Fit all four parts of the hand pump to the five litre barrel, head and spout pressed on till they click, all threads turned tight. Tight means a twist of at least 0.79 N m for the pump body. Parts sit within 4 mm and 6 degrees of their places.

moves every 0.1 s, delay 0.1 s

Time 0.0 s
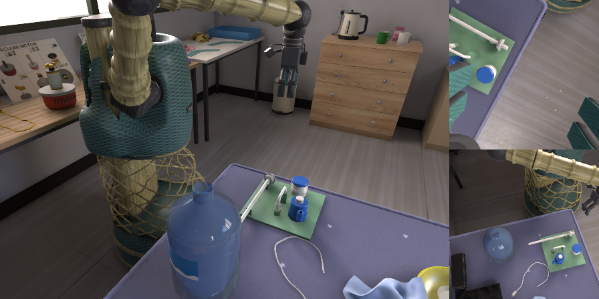C530 R552581491500600501527499596112e453503425

hold
B500500495
B500500482
B500500466
R498499499 B500500452
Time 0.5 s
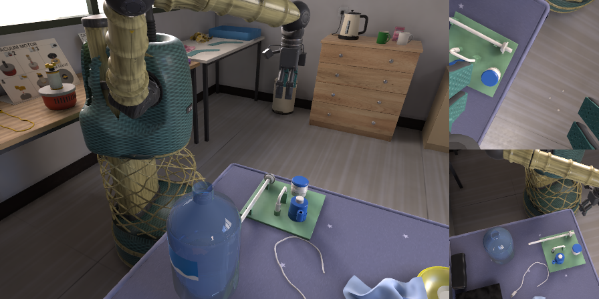C530 R549581486500600500530500595112e450503424

B500500442
R499500499 B500500435
B500500434
B500500439
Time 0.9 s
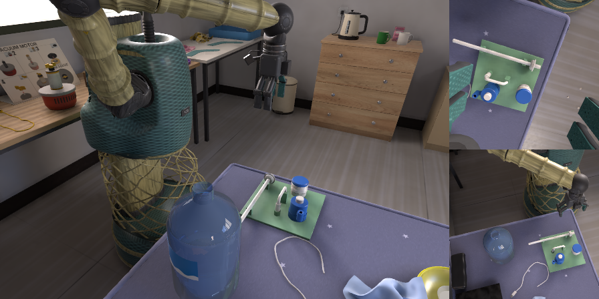C530 R531581462500600501547499588112e424503420

B500500449
B500500462
R502500502 B500500478
hold
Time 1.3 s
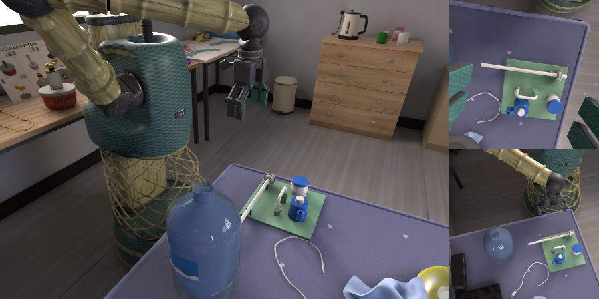C530 R515581446501600501559499581112e401503419

R502500502
hold
R500499500
hold
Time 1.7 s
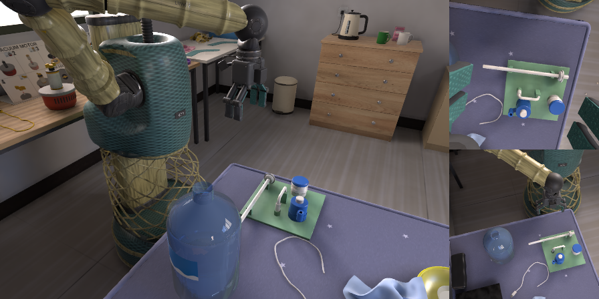C530 R515581446500600500560499580112e399503420

hold
hold
hold
R505509506500503500495
R511519512500507500485
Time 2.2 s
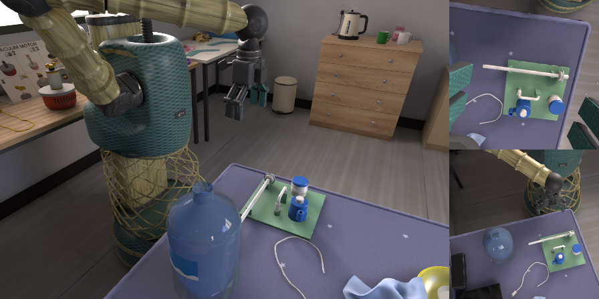C530 R516581446501600501560499580112e400503420

R517529518500512500500
R521537522500516500490e535494511
R523541525500518500500e540495513
R523542525500519500489e542495516
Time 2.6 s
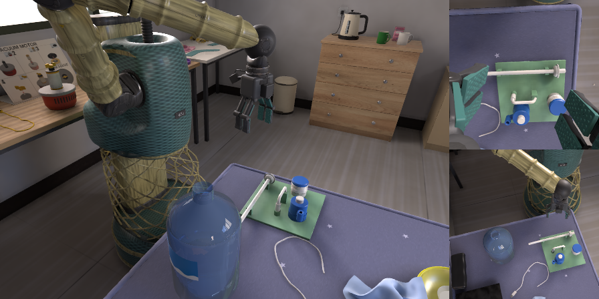C530 R524595455500600500575500566086e411500424

R522541525500519499500e543495519
R523541525500519499489e544497520
R523542525500519499500e546500521
R522542524500519499490e546501523
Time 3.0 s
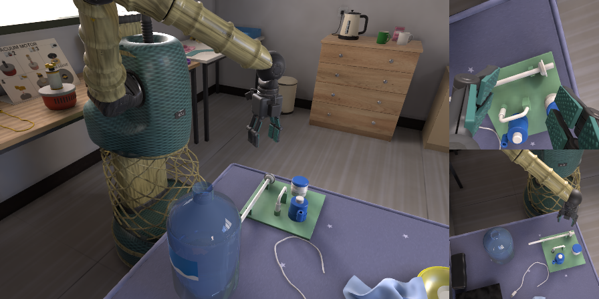C530 R533614466500600500591500541066e431498433

R520542523500519499500e546503524
R518542520500519499493e544506524
R516538517500519499500e538507523
R512531513500519499500
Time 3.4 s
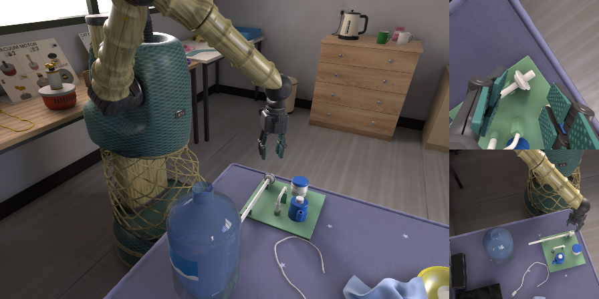C530 R542633476499600500599501513050e451499444

R508521509500519499500
R505512505500519499500
R502505502500519500500
R500502501500520500497e504495513
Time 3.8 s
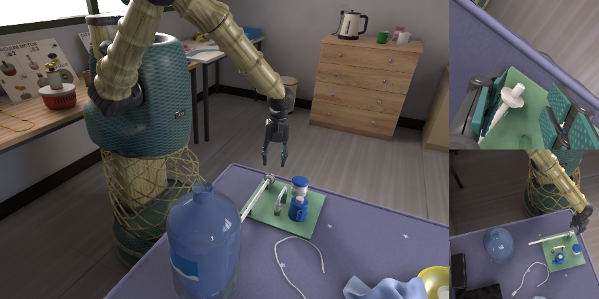C530 R545641479500600500599500484050e462500454

R500500501500521500497
R500500500500520500500
R500499500500512499500
hold
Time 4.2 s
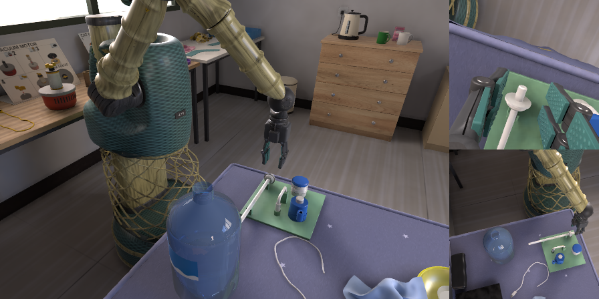C530 R545641479500600500589500455047e464498461

R499500500500501500500
hold
hold
hold
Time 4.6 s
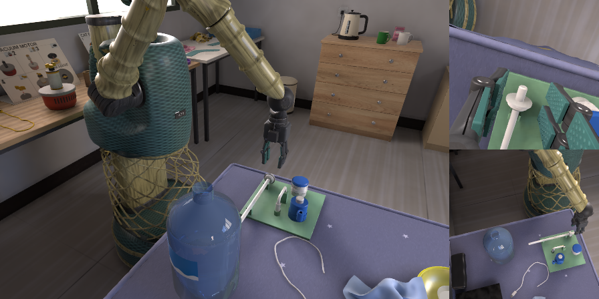C530 R545641479500600500589500454047e463497462

R500509499500500500493
R501519500500500500486
R501524500e515511498
R500523500e514512498
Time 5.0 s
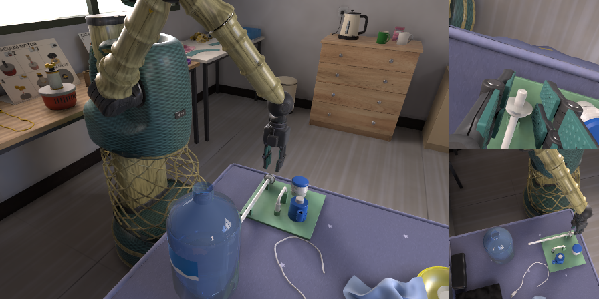C530 R545647479500600500589500454033e466499462

R499522500e513511500
R500519500
R500510500
R500503500
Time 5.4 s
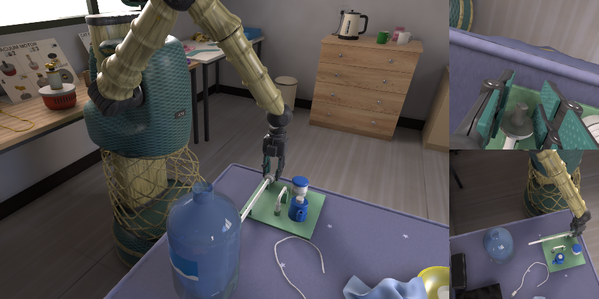C530 R545656479500600500589500454033e472504462

hold
R500499500500500500467
hold
hold
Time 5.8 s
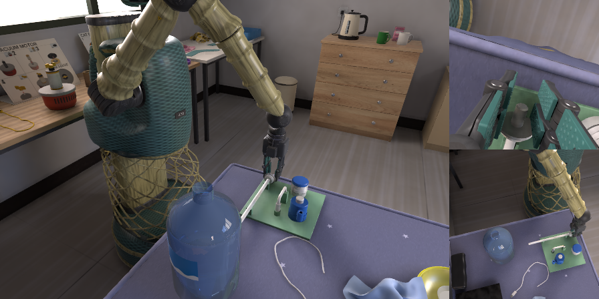C530 R545656479500600500589500454019e473504462

hold
hold
hold
R500486500
R500470499501500499500
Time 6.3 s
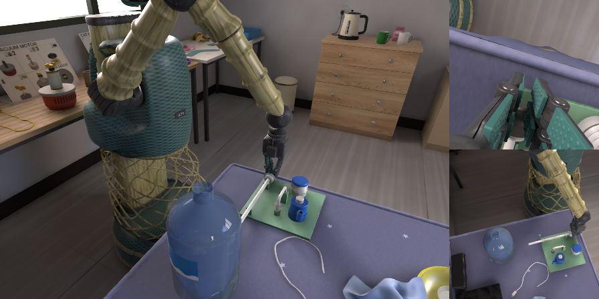C530 R545655479500600500589500454012e473504462

R499457495504501497500e465484480
R499451491507502495500e454487467
R499448488509502494500e448490462
R498447487509502493500e447494462
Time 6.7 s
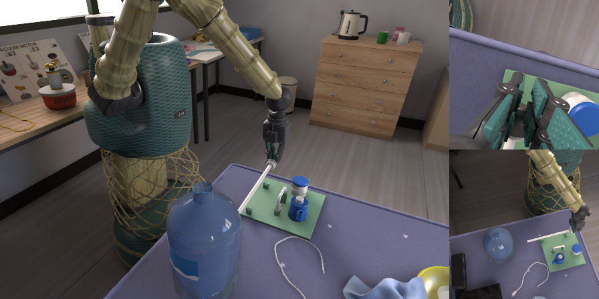C530 R545636476506600507588498452012e458497454

R498446486509502493500
R497448485510502493500
R496449484510502493500e449505467
R494449482509502493500e451508468
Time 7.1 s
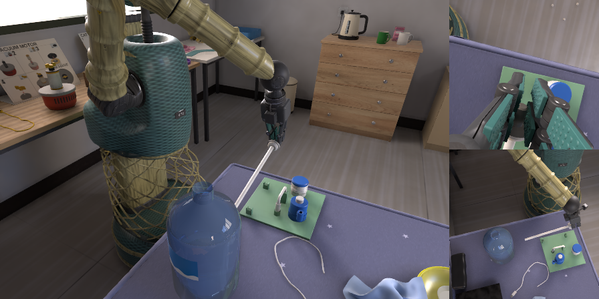C530 R544612470518596521586496449012e435495439

R494450481509502493500e453509472
R493450481509502493500e456511475
R492450481509501493500
R491451479510501493500
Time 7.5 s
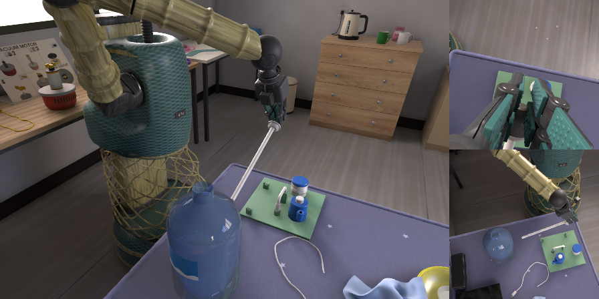C530 R541589461529590534584494445012e414499426

R491452478510502493500e462517480
R490452477509502493500e464518481
R489453476509502493500e466518483
R488453476510502493500e469517485
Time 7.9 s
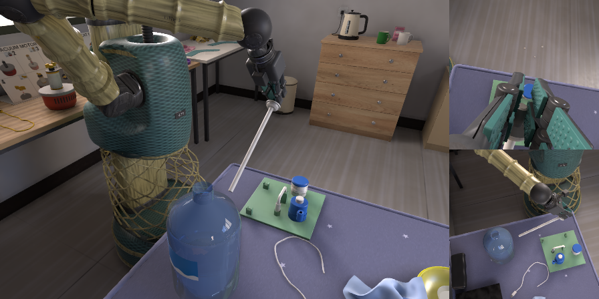C530 R536567451539580545581493442012e397505417

R487455475510502493500e471518486
R486455474509502492500e473518487
R485456473509502492500e475518488
R485457472510502493500e477518490
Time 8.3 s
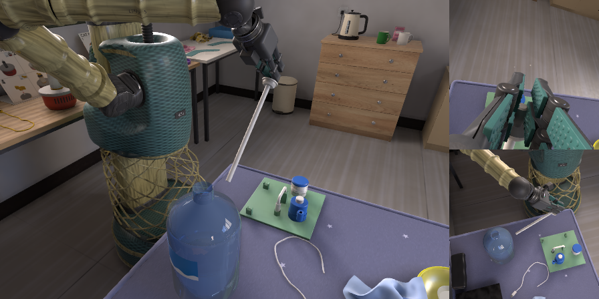C530 R530547439549568555578492438012e383513411

R484458471510502493500e479519490
R483459471510502492500
R481459470510502492500
R480461468510502492500
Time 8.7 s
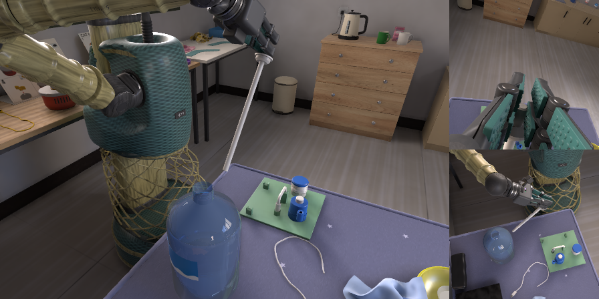C530 R523528426558552562576493435012e374521406

R479465466510502492500
R477469463510502492500e484522491
R475474461510502492500e484525490
R474481458510502492500
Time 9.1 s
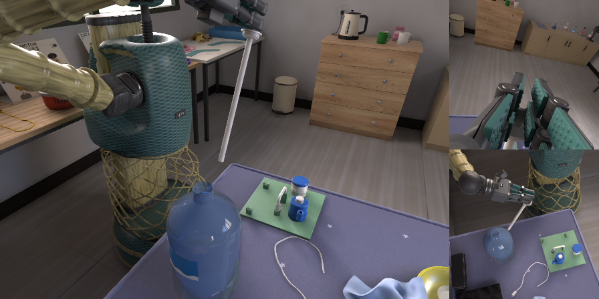C530 R513513409566535567573495431012e366529403

R472488457510502492500
R471493457510502492500
R471497457510502492500
R472500457509502493500
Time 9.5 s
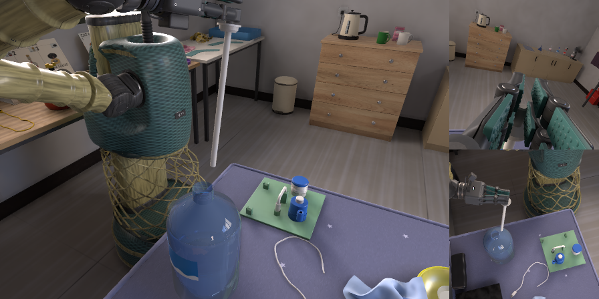C530 R500508389571516569570497429012e359540399

R476502463508502494500e490523493
R480502471506502495500e492520494
R487501481504501497500
R492500490503500498500
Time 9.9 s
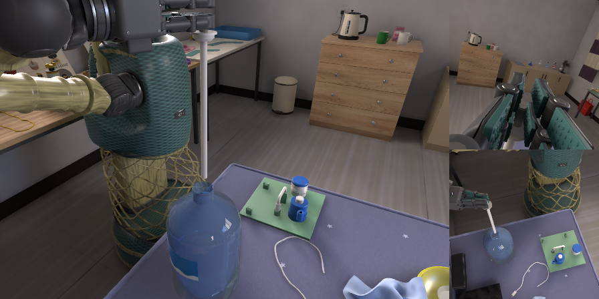C530 R490509373574502568568500426012e354550396

R498500496
hold
hold
R501499503
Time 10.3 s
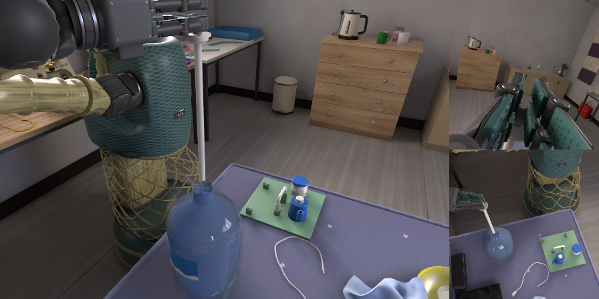C530 R489509371573500568568500427012e354551396

hold
hold
R499512499
R499525499
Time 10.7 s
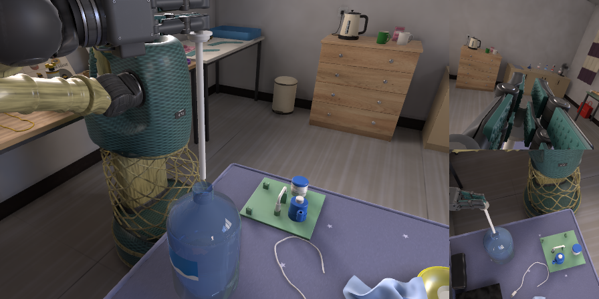C530 R489509371573500568568500427012e354551396

R500534501
R501540502
R501545502
R501548501
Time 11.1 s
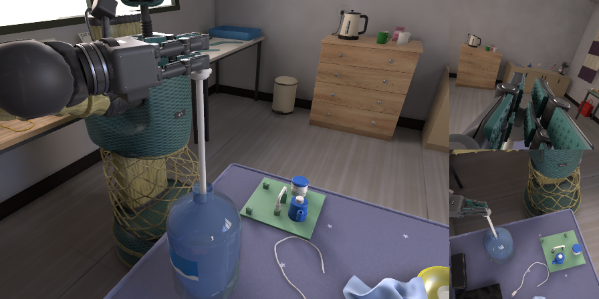C530 R489526371574500568568500426012e350558395

R500550501
R500550501
R500549501
R500548501e495519498
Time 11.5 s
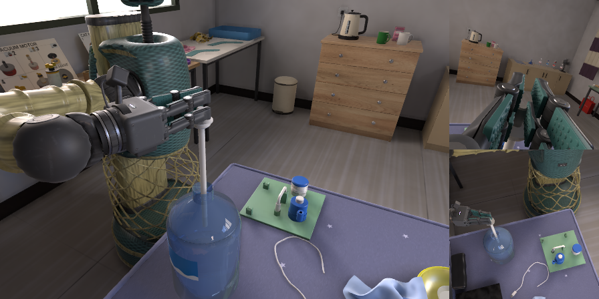C530 R489548371574499568568500426012e345567394

R500549501
R500549501
R500545501
R500538501
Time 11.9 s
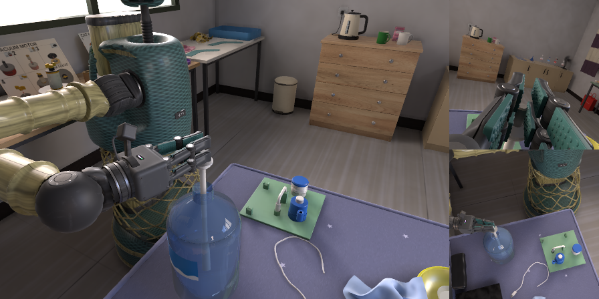C530 R489570371574500568568500426012e343574394

R501526501
R501517502
R501512502
R500510501
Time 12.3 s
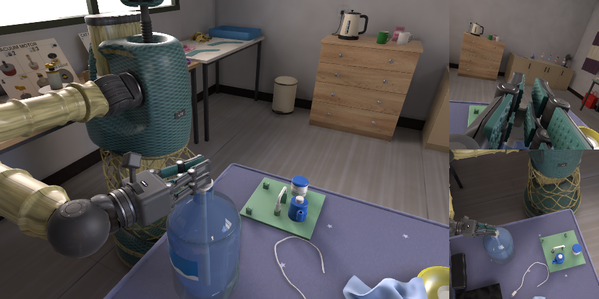C530 R489581371574500568568500426012e343577393

R501507502
R501502502
hold
hold
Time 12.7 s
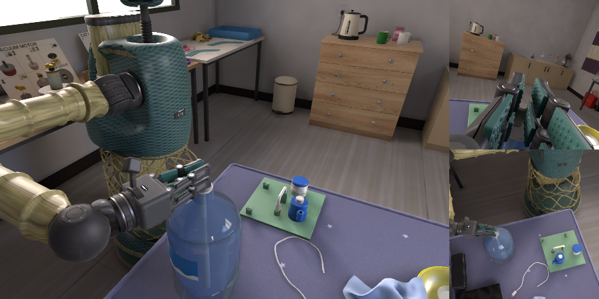C530 R489583371574500568568500426012e343577393

R501502502500499500518
hold
hold
hold
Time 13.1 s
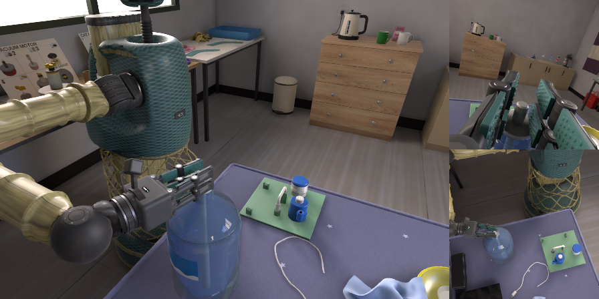C530 R489584371573500568568500427030e343577393

hold
hold
hold
hold
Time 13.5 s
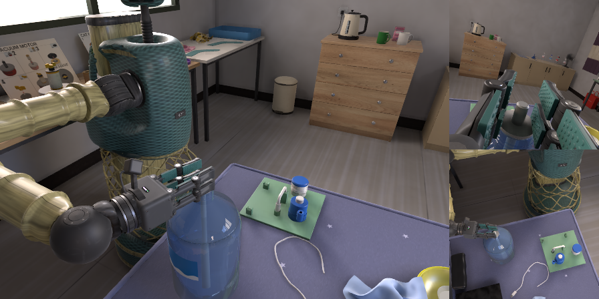C530 R489584371573500568568500427030e343577393

hold
hold
hold
R500498502
hold
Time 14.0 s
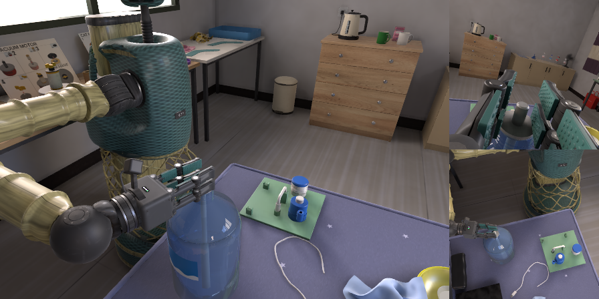C530 R489584371573500568568500427030e343577393

hold
R501500501
hold
R501498501499500500512
R500488501
R502478502499500500519
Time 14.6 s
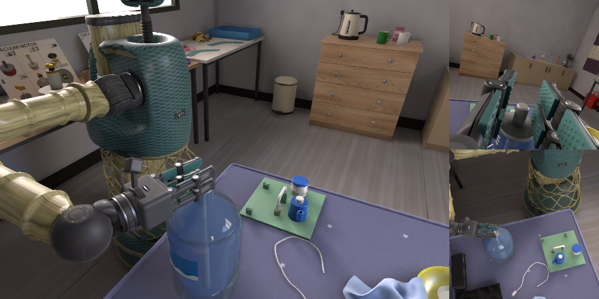C530 R489583371573500568568500427032e343577393

R511476509496498502500
R521481518491496503500
R530490525487494504500e526476494
R535496530485492506505e532473494
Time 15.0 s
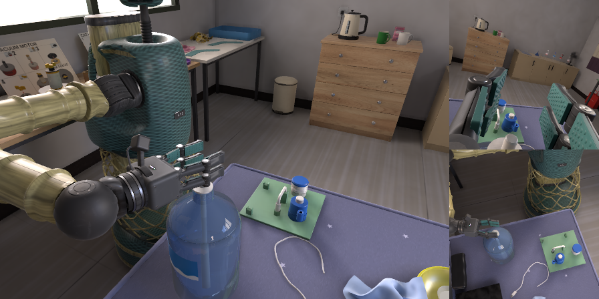C530 R493575375571506570571496429051e347571393

R537500532484492506500
R537500532483492505500
R535501530484492506500
R534503528484492506504
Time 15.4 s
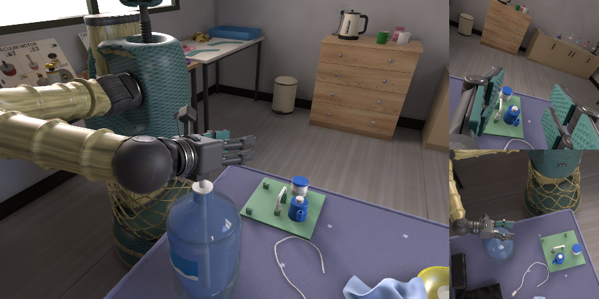C530 R508574388561529574579486441056e362558391

R532506525484492505500e538472502
R529509522484492505500e538474504
R529512523484492506500e539474506
R530513525484492506505
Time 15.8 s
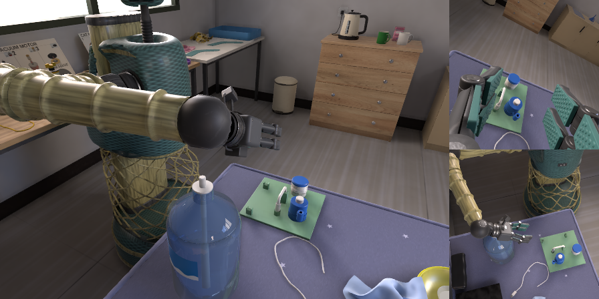C530 R523577400548551571587480456060e380545392

R528517524484492505500
R525522521484492505500
R523525519484493506500
R523527518484493506504
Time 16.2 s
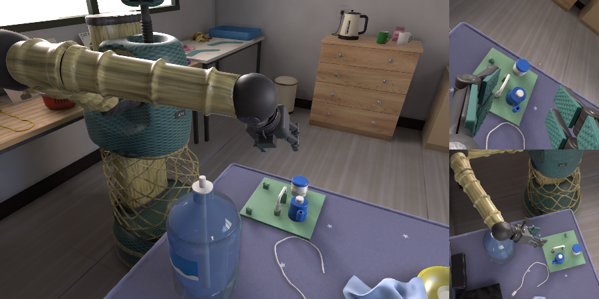C530 R535585411534571562594478473065e397534397

R521530517484492505500e538484513
R519535516483492505500e537487513
R518538514483492505500
R518538514484492505505
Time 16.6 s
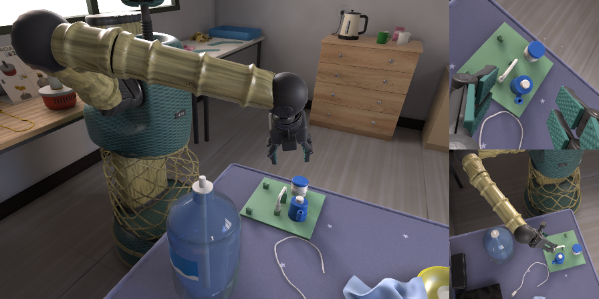C530 R544599418521587545598482489069e414526403

R517539514484492506500
R516539513484492506500e543490521
R516540513484492505500e543492522
R516538513484493505503e544493525
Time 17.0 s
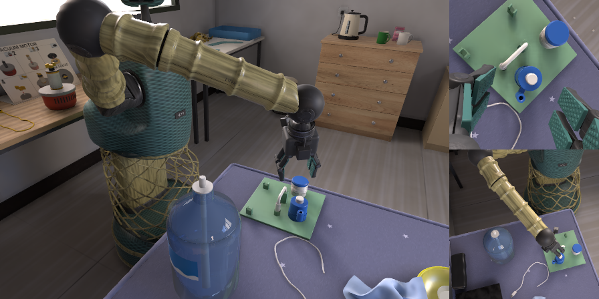C530 R552617424509596525599489506074e433521412

R514533512486494504500
R512527510488494503500
R508518505492496502500
R505510504495498501500
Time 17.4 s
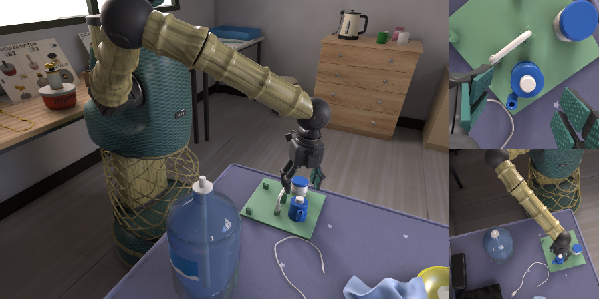C530 R558632429501600504598498518077e451519423

hold
hold
R500500500500500500500
hold
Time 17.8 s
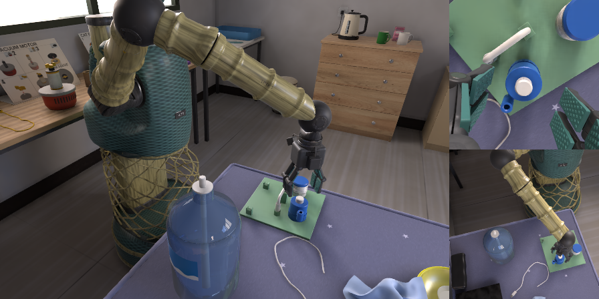C530 R559635430500600500598500520077e454518425

hold
hold
hold
R500500499
hold
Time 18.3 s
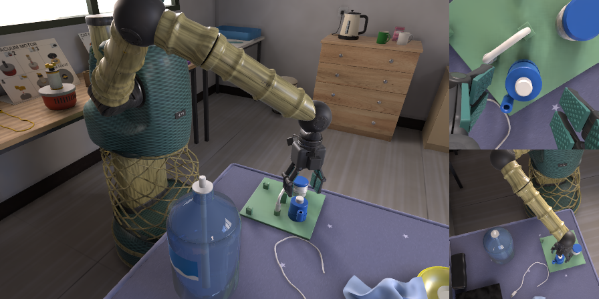C530 R559635430500600500598500520077e454518425

hold
hold
R500510500500500500497
R500521500500500500494e507510495
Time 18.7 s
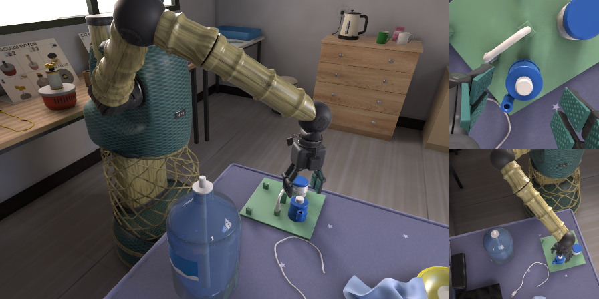C530 R559635430500600500598500520077e454519425

R500528500e509514494
R500529500e510513496
R499526500e509511498
R499521500e507509498
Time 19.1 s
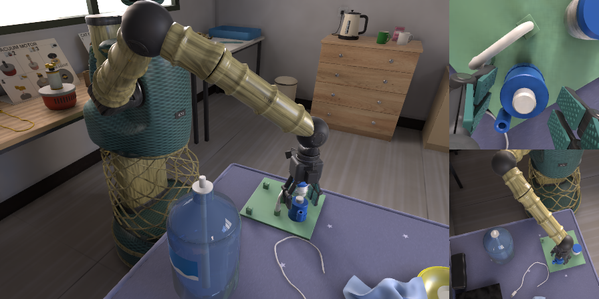C530 R559647430500600500598500520071e458524424

R500512500
hold
hold
R500499501500500500470
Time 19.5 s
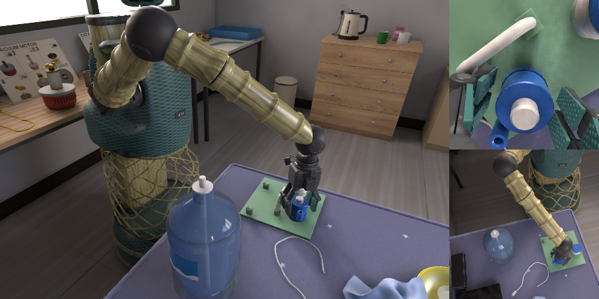C530 R559652429500600500598500520071e460526423

hold
hold
hold
hold
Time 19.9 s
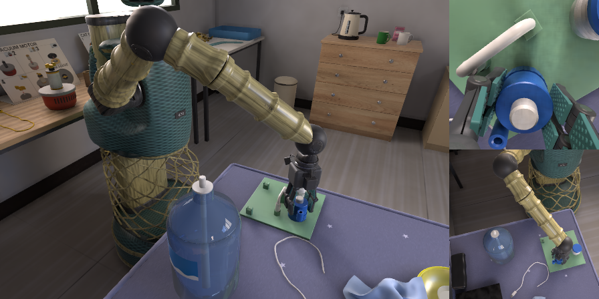C530 R559652430500600500598500520052e460526423

R500500500
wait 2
R500488500
R499474500
R497461498e484484502
R494456495e479483500
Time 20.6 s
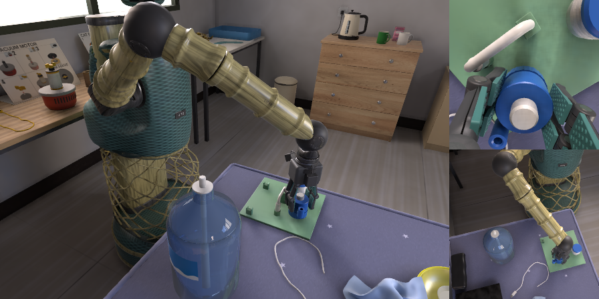C530 R559646429500600500598500520052e458523424

R488454490500499500500e473482498
R482455486500497501500e468483496
R478455482500497501500e466484495
R478456481500498501500e466485496
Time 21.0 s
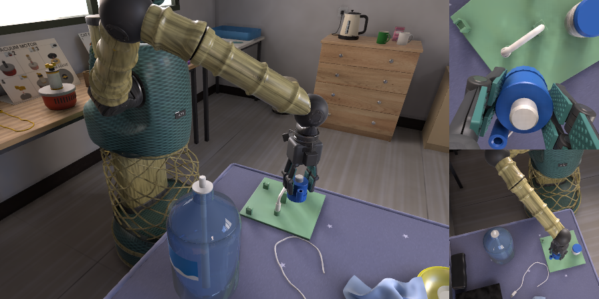C530 R554627425500600500598500522052e446515423

R478455481500498500500e466486497
R478455481500497500500e466488497
R477456481500497501500e468489498
R477456481500498501500e470490499
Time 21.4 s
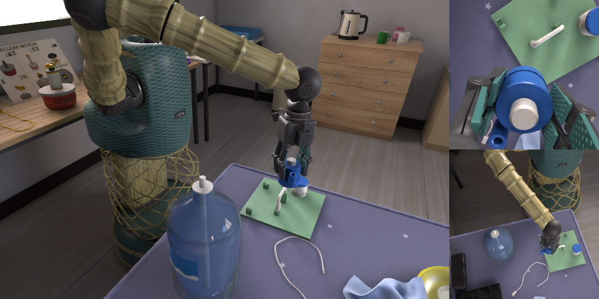C530 R544607417501600500597499526052e430509421

R478455482500498501500e471491500
R478455482500497501500e473492500
R478456481500497501500e474493501
R477457480500498501500e475494501
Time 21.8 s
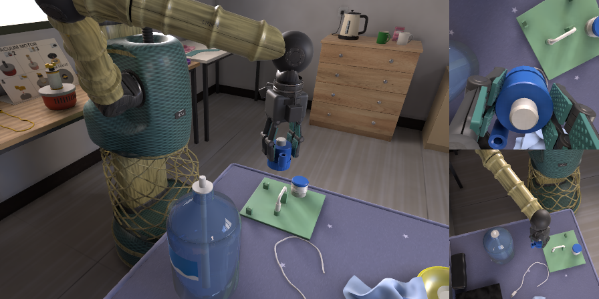C530 R534587408500600500596499530052e417505420

R475461479500498501500e475496500
R474466478500497500500e475498499
R471474476500497500500e474501497
R468480473499498501500e473504495
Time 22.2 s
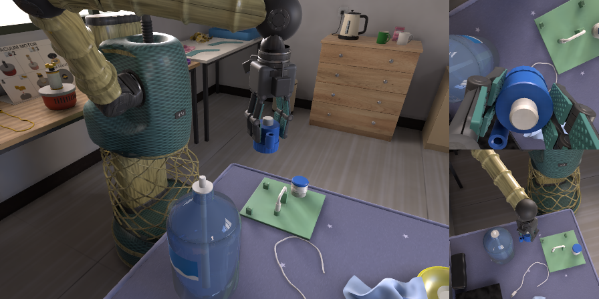C530 R523570399501600501594499533052e405503420

R466488471499498501500e472506493
R464494470500497501500e471509492
R462500469500497501500e470512491
R462503468500498500500e469513490
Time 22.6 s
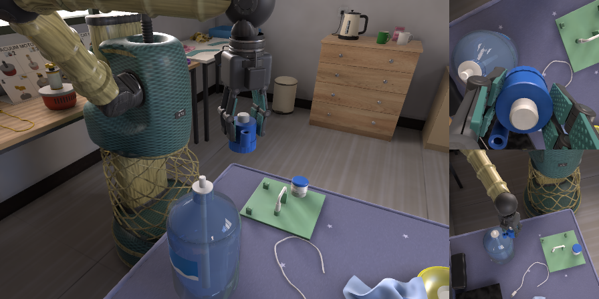C530 R508564386500600500593500537052e392506416

R466504472500498500500e473512492
R473503478e480510494
R482502486499499501500e487507496
R489501492
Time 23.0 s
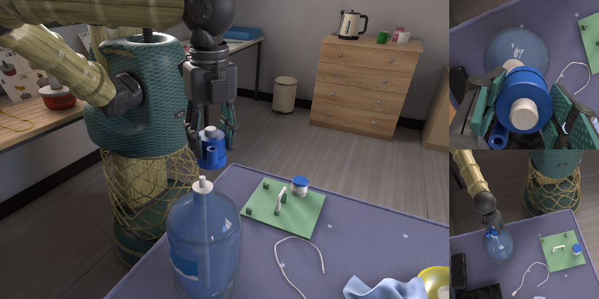C530 R493565373501600501592499540052e380512412

hold
hold
hold
R500499500
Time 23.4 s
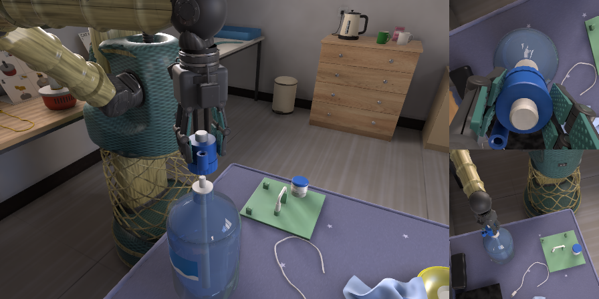C530 R491566371500600500591500540052e378513412

R500501501
R499510504
R499520507
R499524505
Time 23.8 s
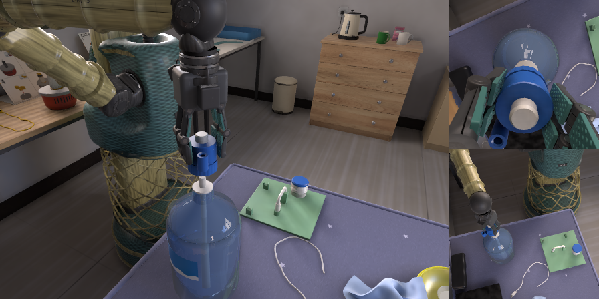C530 R490568371500600500591500540052e377513412

R500524503e497509494
R501520502
R500516501
R500513501
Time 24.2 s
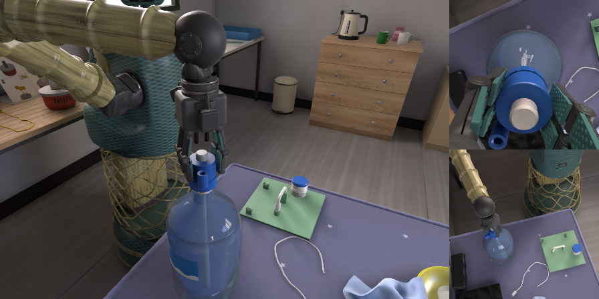C530 R490578372500600500591500540052e376516409

R500511501
R500506501
hold
R500502502
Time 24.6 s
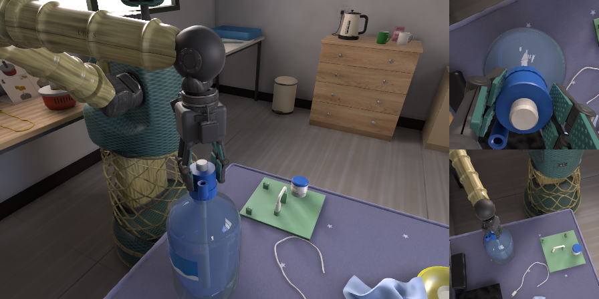C530 R490583372500600500592500540052e376517409

hold
R500502502500503500500
R500502502500520500500e502495504
R500502501500539500500
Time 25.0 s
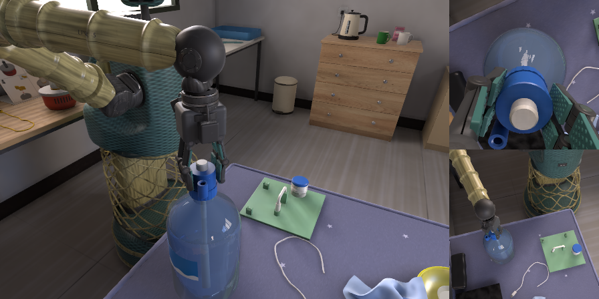C530 R490583372500600500592500539052e376517409

R500502501500547500500e507483512
R500502501500549500500
R500502501500550500500e510480516
R500502501500550500500
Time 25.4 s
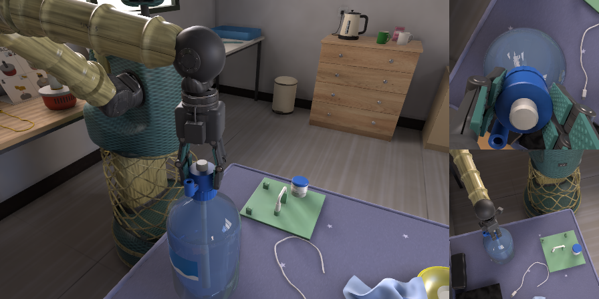C530 R490583372500600500597500475052e379510414

R500502501500549500500e512479518
R500502501499549500500
R500502501499549500500e516478521
R500502501499549501500
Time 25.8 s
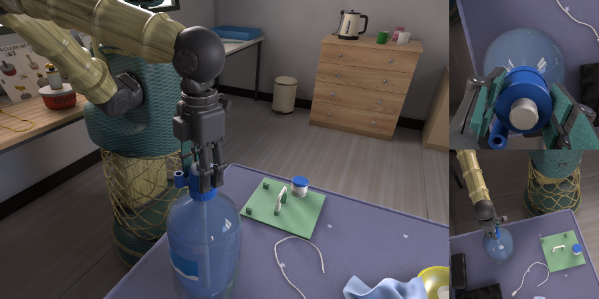C530 R490583372501600501553500415052e384501422

R499502501499550501500e520478524
R499502502499547501500
R499502502499534501500e524480526
R500502501499520501516e524483523
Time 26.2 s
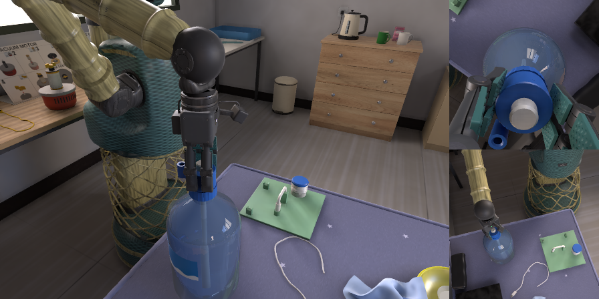C530 R490583372501600500483501401052e391492432

R500502501500510501500
hold
hold
R500496501499500500504e504496506
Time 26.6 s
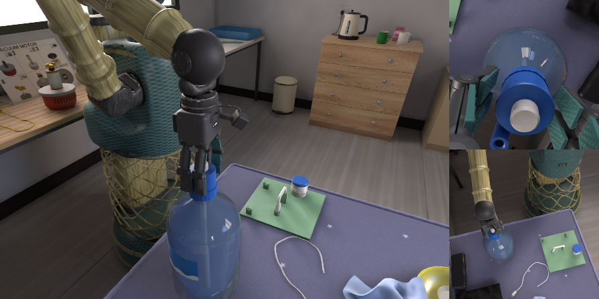C530 R490584372500600501465501406068e397488438

R501485501e511489517
R501475501500498500500e516486523
R501477501500492501500
R500486500500483501500
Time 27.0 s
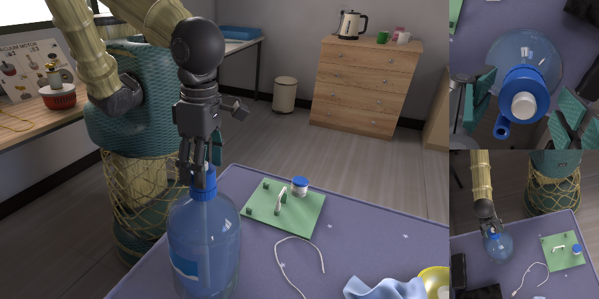C530 R490578372501600500466500406072e401484444

R499495499500467500500
R500500500500453500500e473517473
R500500501501447500500
R500500500501446500500e475523470
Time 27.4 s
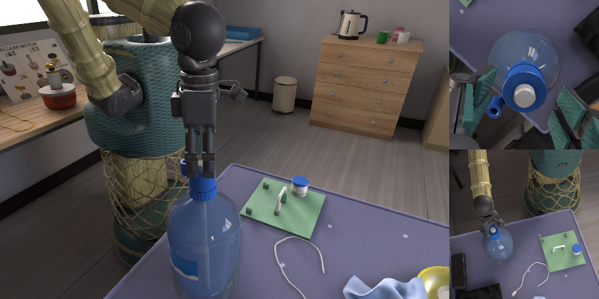C530 R490574372500600499513500401072e394487439

R500500500500447500500
R500500500500446500500e480524473
R501500501501446500500
R500501500501447500500e485525476
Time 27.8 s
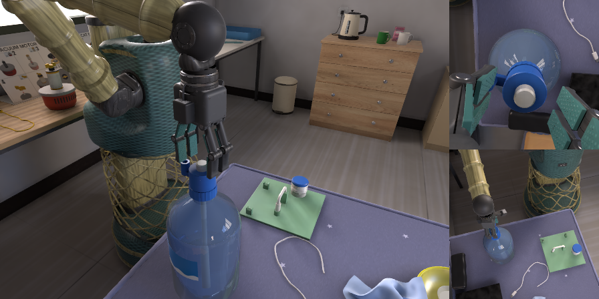C530 R490574372500600499583500444072e384497426

R501500501500447500500
R500499501500447500500e489524479
R500499501501447500500
R500501500501447500500e492523482
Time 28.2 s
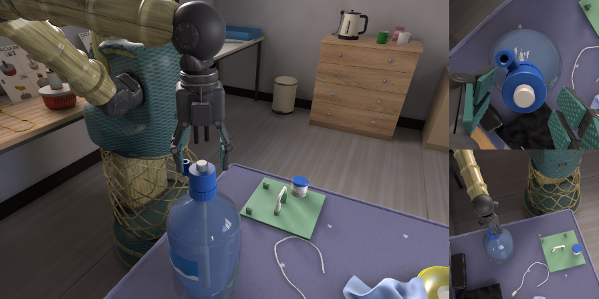C530 R490574372500600500597500523072e378508416

R501501500500446500500
R501500501500447500500e495520485
R500499501500450501500e497512490
R500500500500453501500
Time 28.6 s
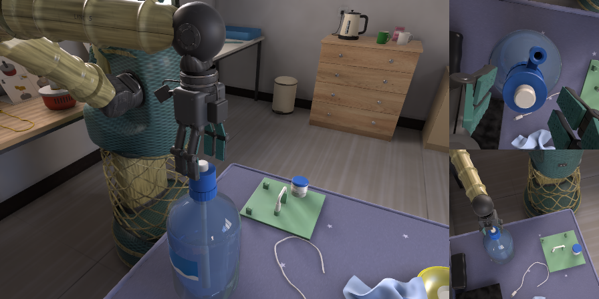C530 R490574372500600500549500587072e376517409

R501500501500454500500
R500500501501452500500e497516490
R499500500501449500500
R501500500500449500500e498516490
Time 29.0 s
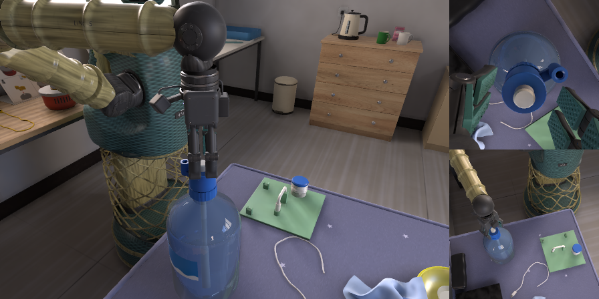C530 R490574372500600500478500597072e375522405

R501499501500449500500
R500500501500449500500
R500500501500449500500e499514492
R500500501501449500500
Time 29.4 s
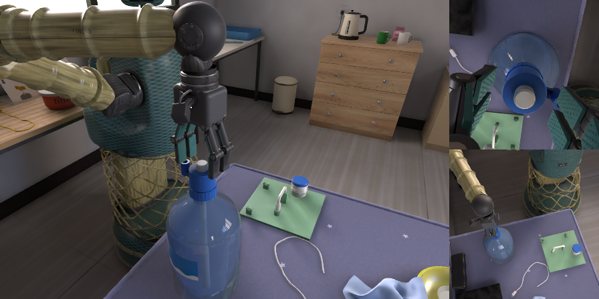C530 R490574372500600500415500552072e374528402

R501500500500449500500
R500499501500449500500e500512493
R500499501500449501500
R500500500500449501500
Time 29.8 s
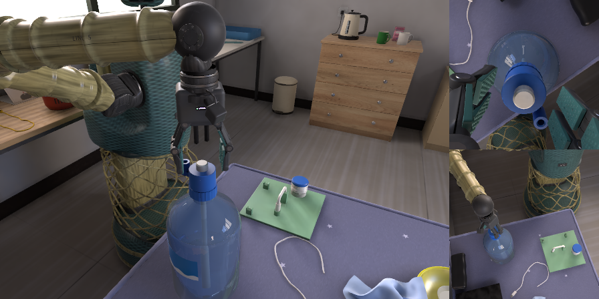C530 R490574372500600500403500476072e374534398

R501500501501453500500e500511495
R500499501500471500500
R500500500500490500500
hold
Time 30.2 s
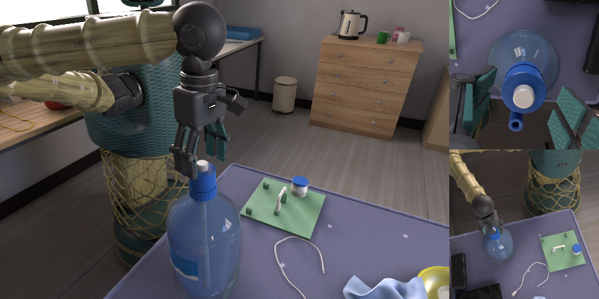C530 R490574372500600500437500422072e374538396

hold
R500508501500501500497
R500517501
R501520501500500500497
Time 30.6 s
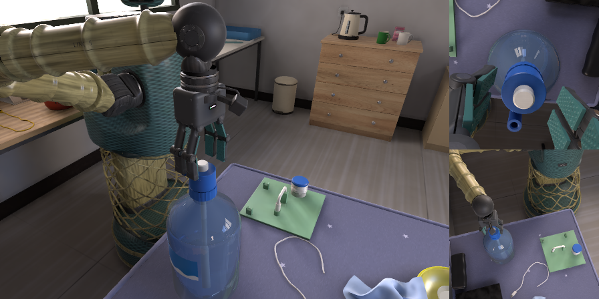C530 R490576372500600500438500422069e374538396

R501518501
R500510502
hold
R501499501
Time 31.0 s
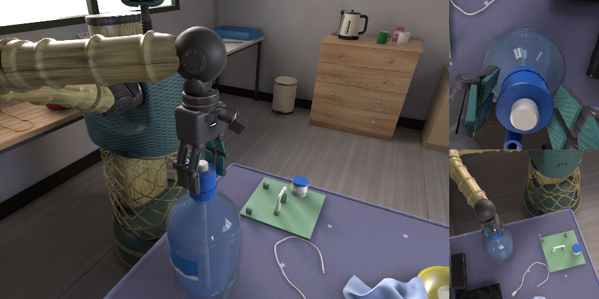C530 R490583372500600500438500422066e373541395

R501500501500500500475
hold
R500499500
hold
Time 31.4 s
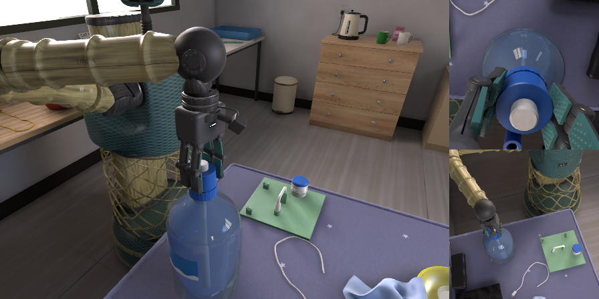C530 R490583372500600500438500422051e373541395

R501500501500504500500
R501500501500522500500e500498501
R501500501499541500500
R501501501499550500500
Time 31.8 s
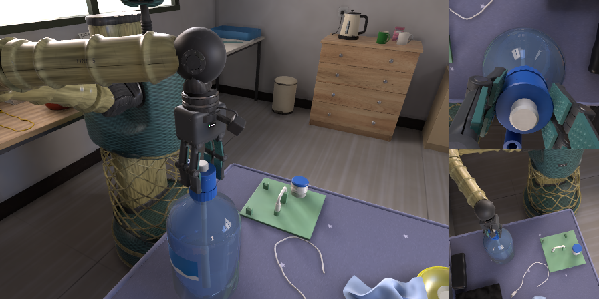C530 R490583372500600500427500432050e373540395

R501501501499552500500e499492504
R501502501499552500500
R501502501499552500500
R501502501499552500500e500489506
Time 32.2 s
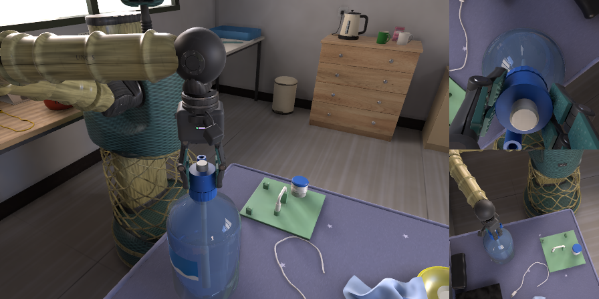C530 R490583372500600501400500502050e373536397

R501502501499552500500
R501502501499552500500e501488506
R501502501499553501500
R501502501499552501500e502486508
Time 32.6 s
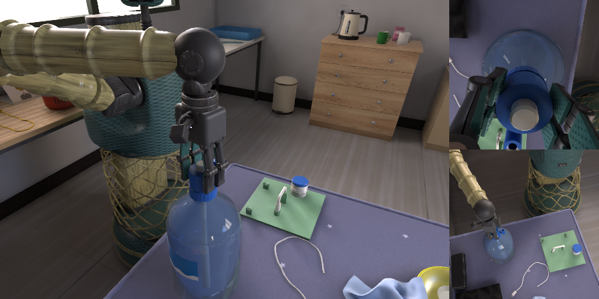C530 R490583372501600501432500573050e373531400

R501502502499552501500
R501502502499552501500e504484510
R501502502499552501500
R501502502499552501500e505482511
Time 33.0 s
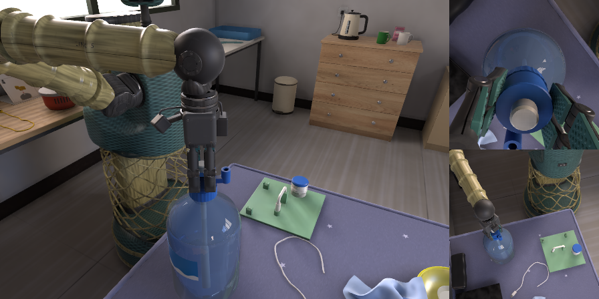C530 R490584372501600501504499600050e374525404

R501502502499552501500
R501502502500552501500e508480513
R501502502500552501500
R501502502500552501500e510479516
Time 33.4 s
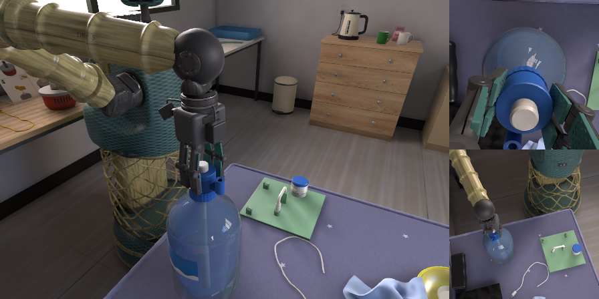C530 R490584372501600500574499567050e376517409

R501502502500552501500
R501502502500552501500e513477518
R501502502500552501500
R501502502500552501500e516477520
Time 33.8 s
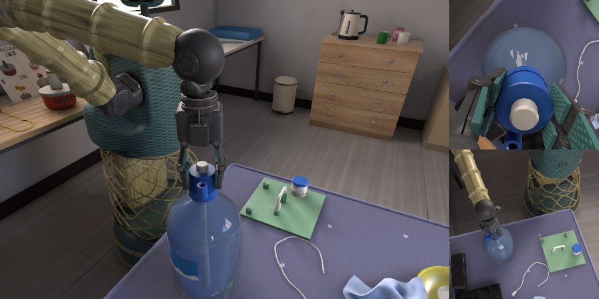C530 R490584372501600500600499494050e380507417

R501502502500552501500
R501502502500552501500e520477523
R501502502500552501500
R501502502500552501500e525477526
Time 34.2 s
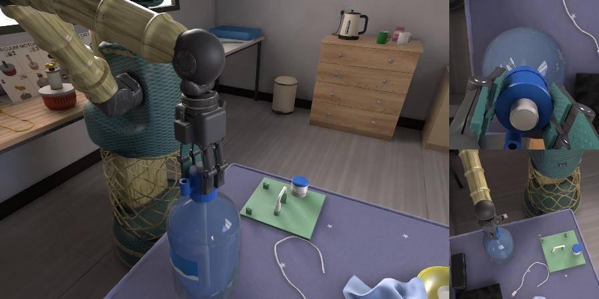C530 R490584372501600499566499425050e387497426

R501502502500552501500
R501502502500552500500e529480527
R501502502500550500500
R501502502500536500500e529485526
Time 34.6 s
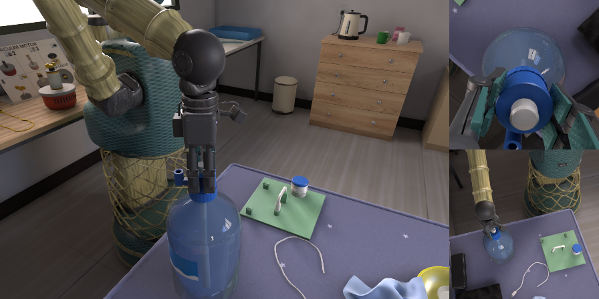C530 R490584372500600500492500400050e397488438

R501502502500520500517e526489521
R501502502500509500500
hold
hold
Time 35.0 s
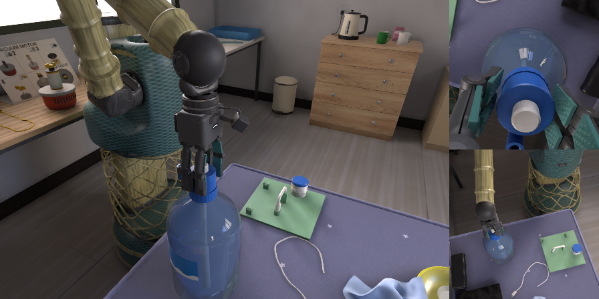C530 R491585372500600500457500410067e407483447

R499497500500500500504
R500486501e511494514
R500475501500499501500e518489524
R501476502500492500500e507493514
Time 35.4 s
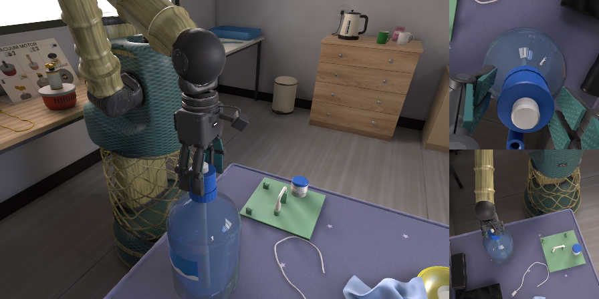C530 R490582372500600500456500410071e409481450

R501486501500482500500e491500498
R499495498501467500500e478507483
R500499499501454500500e471512473
R500500501500448500500e468515470
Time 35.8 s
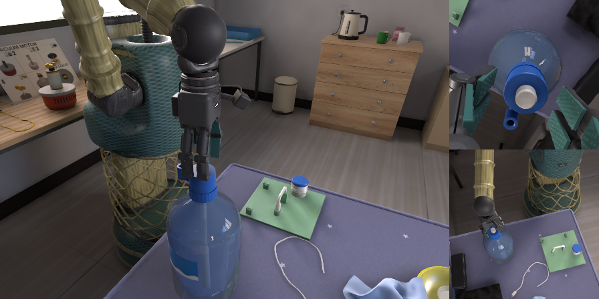C530 R490575372500600500484500401071e406481450

R500500501500448500500
R500500500501448500500e472520470
R501500500501447500500
R500501500500447500500e476523471
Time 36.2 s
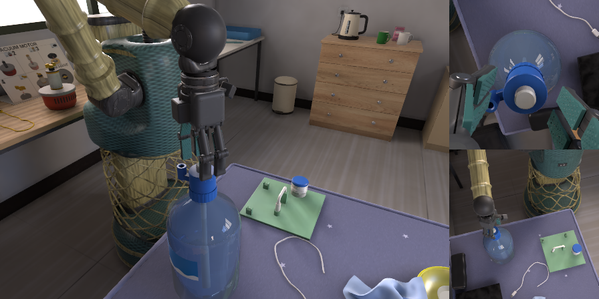C530 R490575373500600500560500420071e393488437

R500500501500448500500
R500499500501448500500e481524474
R501500500501448500500
R501501500500447500500e486524477
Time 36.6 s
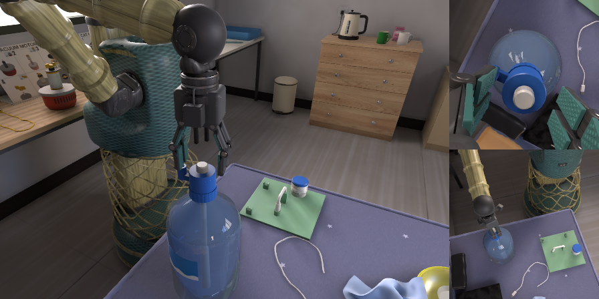C530 R490575372500600500599500489071e384498425

R500500501500447500500
R500499501500448500500e489524480
R501500501500448500500
R500501500501447500500e493522483
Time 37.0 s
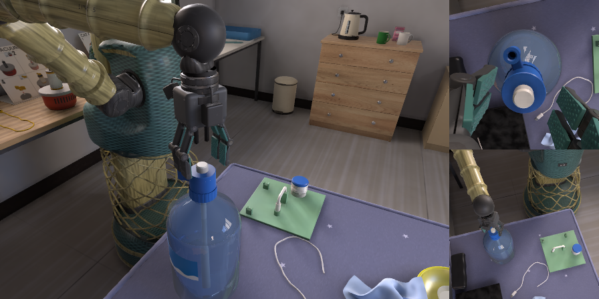C530 R490575372500600500576500565071e378509415

R500500501501447501500
R500500501500448500500e495519486
R501500501500448500500
R500500500500448500500e497519487
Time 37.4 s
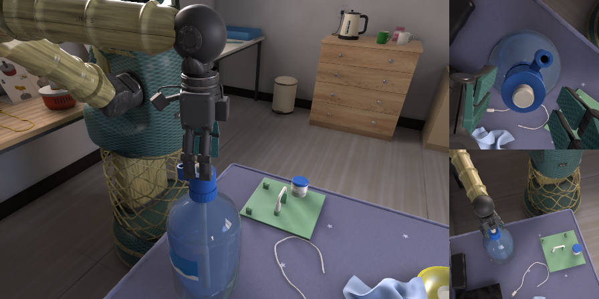C530 R490575372500600500504500600071e375518409

R501500500500448500500
R500500501501447500500e498517489
R500499501501448500500
R500500501500451500500
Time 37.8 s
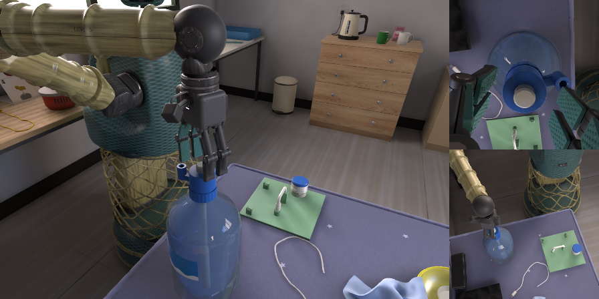C530 R490575372500600500430500571071e374525403

R501500501500455500500
R500499501500455500500
R500500500500452500500
R500500500500450500500
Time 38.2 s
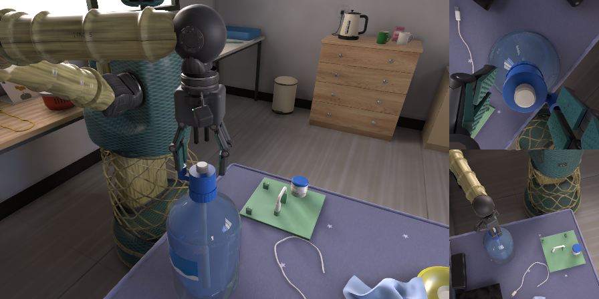C530 R490575372500600500400500506071e374530401

R501499501500450500500e501511494
R501499501500460500500
R500500500500480500500
hold
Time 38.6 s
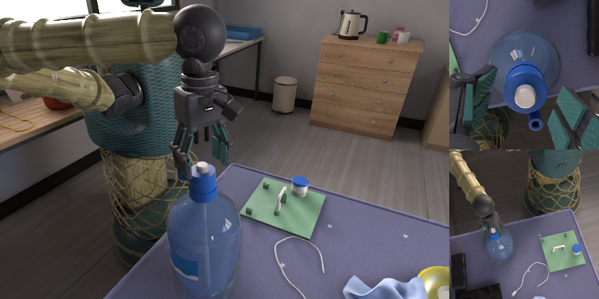C530 R490575372500600500421500439071e374534398

hold
hold
hold
R500508501500500500497
R500516501500500500494
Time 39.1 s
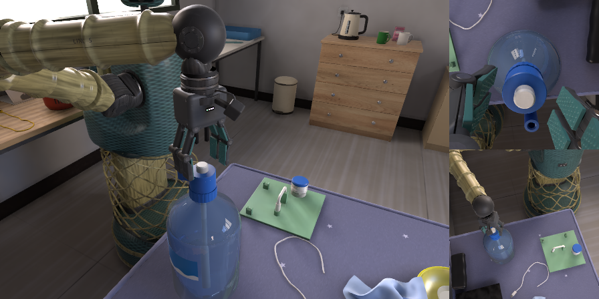C530 R490575372500600500423500436071e374534398

R500520500
R500518500
R500510501
R500503501
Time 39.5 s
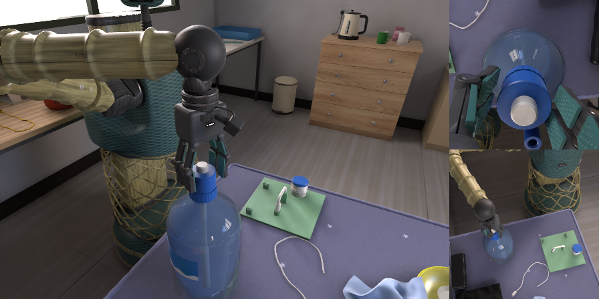C530 R490583372500600500423500436065e373537397

hold
R500499501500500500475
hold
hold
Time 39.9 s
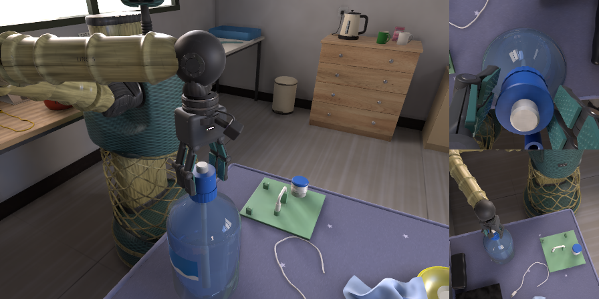C530 R490584372500600500423500436063e373537397

hold
R501499501500503500500
R501500501500521500500e501498500
R501500501500541500500
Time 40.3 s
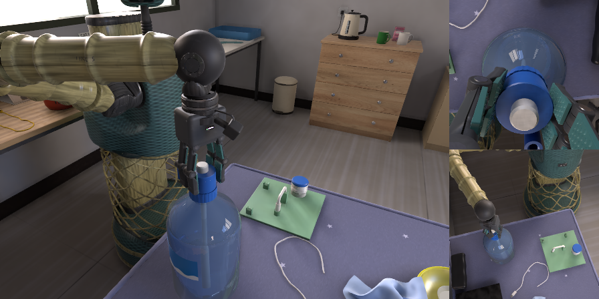C530 R490584372500600500422500437050e373537397

R500501501500550500500
R500501501499551500500e501490506
R500501501499551500500
R500502501499551500500
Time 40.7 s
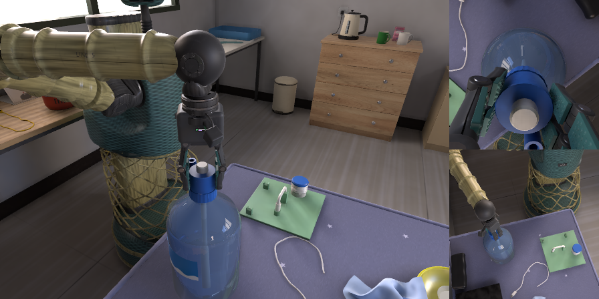C530 R490584372500600500400500502050e373533399

R501502501499551500500e502488506
R500502501499551501500
R500502501499551501500
R500502501499553501500e504484510
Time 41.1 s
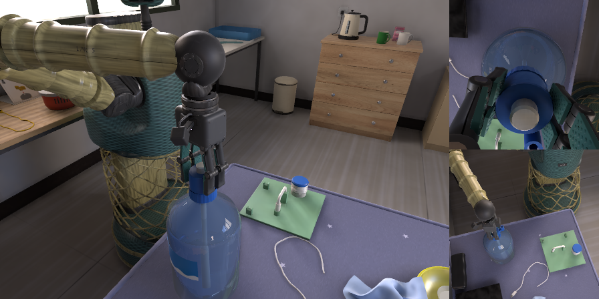C530 R490584372501600500431500572050e374527402

R500502501499553501500
R500502501499553501500e505482512
R500502501499554501500
R500502501499554501500e508479514
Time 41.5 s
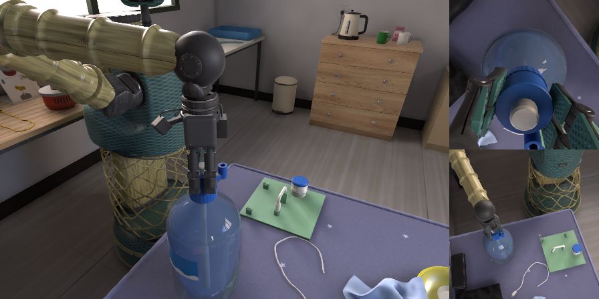C530 R490585372501600500505500600050e375520407

R500502502499553501500
R500502502500553501500e511477517
R500502502500554501500
R500502502500554501500e514476519
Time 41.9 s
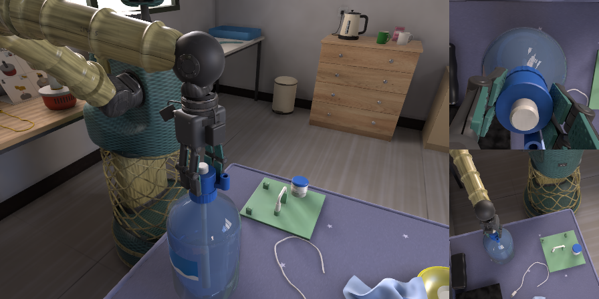C530 R490585372501600500576499565050e378511414

R500502502500553501500
R500502502500553501500e518476522
R500502502500547501500
R500502502500537501500e516483517
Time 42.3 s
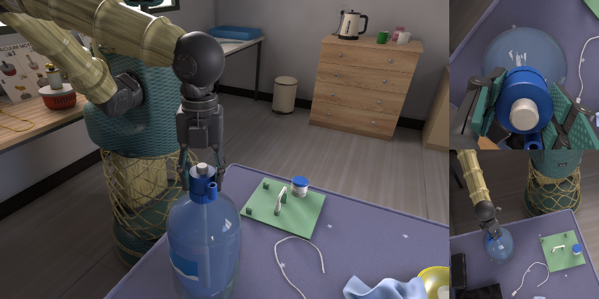C530 R490585372501600500599499488050e384500423

R500503502500528501500
R500503502500522501500
R501503502500518501500
R501504502500515501500e509495507
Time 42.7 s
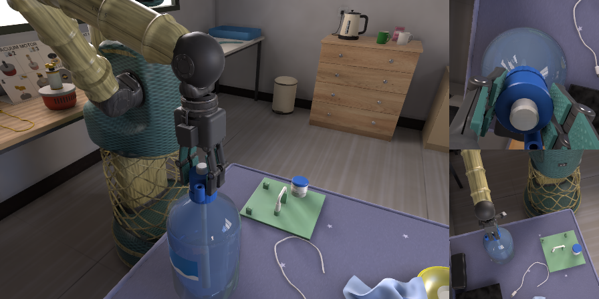C530 R490585372501600500584499446050e389494429

R501504502500512501500e506497504
hold
hold
R500504501501505500517
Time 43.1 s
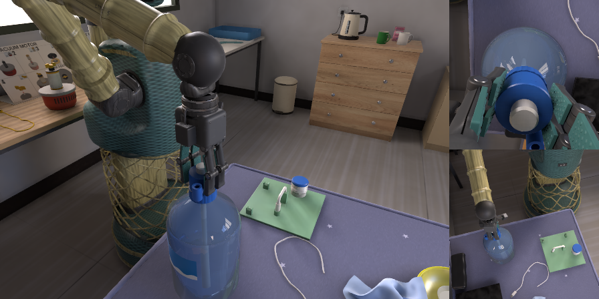C530 R490585372500600499578499437051e391493431

hold
hold
hold
R501499501
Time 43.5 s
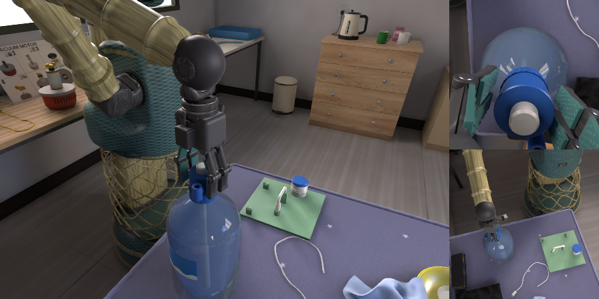C530 R490586372500600500575500434068e391493431

hold
hold
hold
R500497501
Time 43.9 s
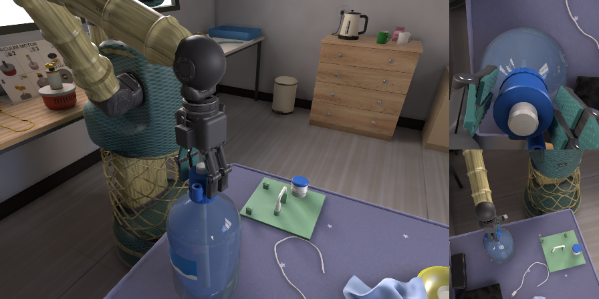C530 R490586372500600500575500433068e391493431

R500488500
R500477501
R503466504e499493510
R508462508e502492511
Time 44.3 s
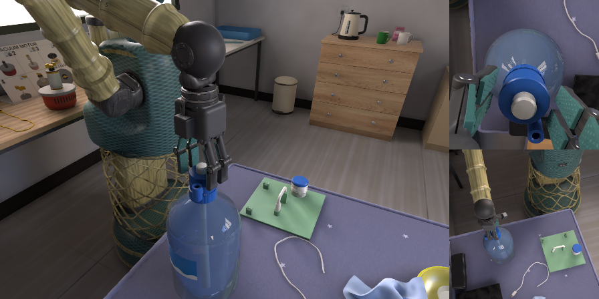C530 R490579372500600500575500433068e391492433

R518477519e510491512
R527496530500500501503e518491511
R533508536e523492511
R535511538e525493511
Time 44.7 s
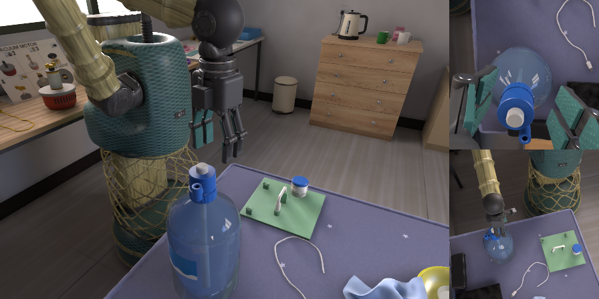C530 R499572383500600500575500434071e395488438

R535511539e526494512
R535512539e526495512
R536513539e527496512
R536513539500500499500e528497512
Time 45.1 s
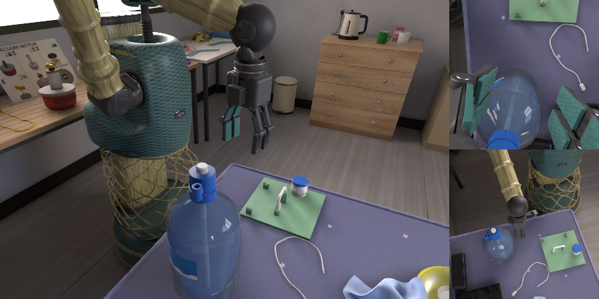C530 R514577400499600500575500433071e407485443

R535515539500500499503e529498512
R533517537e529499511
R532520536e530501510
R531522534e531503509
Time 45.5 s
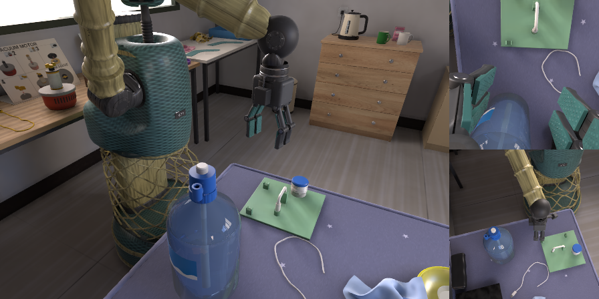C530 R529584417500600500575500433074e420484450

R530525533e531504509
R528528532e532506509
R527531530e532508508
R526533529500500499503e533510507
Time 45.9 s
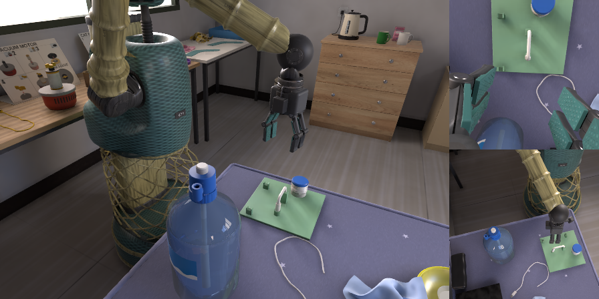C530 R542596432499600500575500433074e435485455

R525536527e534511506
R524539526e534513506
R523541525e535515506
R522542524e535517507
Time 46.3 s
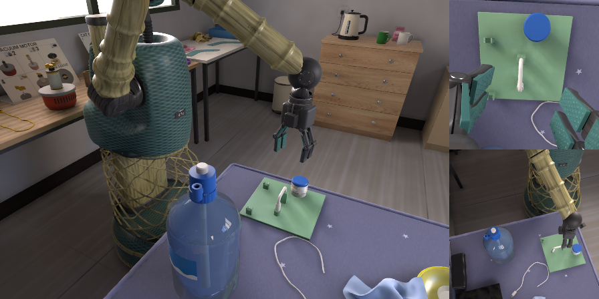C530 R553612444499600500575500433077e450490458

R522542524e535519507
R521542524500500499503
R519536520
R515529517
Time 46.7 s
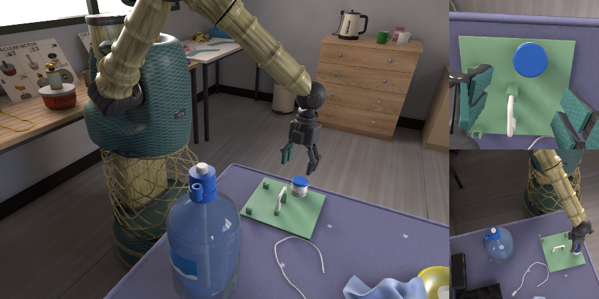C530 R562631455499600500574500433080e466498462

R510520511
R506512506
R502505503
hold
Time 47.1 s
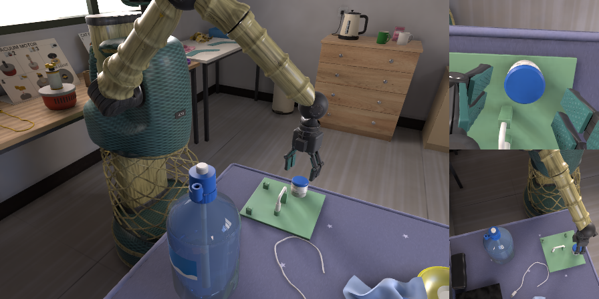C530 R566639459500600500574500433080e474503466

hold
R500509500500500500496e503506495
R501520500500500500493
R501526499
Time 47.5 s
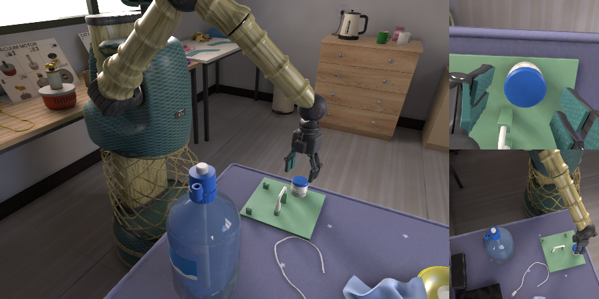C530 R566642459500600500574500433073e475505465

R500526500
R499524501
R500520500
R500511500
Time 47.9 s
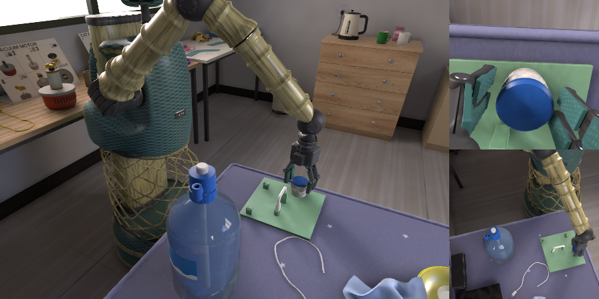C530 R566653459500600500574500433073e480510464

hold
hold
R500500500500500500471
hold
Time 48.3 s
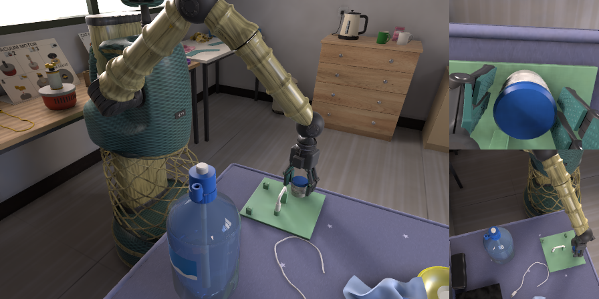C530 R566655459500600500574500433073e482511464

hold
hold
hold
hold
R500487500e493494497
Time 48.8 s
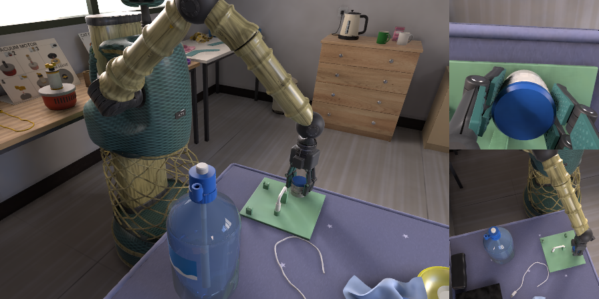C530 R566655459500600500574500433054e482512464

R500474499
R497462497500498500500
R494457495500496501500
R488455487500492501500e469480487
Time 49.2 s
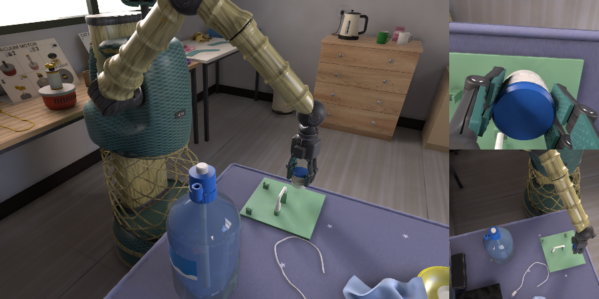C530 R565642458500600500576499435054e477506464

R482457480501487500500
R479459476501485500500
R478459476500485501500
R478458477500485501500e460488480
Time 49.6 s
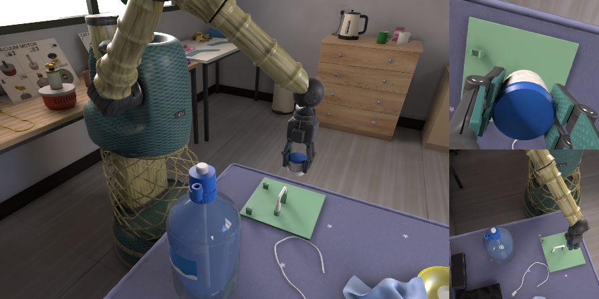C530 R558623449501600500587500451054e461498457

R478458476500485501500e459491478
R477458474500484501500
R478458475500484501500
R479458476500485500500
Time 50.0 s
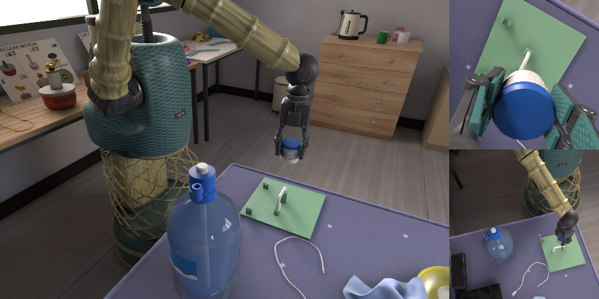C530 R548604438500600500596500473054e443493448

R479458476500485500500e463497483
R478459476500484501500e464500482
R477459475500484501500e467500485
R478460475500485501500e469501487
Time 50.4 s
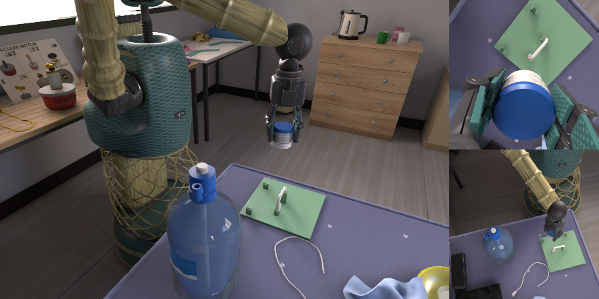C530 R538586427501600500600499497054e426491440

R478461475500485501500e470502488
R476467473500484501500e471505487
R475471471500484500500e471506486
R473476470500485500500e472508485
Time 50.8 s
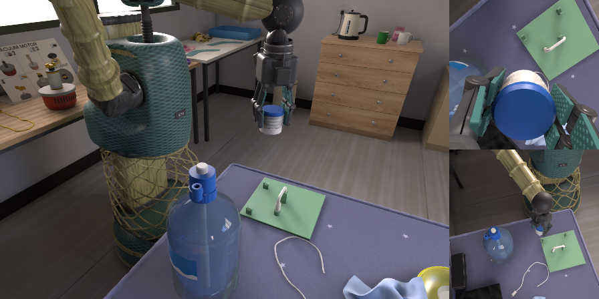C530 R528570415501600500598499521054e412492434

R471480469500485501500e473510485
R470486467500485501500e473512484
R469491466499484501500e472514483
R467497464499484501500
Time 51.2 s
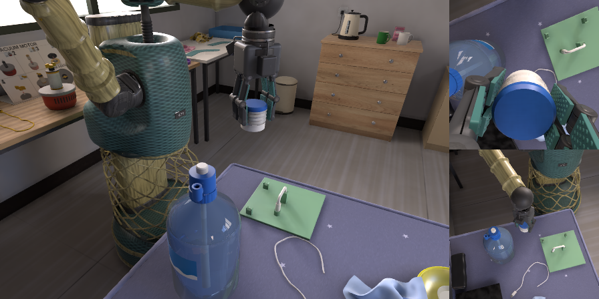C530 R515562400500600500590499543054e399497426

R466501462500485501500
R466503462500485500500e472519482
R466503463500485500500e472521483
R470503468500487501500e478518487
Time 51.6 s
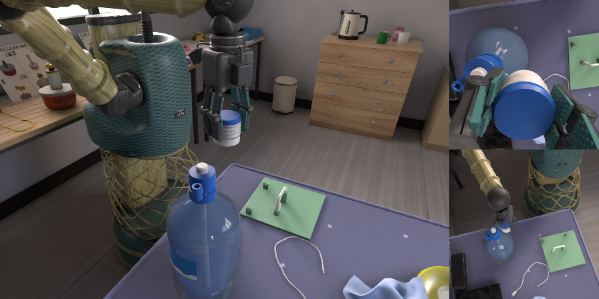C530 R500562383501600500577499564054e386504418

R477502475500490501500e484513491
R485501483499493501500e489508494
R491500491499496500500
R496500496
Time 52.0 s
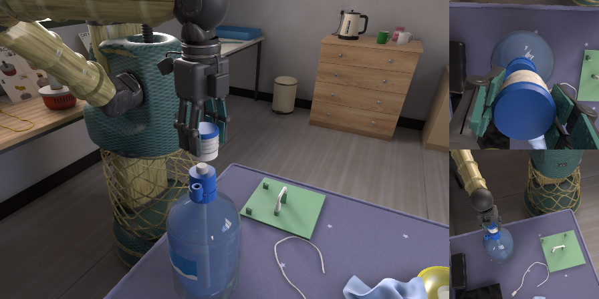C530 R491563373500600500567500574054e378511413

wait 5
R501500501
hold
hold
hold
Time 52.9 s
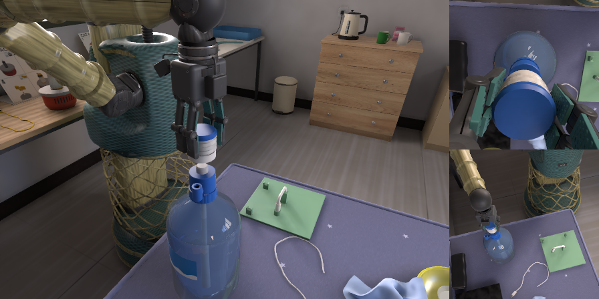C530 R490563372500600500567500574054e377512413

R500507502
R501514502
R501515501
R500513500
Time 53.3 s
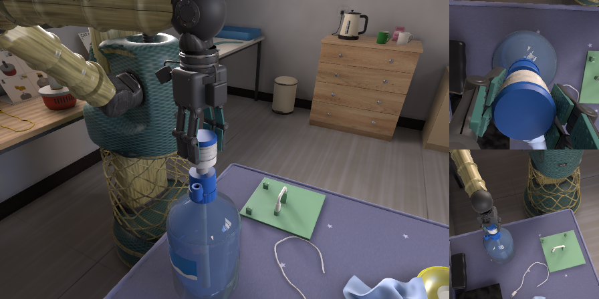C530 R490568372500600500567500574054e377512412

R500512501
R500511501
R501513501
R501515501e499508495
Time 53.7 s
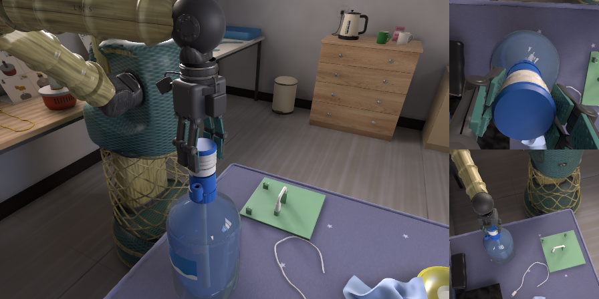C530 R490572372500600499567500574054e376513412

R501514500
hold
hold
R501504501
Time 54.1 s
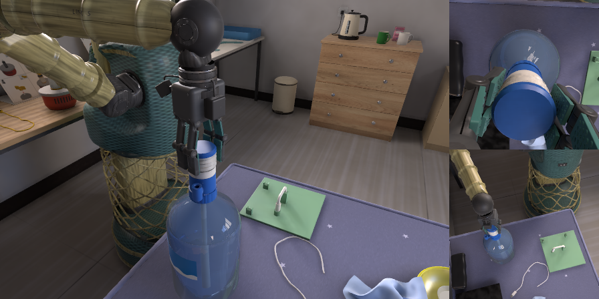C530 R490573372501600500567500574054e376515411

R501499501
R501498501
hold
hold
R501498501500500501516
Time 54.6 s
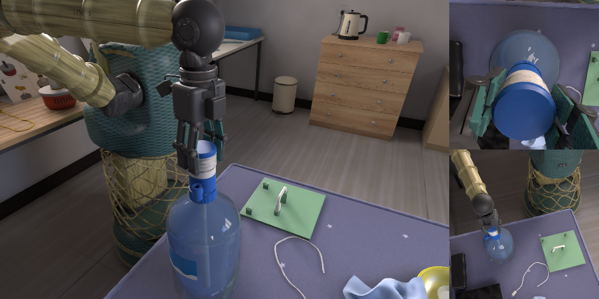C530 R490573372501600500567500574054e376514411

hold
hold
hold
hold
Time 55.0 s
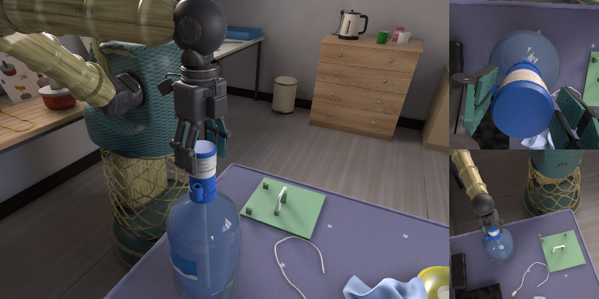C530 R490572373500600500567500574070e376514411

hold
hold
R500488501
R501475501
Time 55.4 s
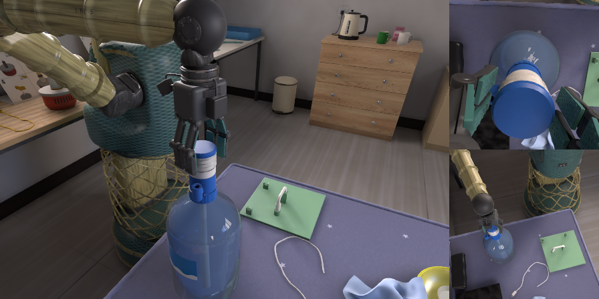C530 R490572372500600500567500574070e377514411

R505466506500501500500e506490507
R511465513500504500497e510487509
R522477523500509500500e517482513
R532491534499513500494e523480515
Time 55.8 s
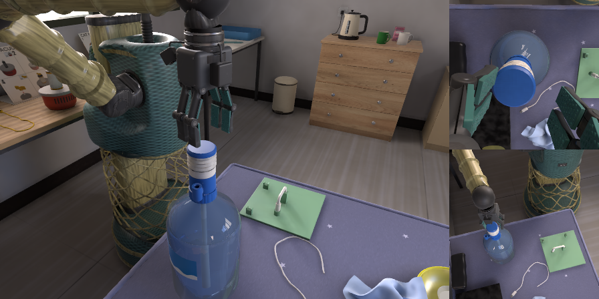C530 R493558376500600500570500571070e379509415

R537498540499514500500e527480516
R537500541500515499500e528481517
R535502539500515499500e528483517
R534505538500515499495e528485517
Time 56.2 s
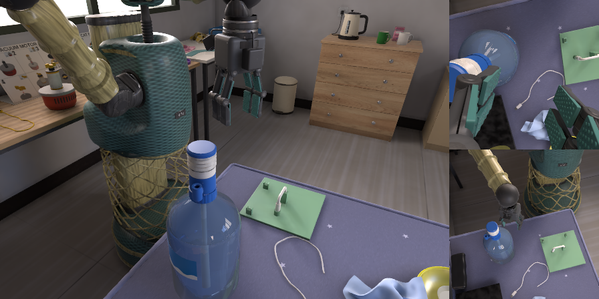C530 R509557394500600499585501553064e391500422

R533511536500515499500e527487516
R530516533500515499500e526489515
R526522529500515499497e525491513
R523528526500515499495e524494511
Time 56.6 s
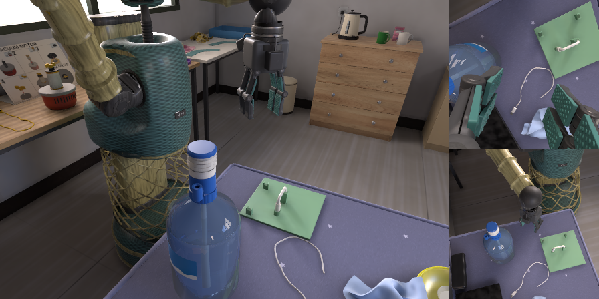C530 R523563409500600498595501532057e404494430

R521535523500515499500e524496509
R519539520500516499500e525498508
R516545518500516500497e525500507
R514549516500515499495e526502505
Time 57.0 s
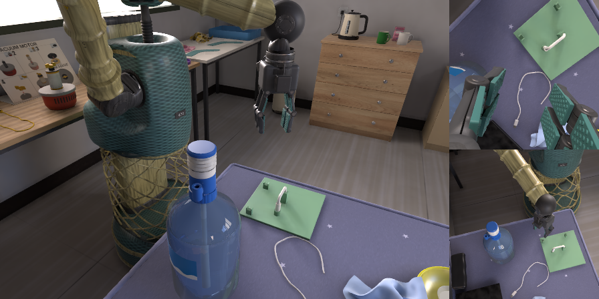C530 R532579419500600498600501509052e415491436

R513550515500515499500e527503505
R512551514500515499497
R513551514500515499500
R513551515500515500500e533507506
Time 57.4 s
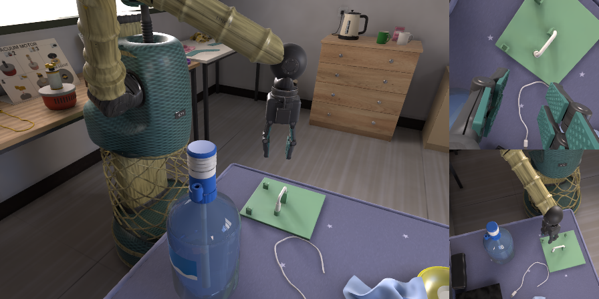C530 R537602426499600498599500485046e428492439

R512550514500515500500
R512550513500514499496
R511543513500513499500
R509534511500510499500e525510505
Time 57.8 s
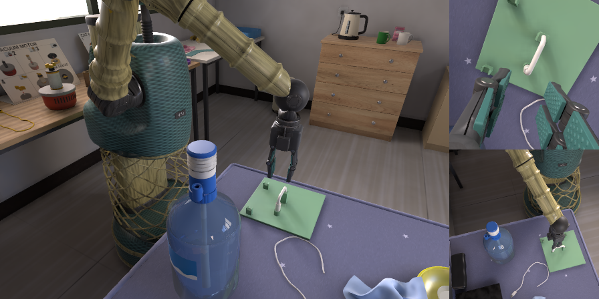C530 R543624432499600499593501463042e444496443

R505524506500507499500
R503515504500504500500
R502506503500502500500
hold
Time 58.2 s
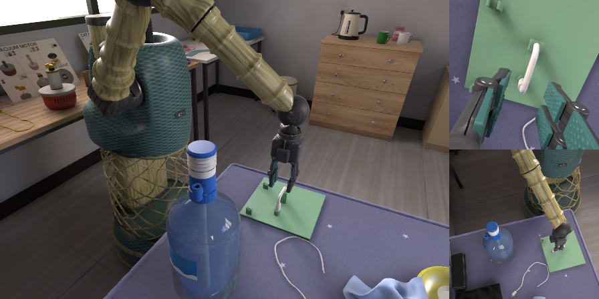C530 R545633435499600499589501454042e453500445

hold
hold
hold
R500508500500500500493
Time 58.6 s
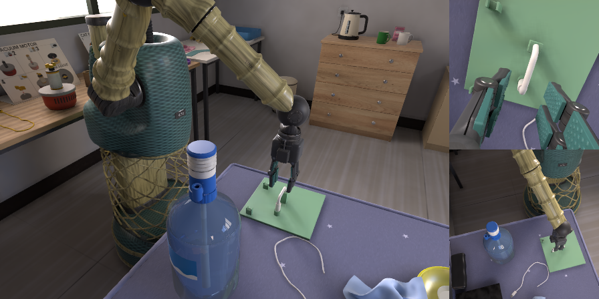C530 R545633435499600499589500454042e453500445

R500517499500500500489
R500522499
R500522500e509510495
R499520500
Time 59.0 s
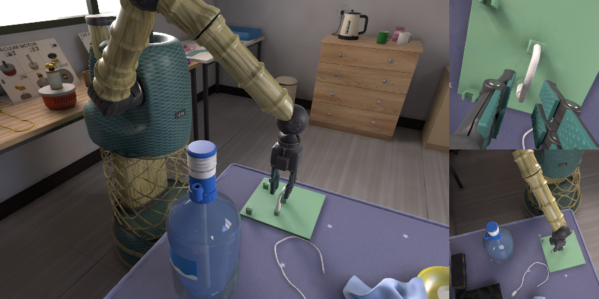C530 R545641435499600499589501454031e457502445

R499518500
R500511500
hold
hold
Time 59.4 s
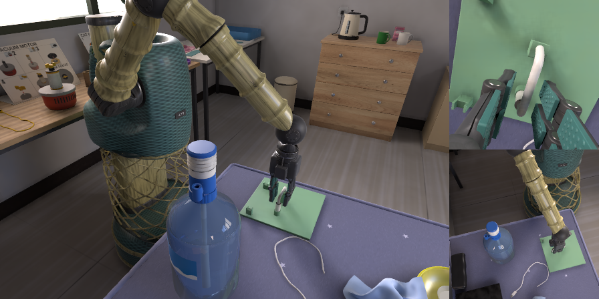C530 R545647435499600499589501454031e460506444

R500499501500500500469
R500500501
hold
hold
hold
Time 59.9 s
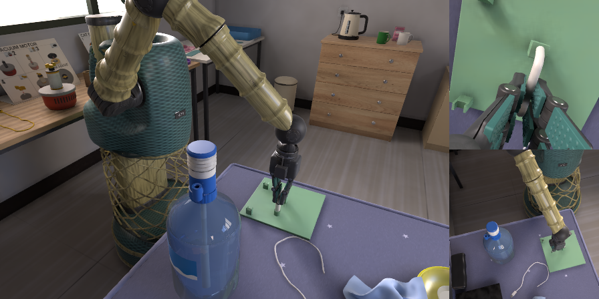C530 R545647435499600499589500454008e460506444

hold
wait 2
R500492500
R500483500
R500477500e488491501
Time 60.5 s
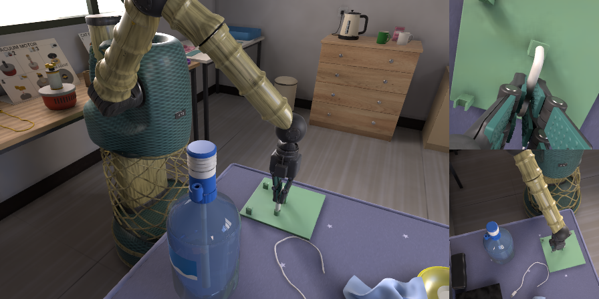C530 R545645435499600499589501454008e459505444

R500477500e487491501
R500483500500500500500e491493501
R501488500500497500500
R500494500500479500500
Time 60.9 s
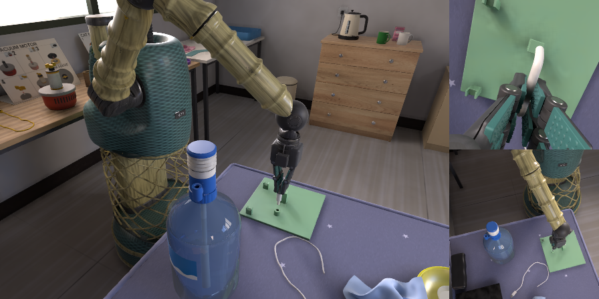C530 R545636435499600499589500455008e455501445

R500499500501460501500e486513473
R500501500501452501500
R500500500501451501500e485519468
R500499501500451501500
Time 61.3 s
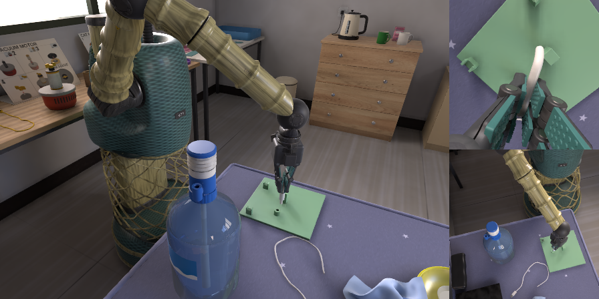C530 R545635435499600499599501513008e450505435

R500500500500452500500e487520472
R500501500501452501500
R500499499501454501500e489520476
R497491496501468500500
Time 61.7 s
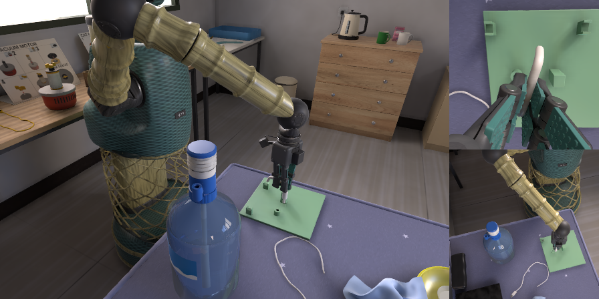C530 R545635435499600499564502577008e444514423

R493481492500483500500
R489467486500487500500e474496491
R486459482500485500500e467497489
R484455479501483500500e466497491
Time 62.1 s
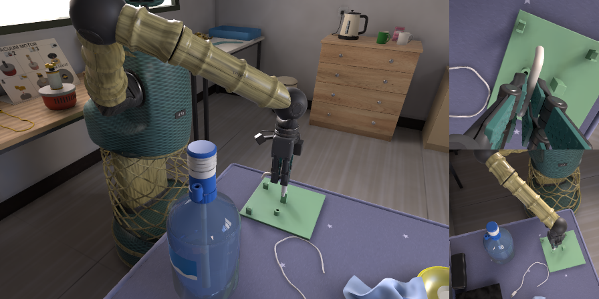C530 R542624430500600499537501593008e436516417

R485455480501483501500e469497493
R486455480500483501500e471497494
R485455480500482501500e472498494
R484455480500482501500e474499495
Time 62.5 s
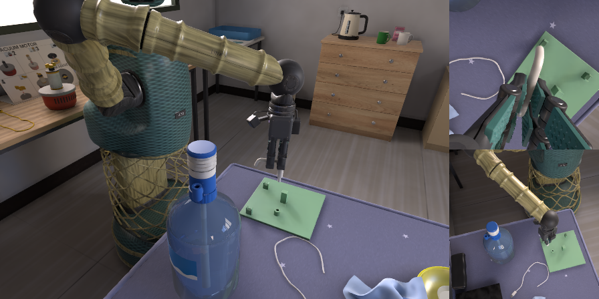C530 R535604421500600499511501599008e421515413

R484455480500483501500e476499496
R485455480500483501500e478499497
R485455480500483500500e481499498
R485456480500483501500e483499499
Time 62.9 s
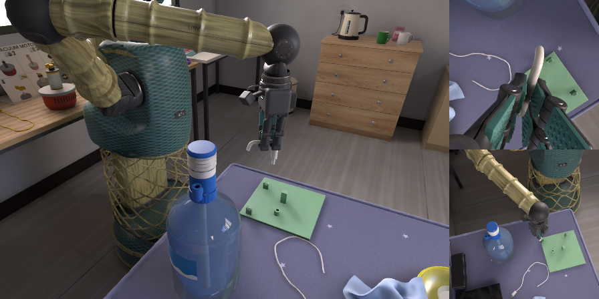C530 R528584411500600500483500599008e409515410

R485455480500483501500e486499500
R485455480500482501500e487499500
R485456480500482500500e489499500
R484458478500483500500e490500500
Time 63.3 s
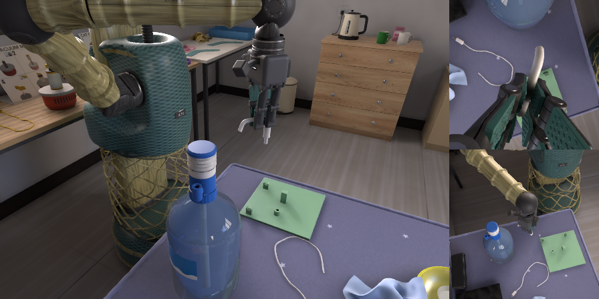C530 R521564402500600500457500590008e402515409

R482463477500483501500e491501499
R481470474500483501500e491503497
R479476472500483501500e490505496
R476482469500482501500e488508494
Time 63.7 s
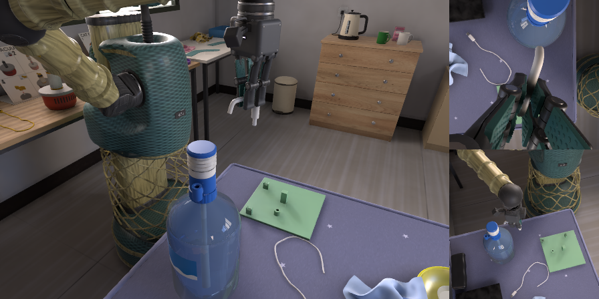C530 R513549391500600500435500576008e397515409

R474488466500482500500e486510493
R473496464500483500500e484513492
R471501462499483500500e483515491
R470503460499483501500e483516491
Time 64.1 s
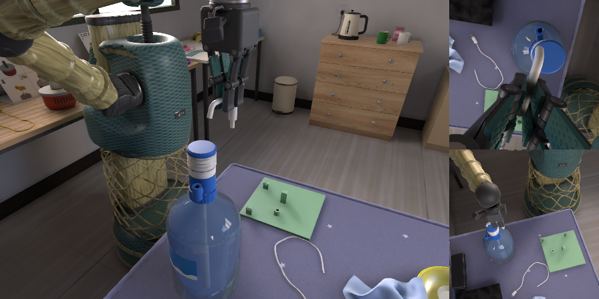C530 R501545375500600501416500555008e390520405

R470505462500483501500e484510495
R476514469500483500500e484505498
R483522479499483500500
R491528489499485501500
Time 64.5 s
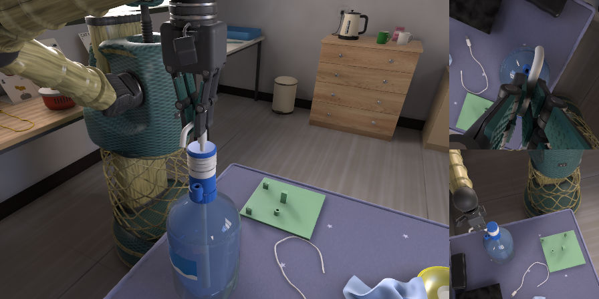C530 R489549359500600501405500531008e383525402

R498529496500488501500
R500523500500492500500
R500513502500496499500
R500505502500498500500
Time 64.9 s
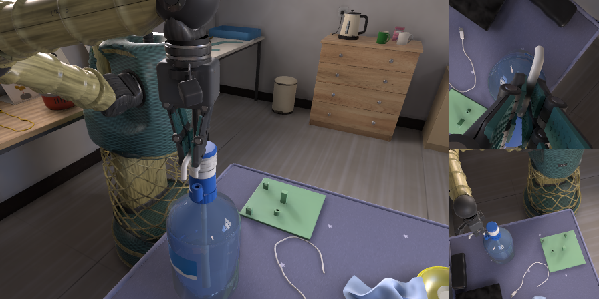C530 R488561357500600500401500515008e379530400

hold
hold
hold
hold
hold
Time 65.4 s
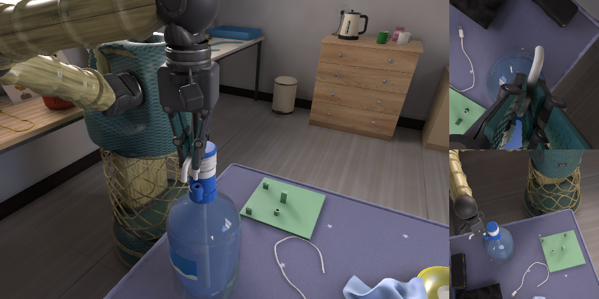C530 R488561357500600500401500514008e379531399

R501506501
R500513501
R500515501
R500512501500500499500
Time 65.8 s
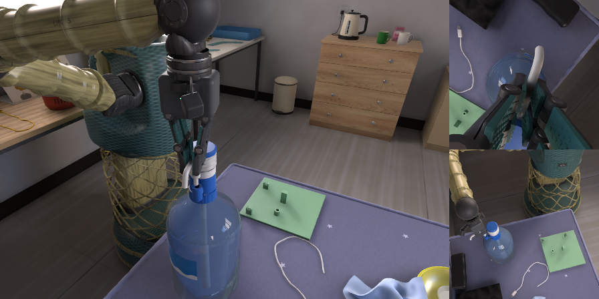C530 R488565357499600500401499514008e378532399

R500512501e496508496
R500512501e497508496
R501512501e498506497
R500513501
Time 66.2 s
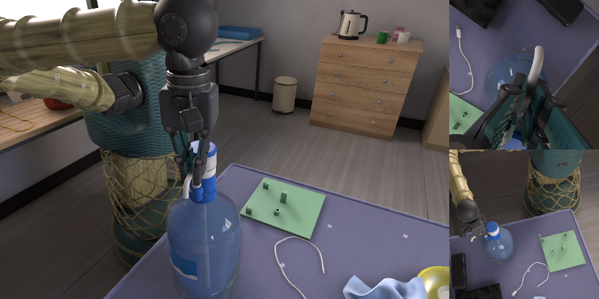C530 R488570357501600501401501514008e377535398

R500514501
hold
hold
R500505501
R500498501
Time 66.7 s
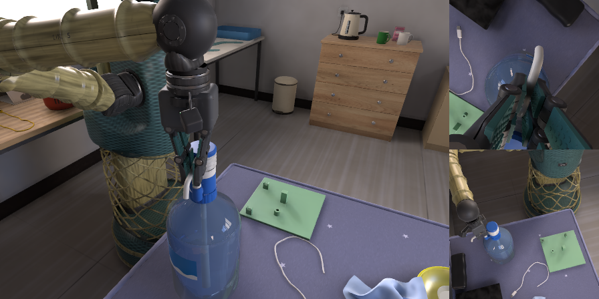C530 R488570357501600500401501514008e376535397

R500497501
hold
hold
R500497501499500501520
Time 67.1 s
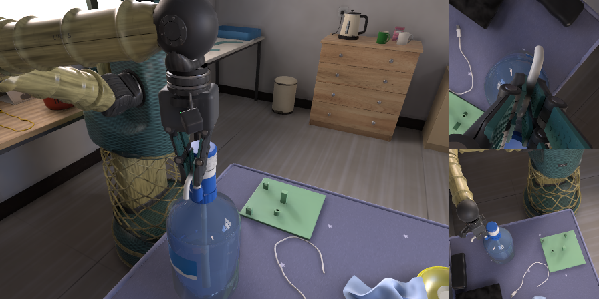C530 R488570357501600501401501514008e377535398

hold
hold
R501499501
R501495501500500500506
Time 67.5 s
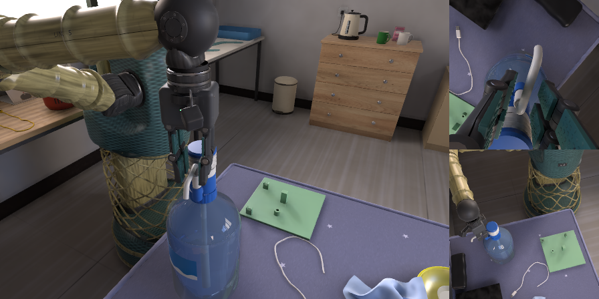C530 R488569357500600500401500514028e377534398

R500486501
R500473501500500500514
R501460501e510487506
R501456501500500500511
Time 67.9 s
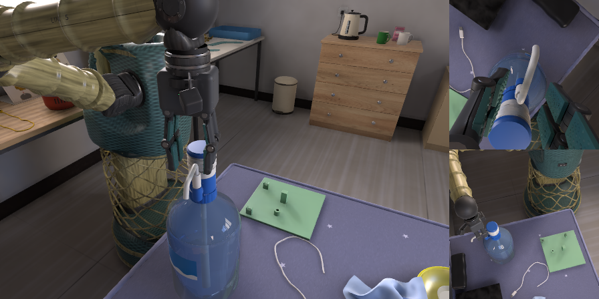C530 R488561357500600500401500514048e378531399

R500462501
R500472501500500500503
R500482501
R500490500
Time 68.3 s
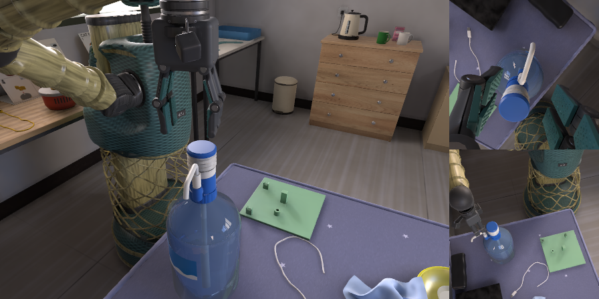C530 R488546357501600500401501514059e382525402

hold
hold
hold
hold
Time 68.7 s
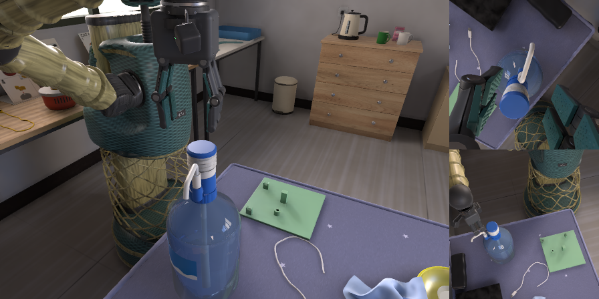C530 R488544357500600500401500514059e383524403

hold
hold
hold
hold
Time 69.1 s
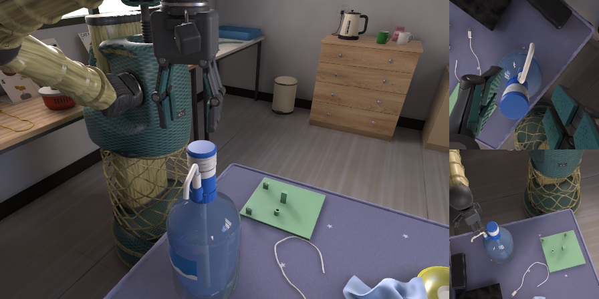C530 R488544357500600500401500514060e383524403

hold
hold
hold
hold
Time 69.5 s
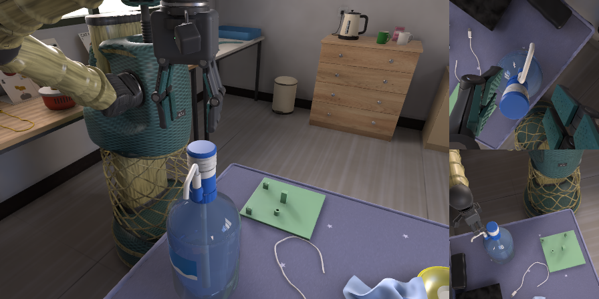C530 R488544357500600500401500514060e383524403

done
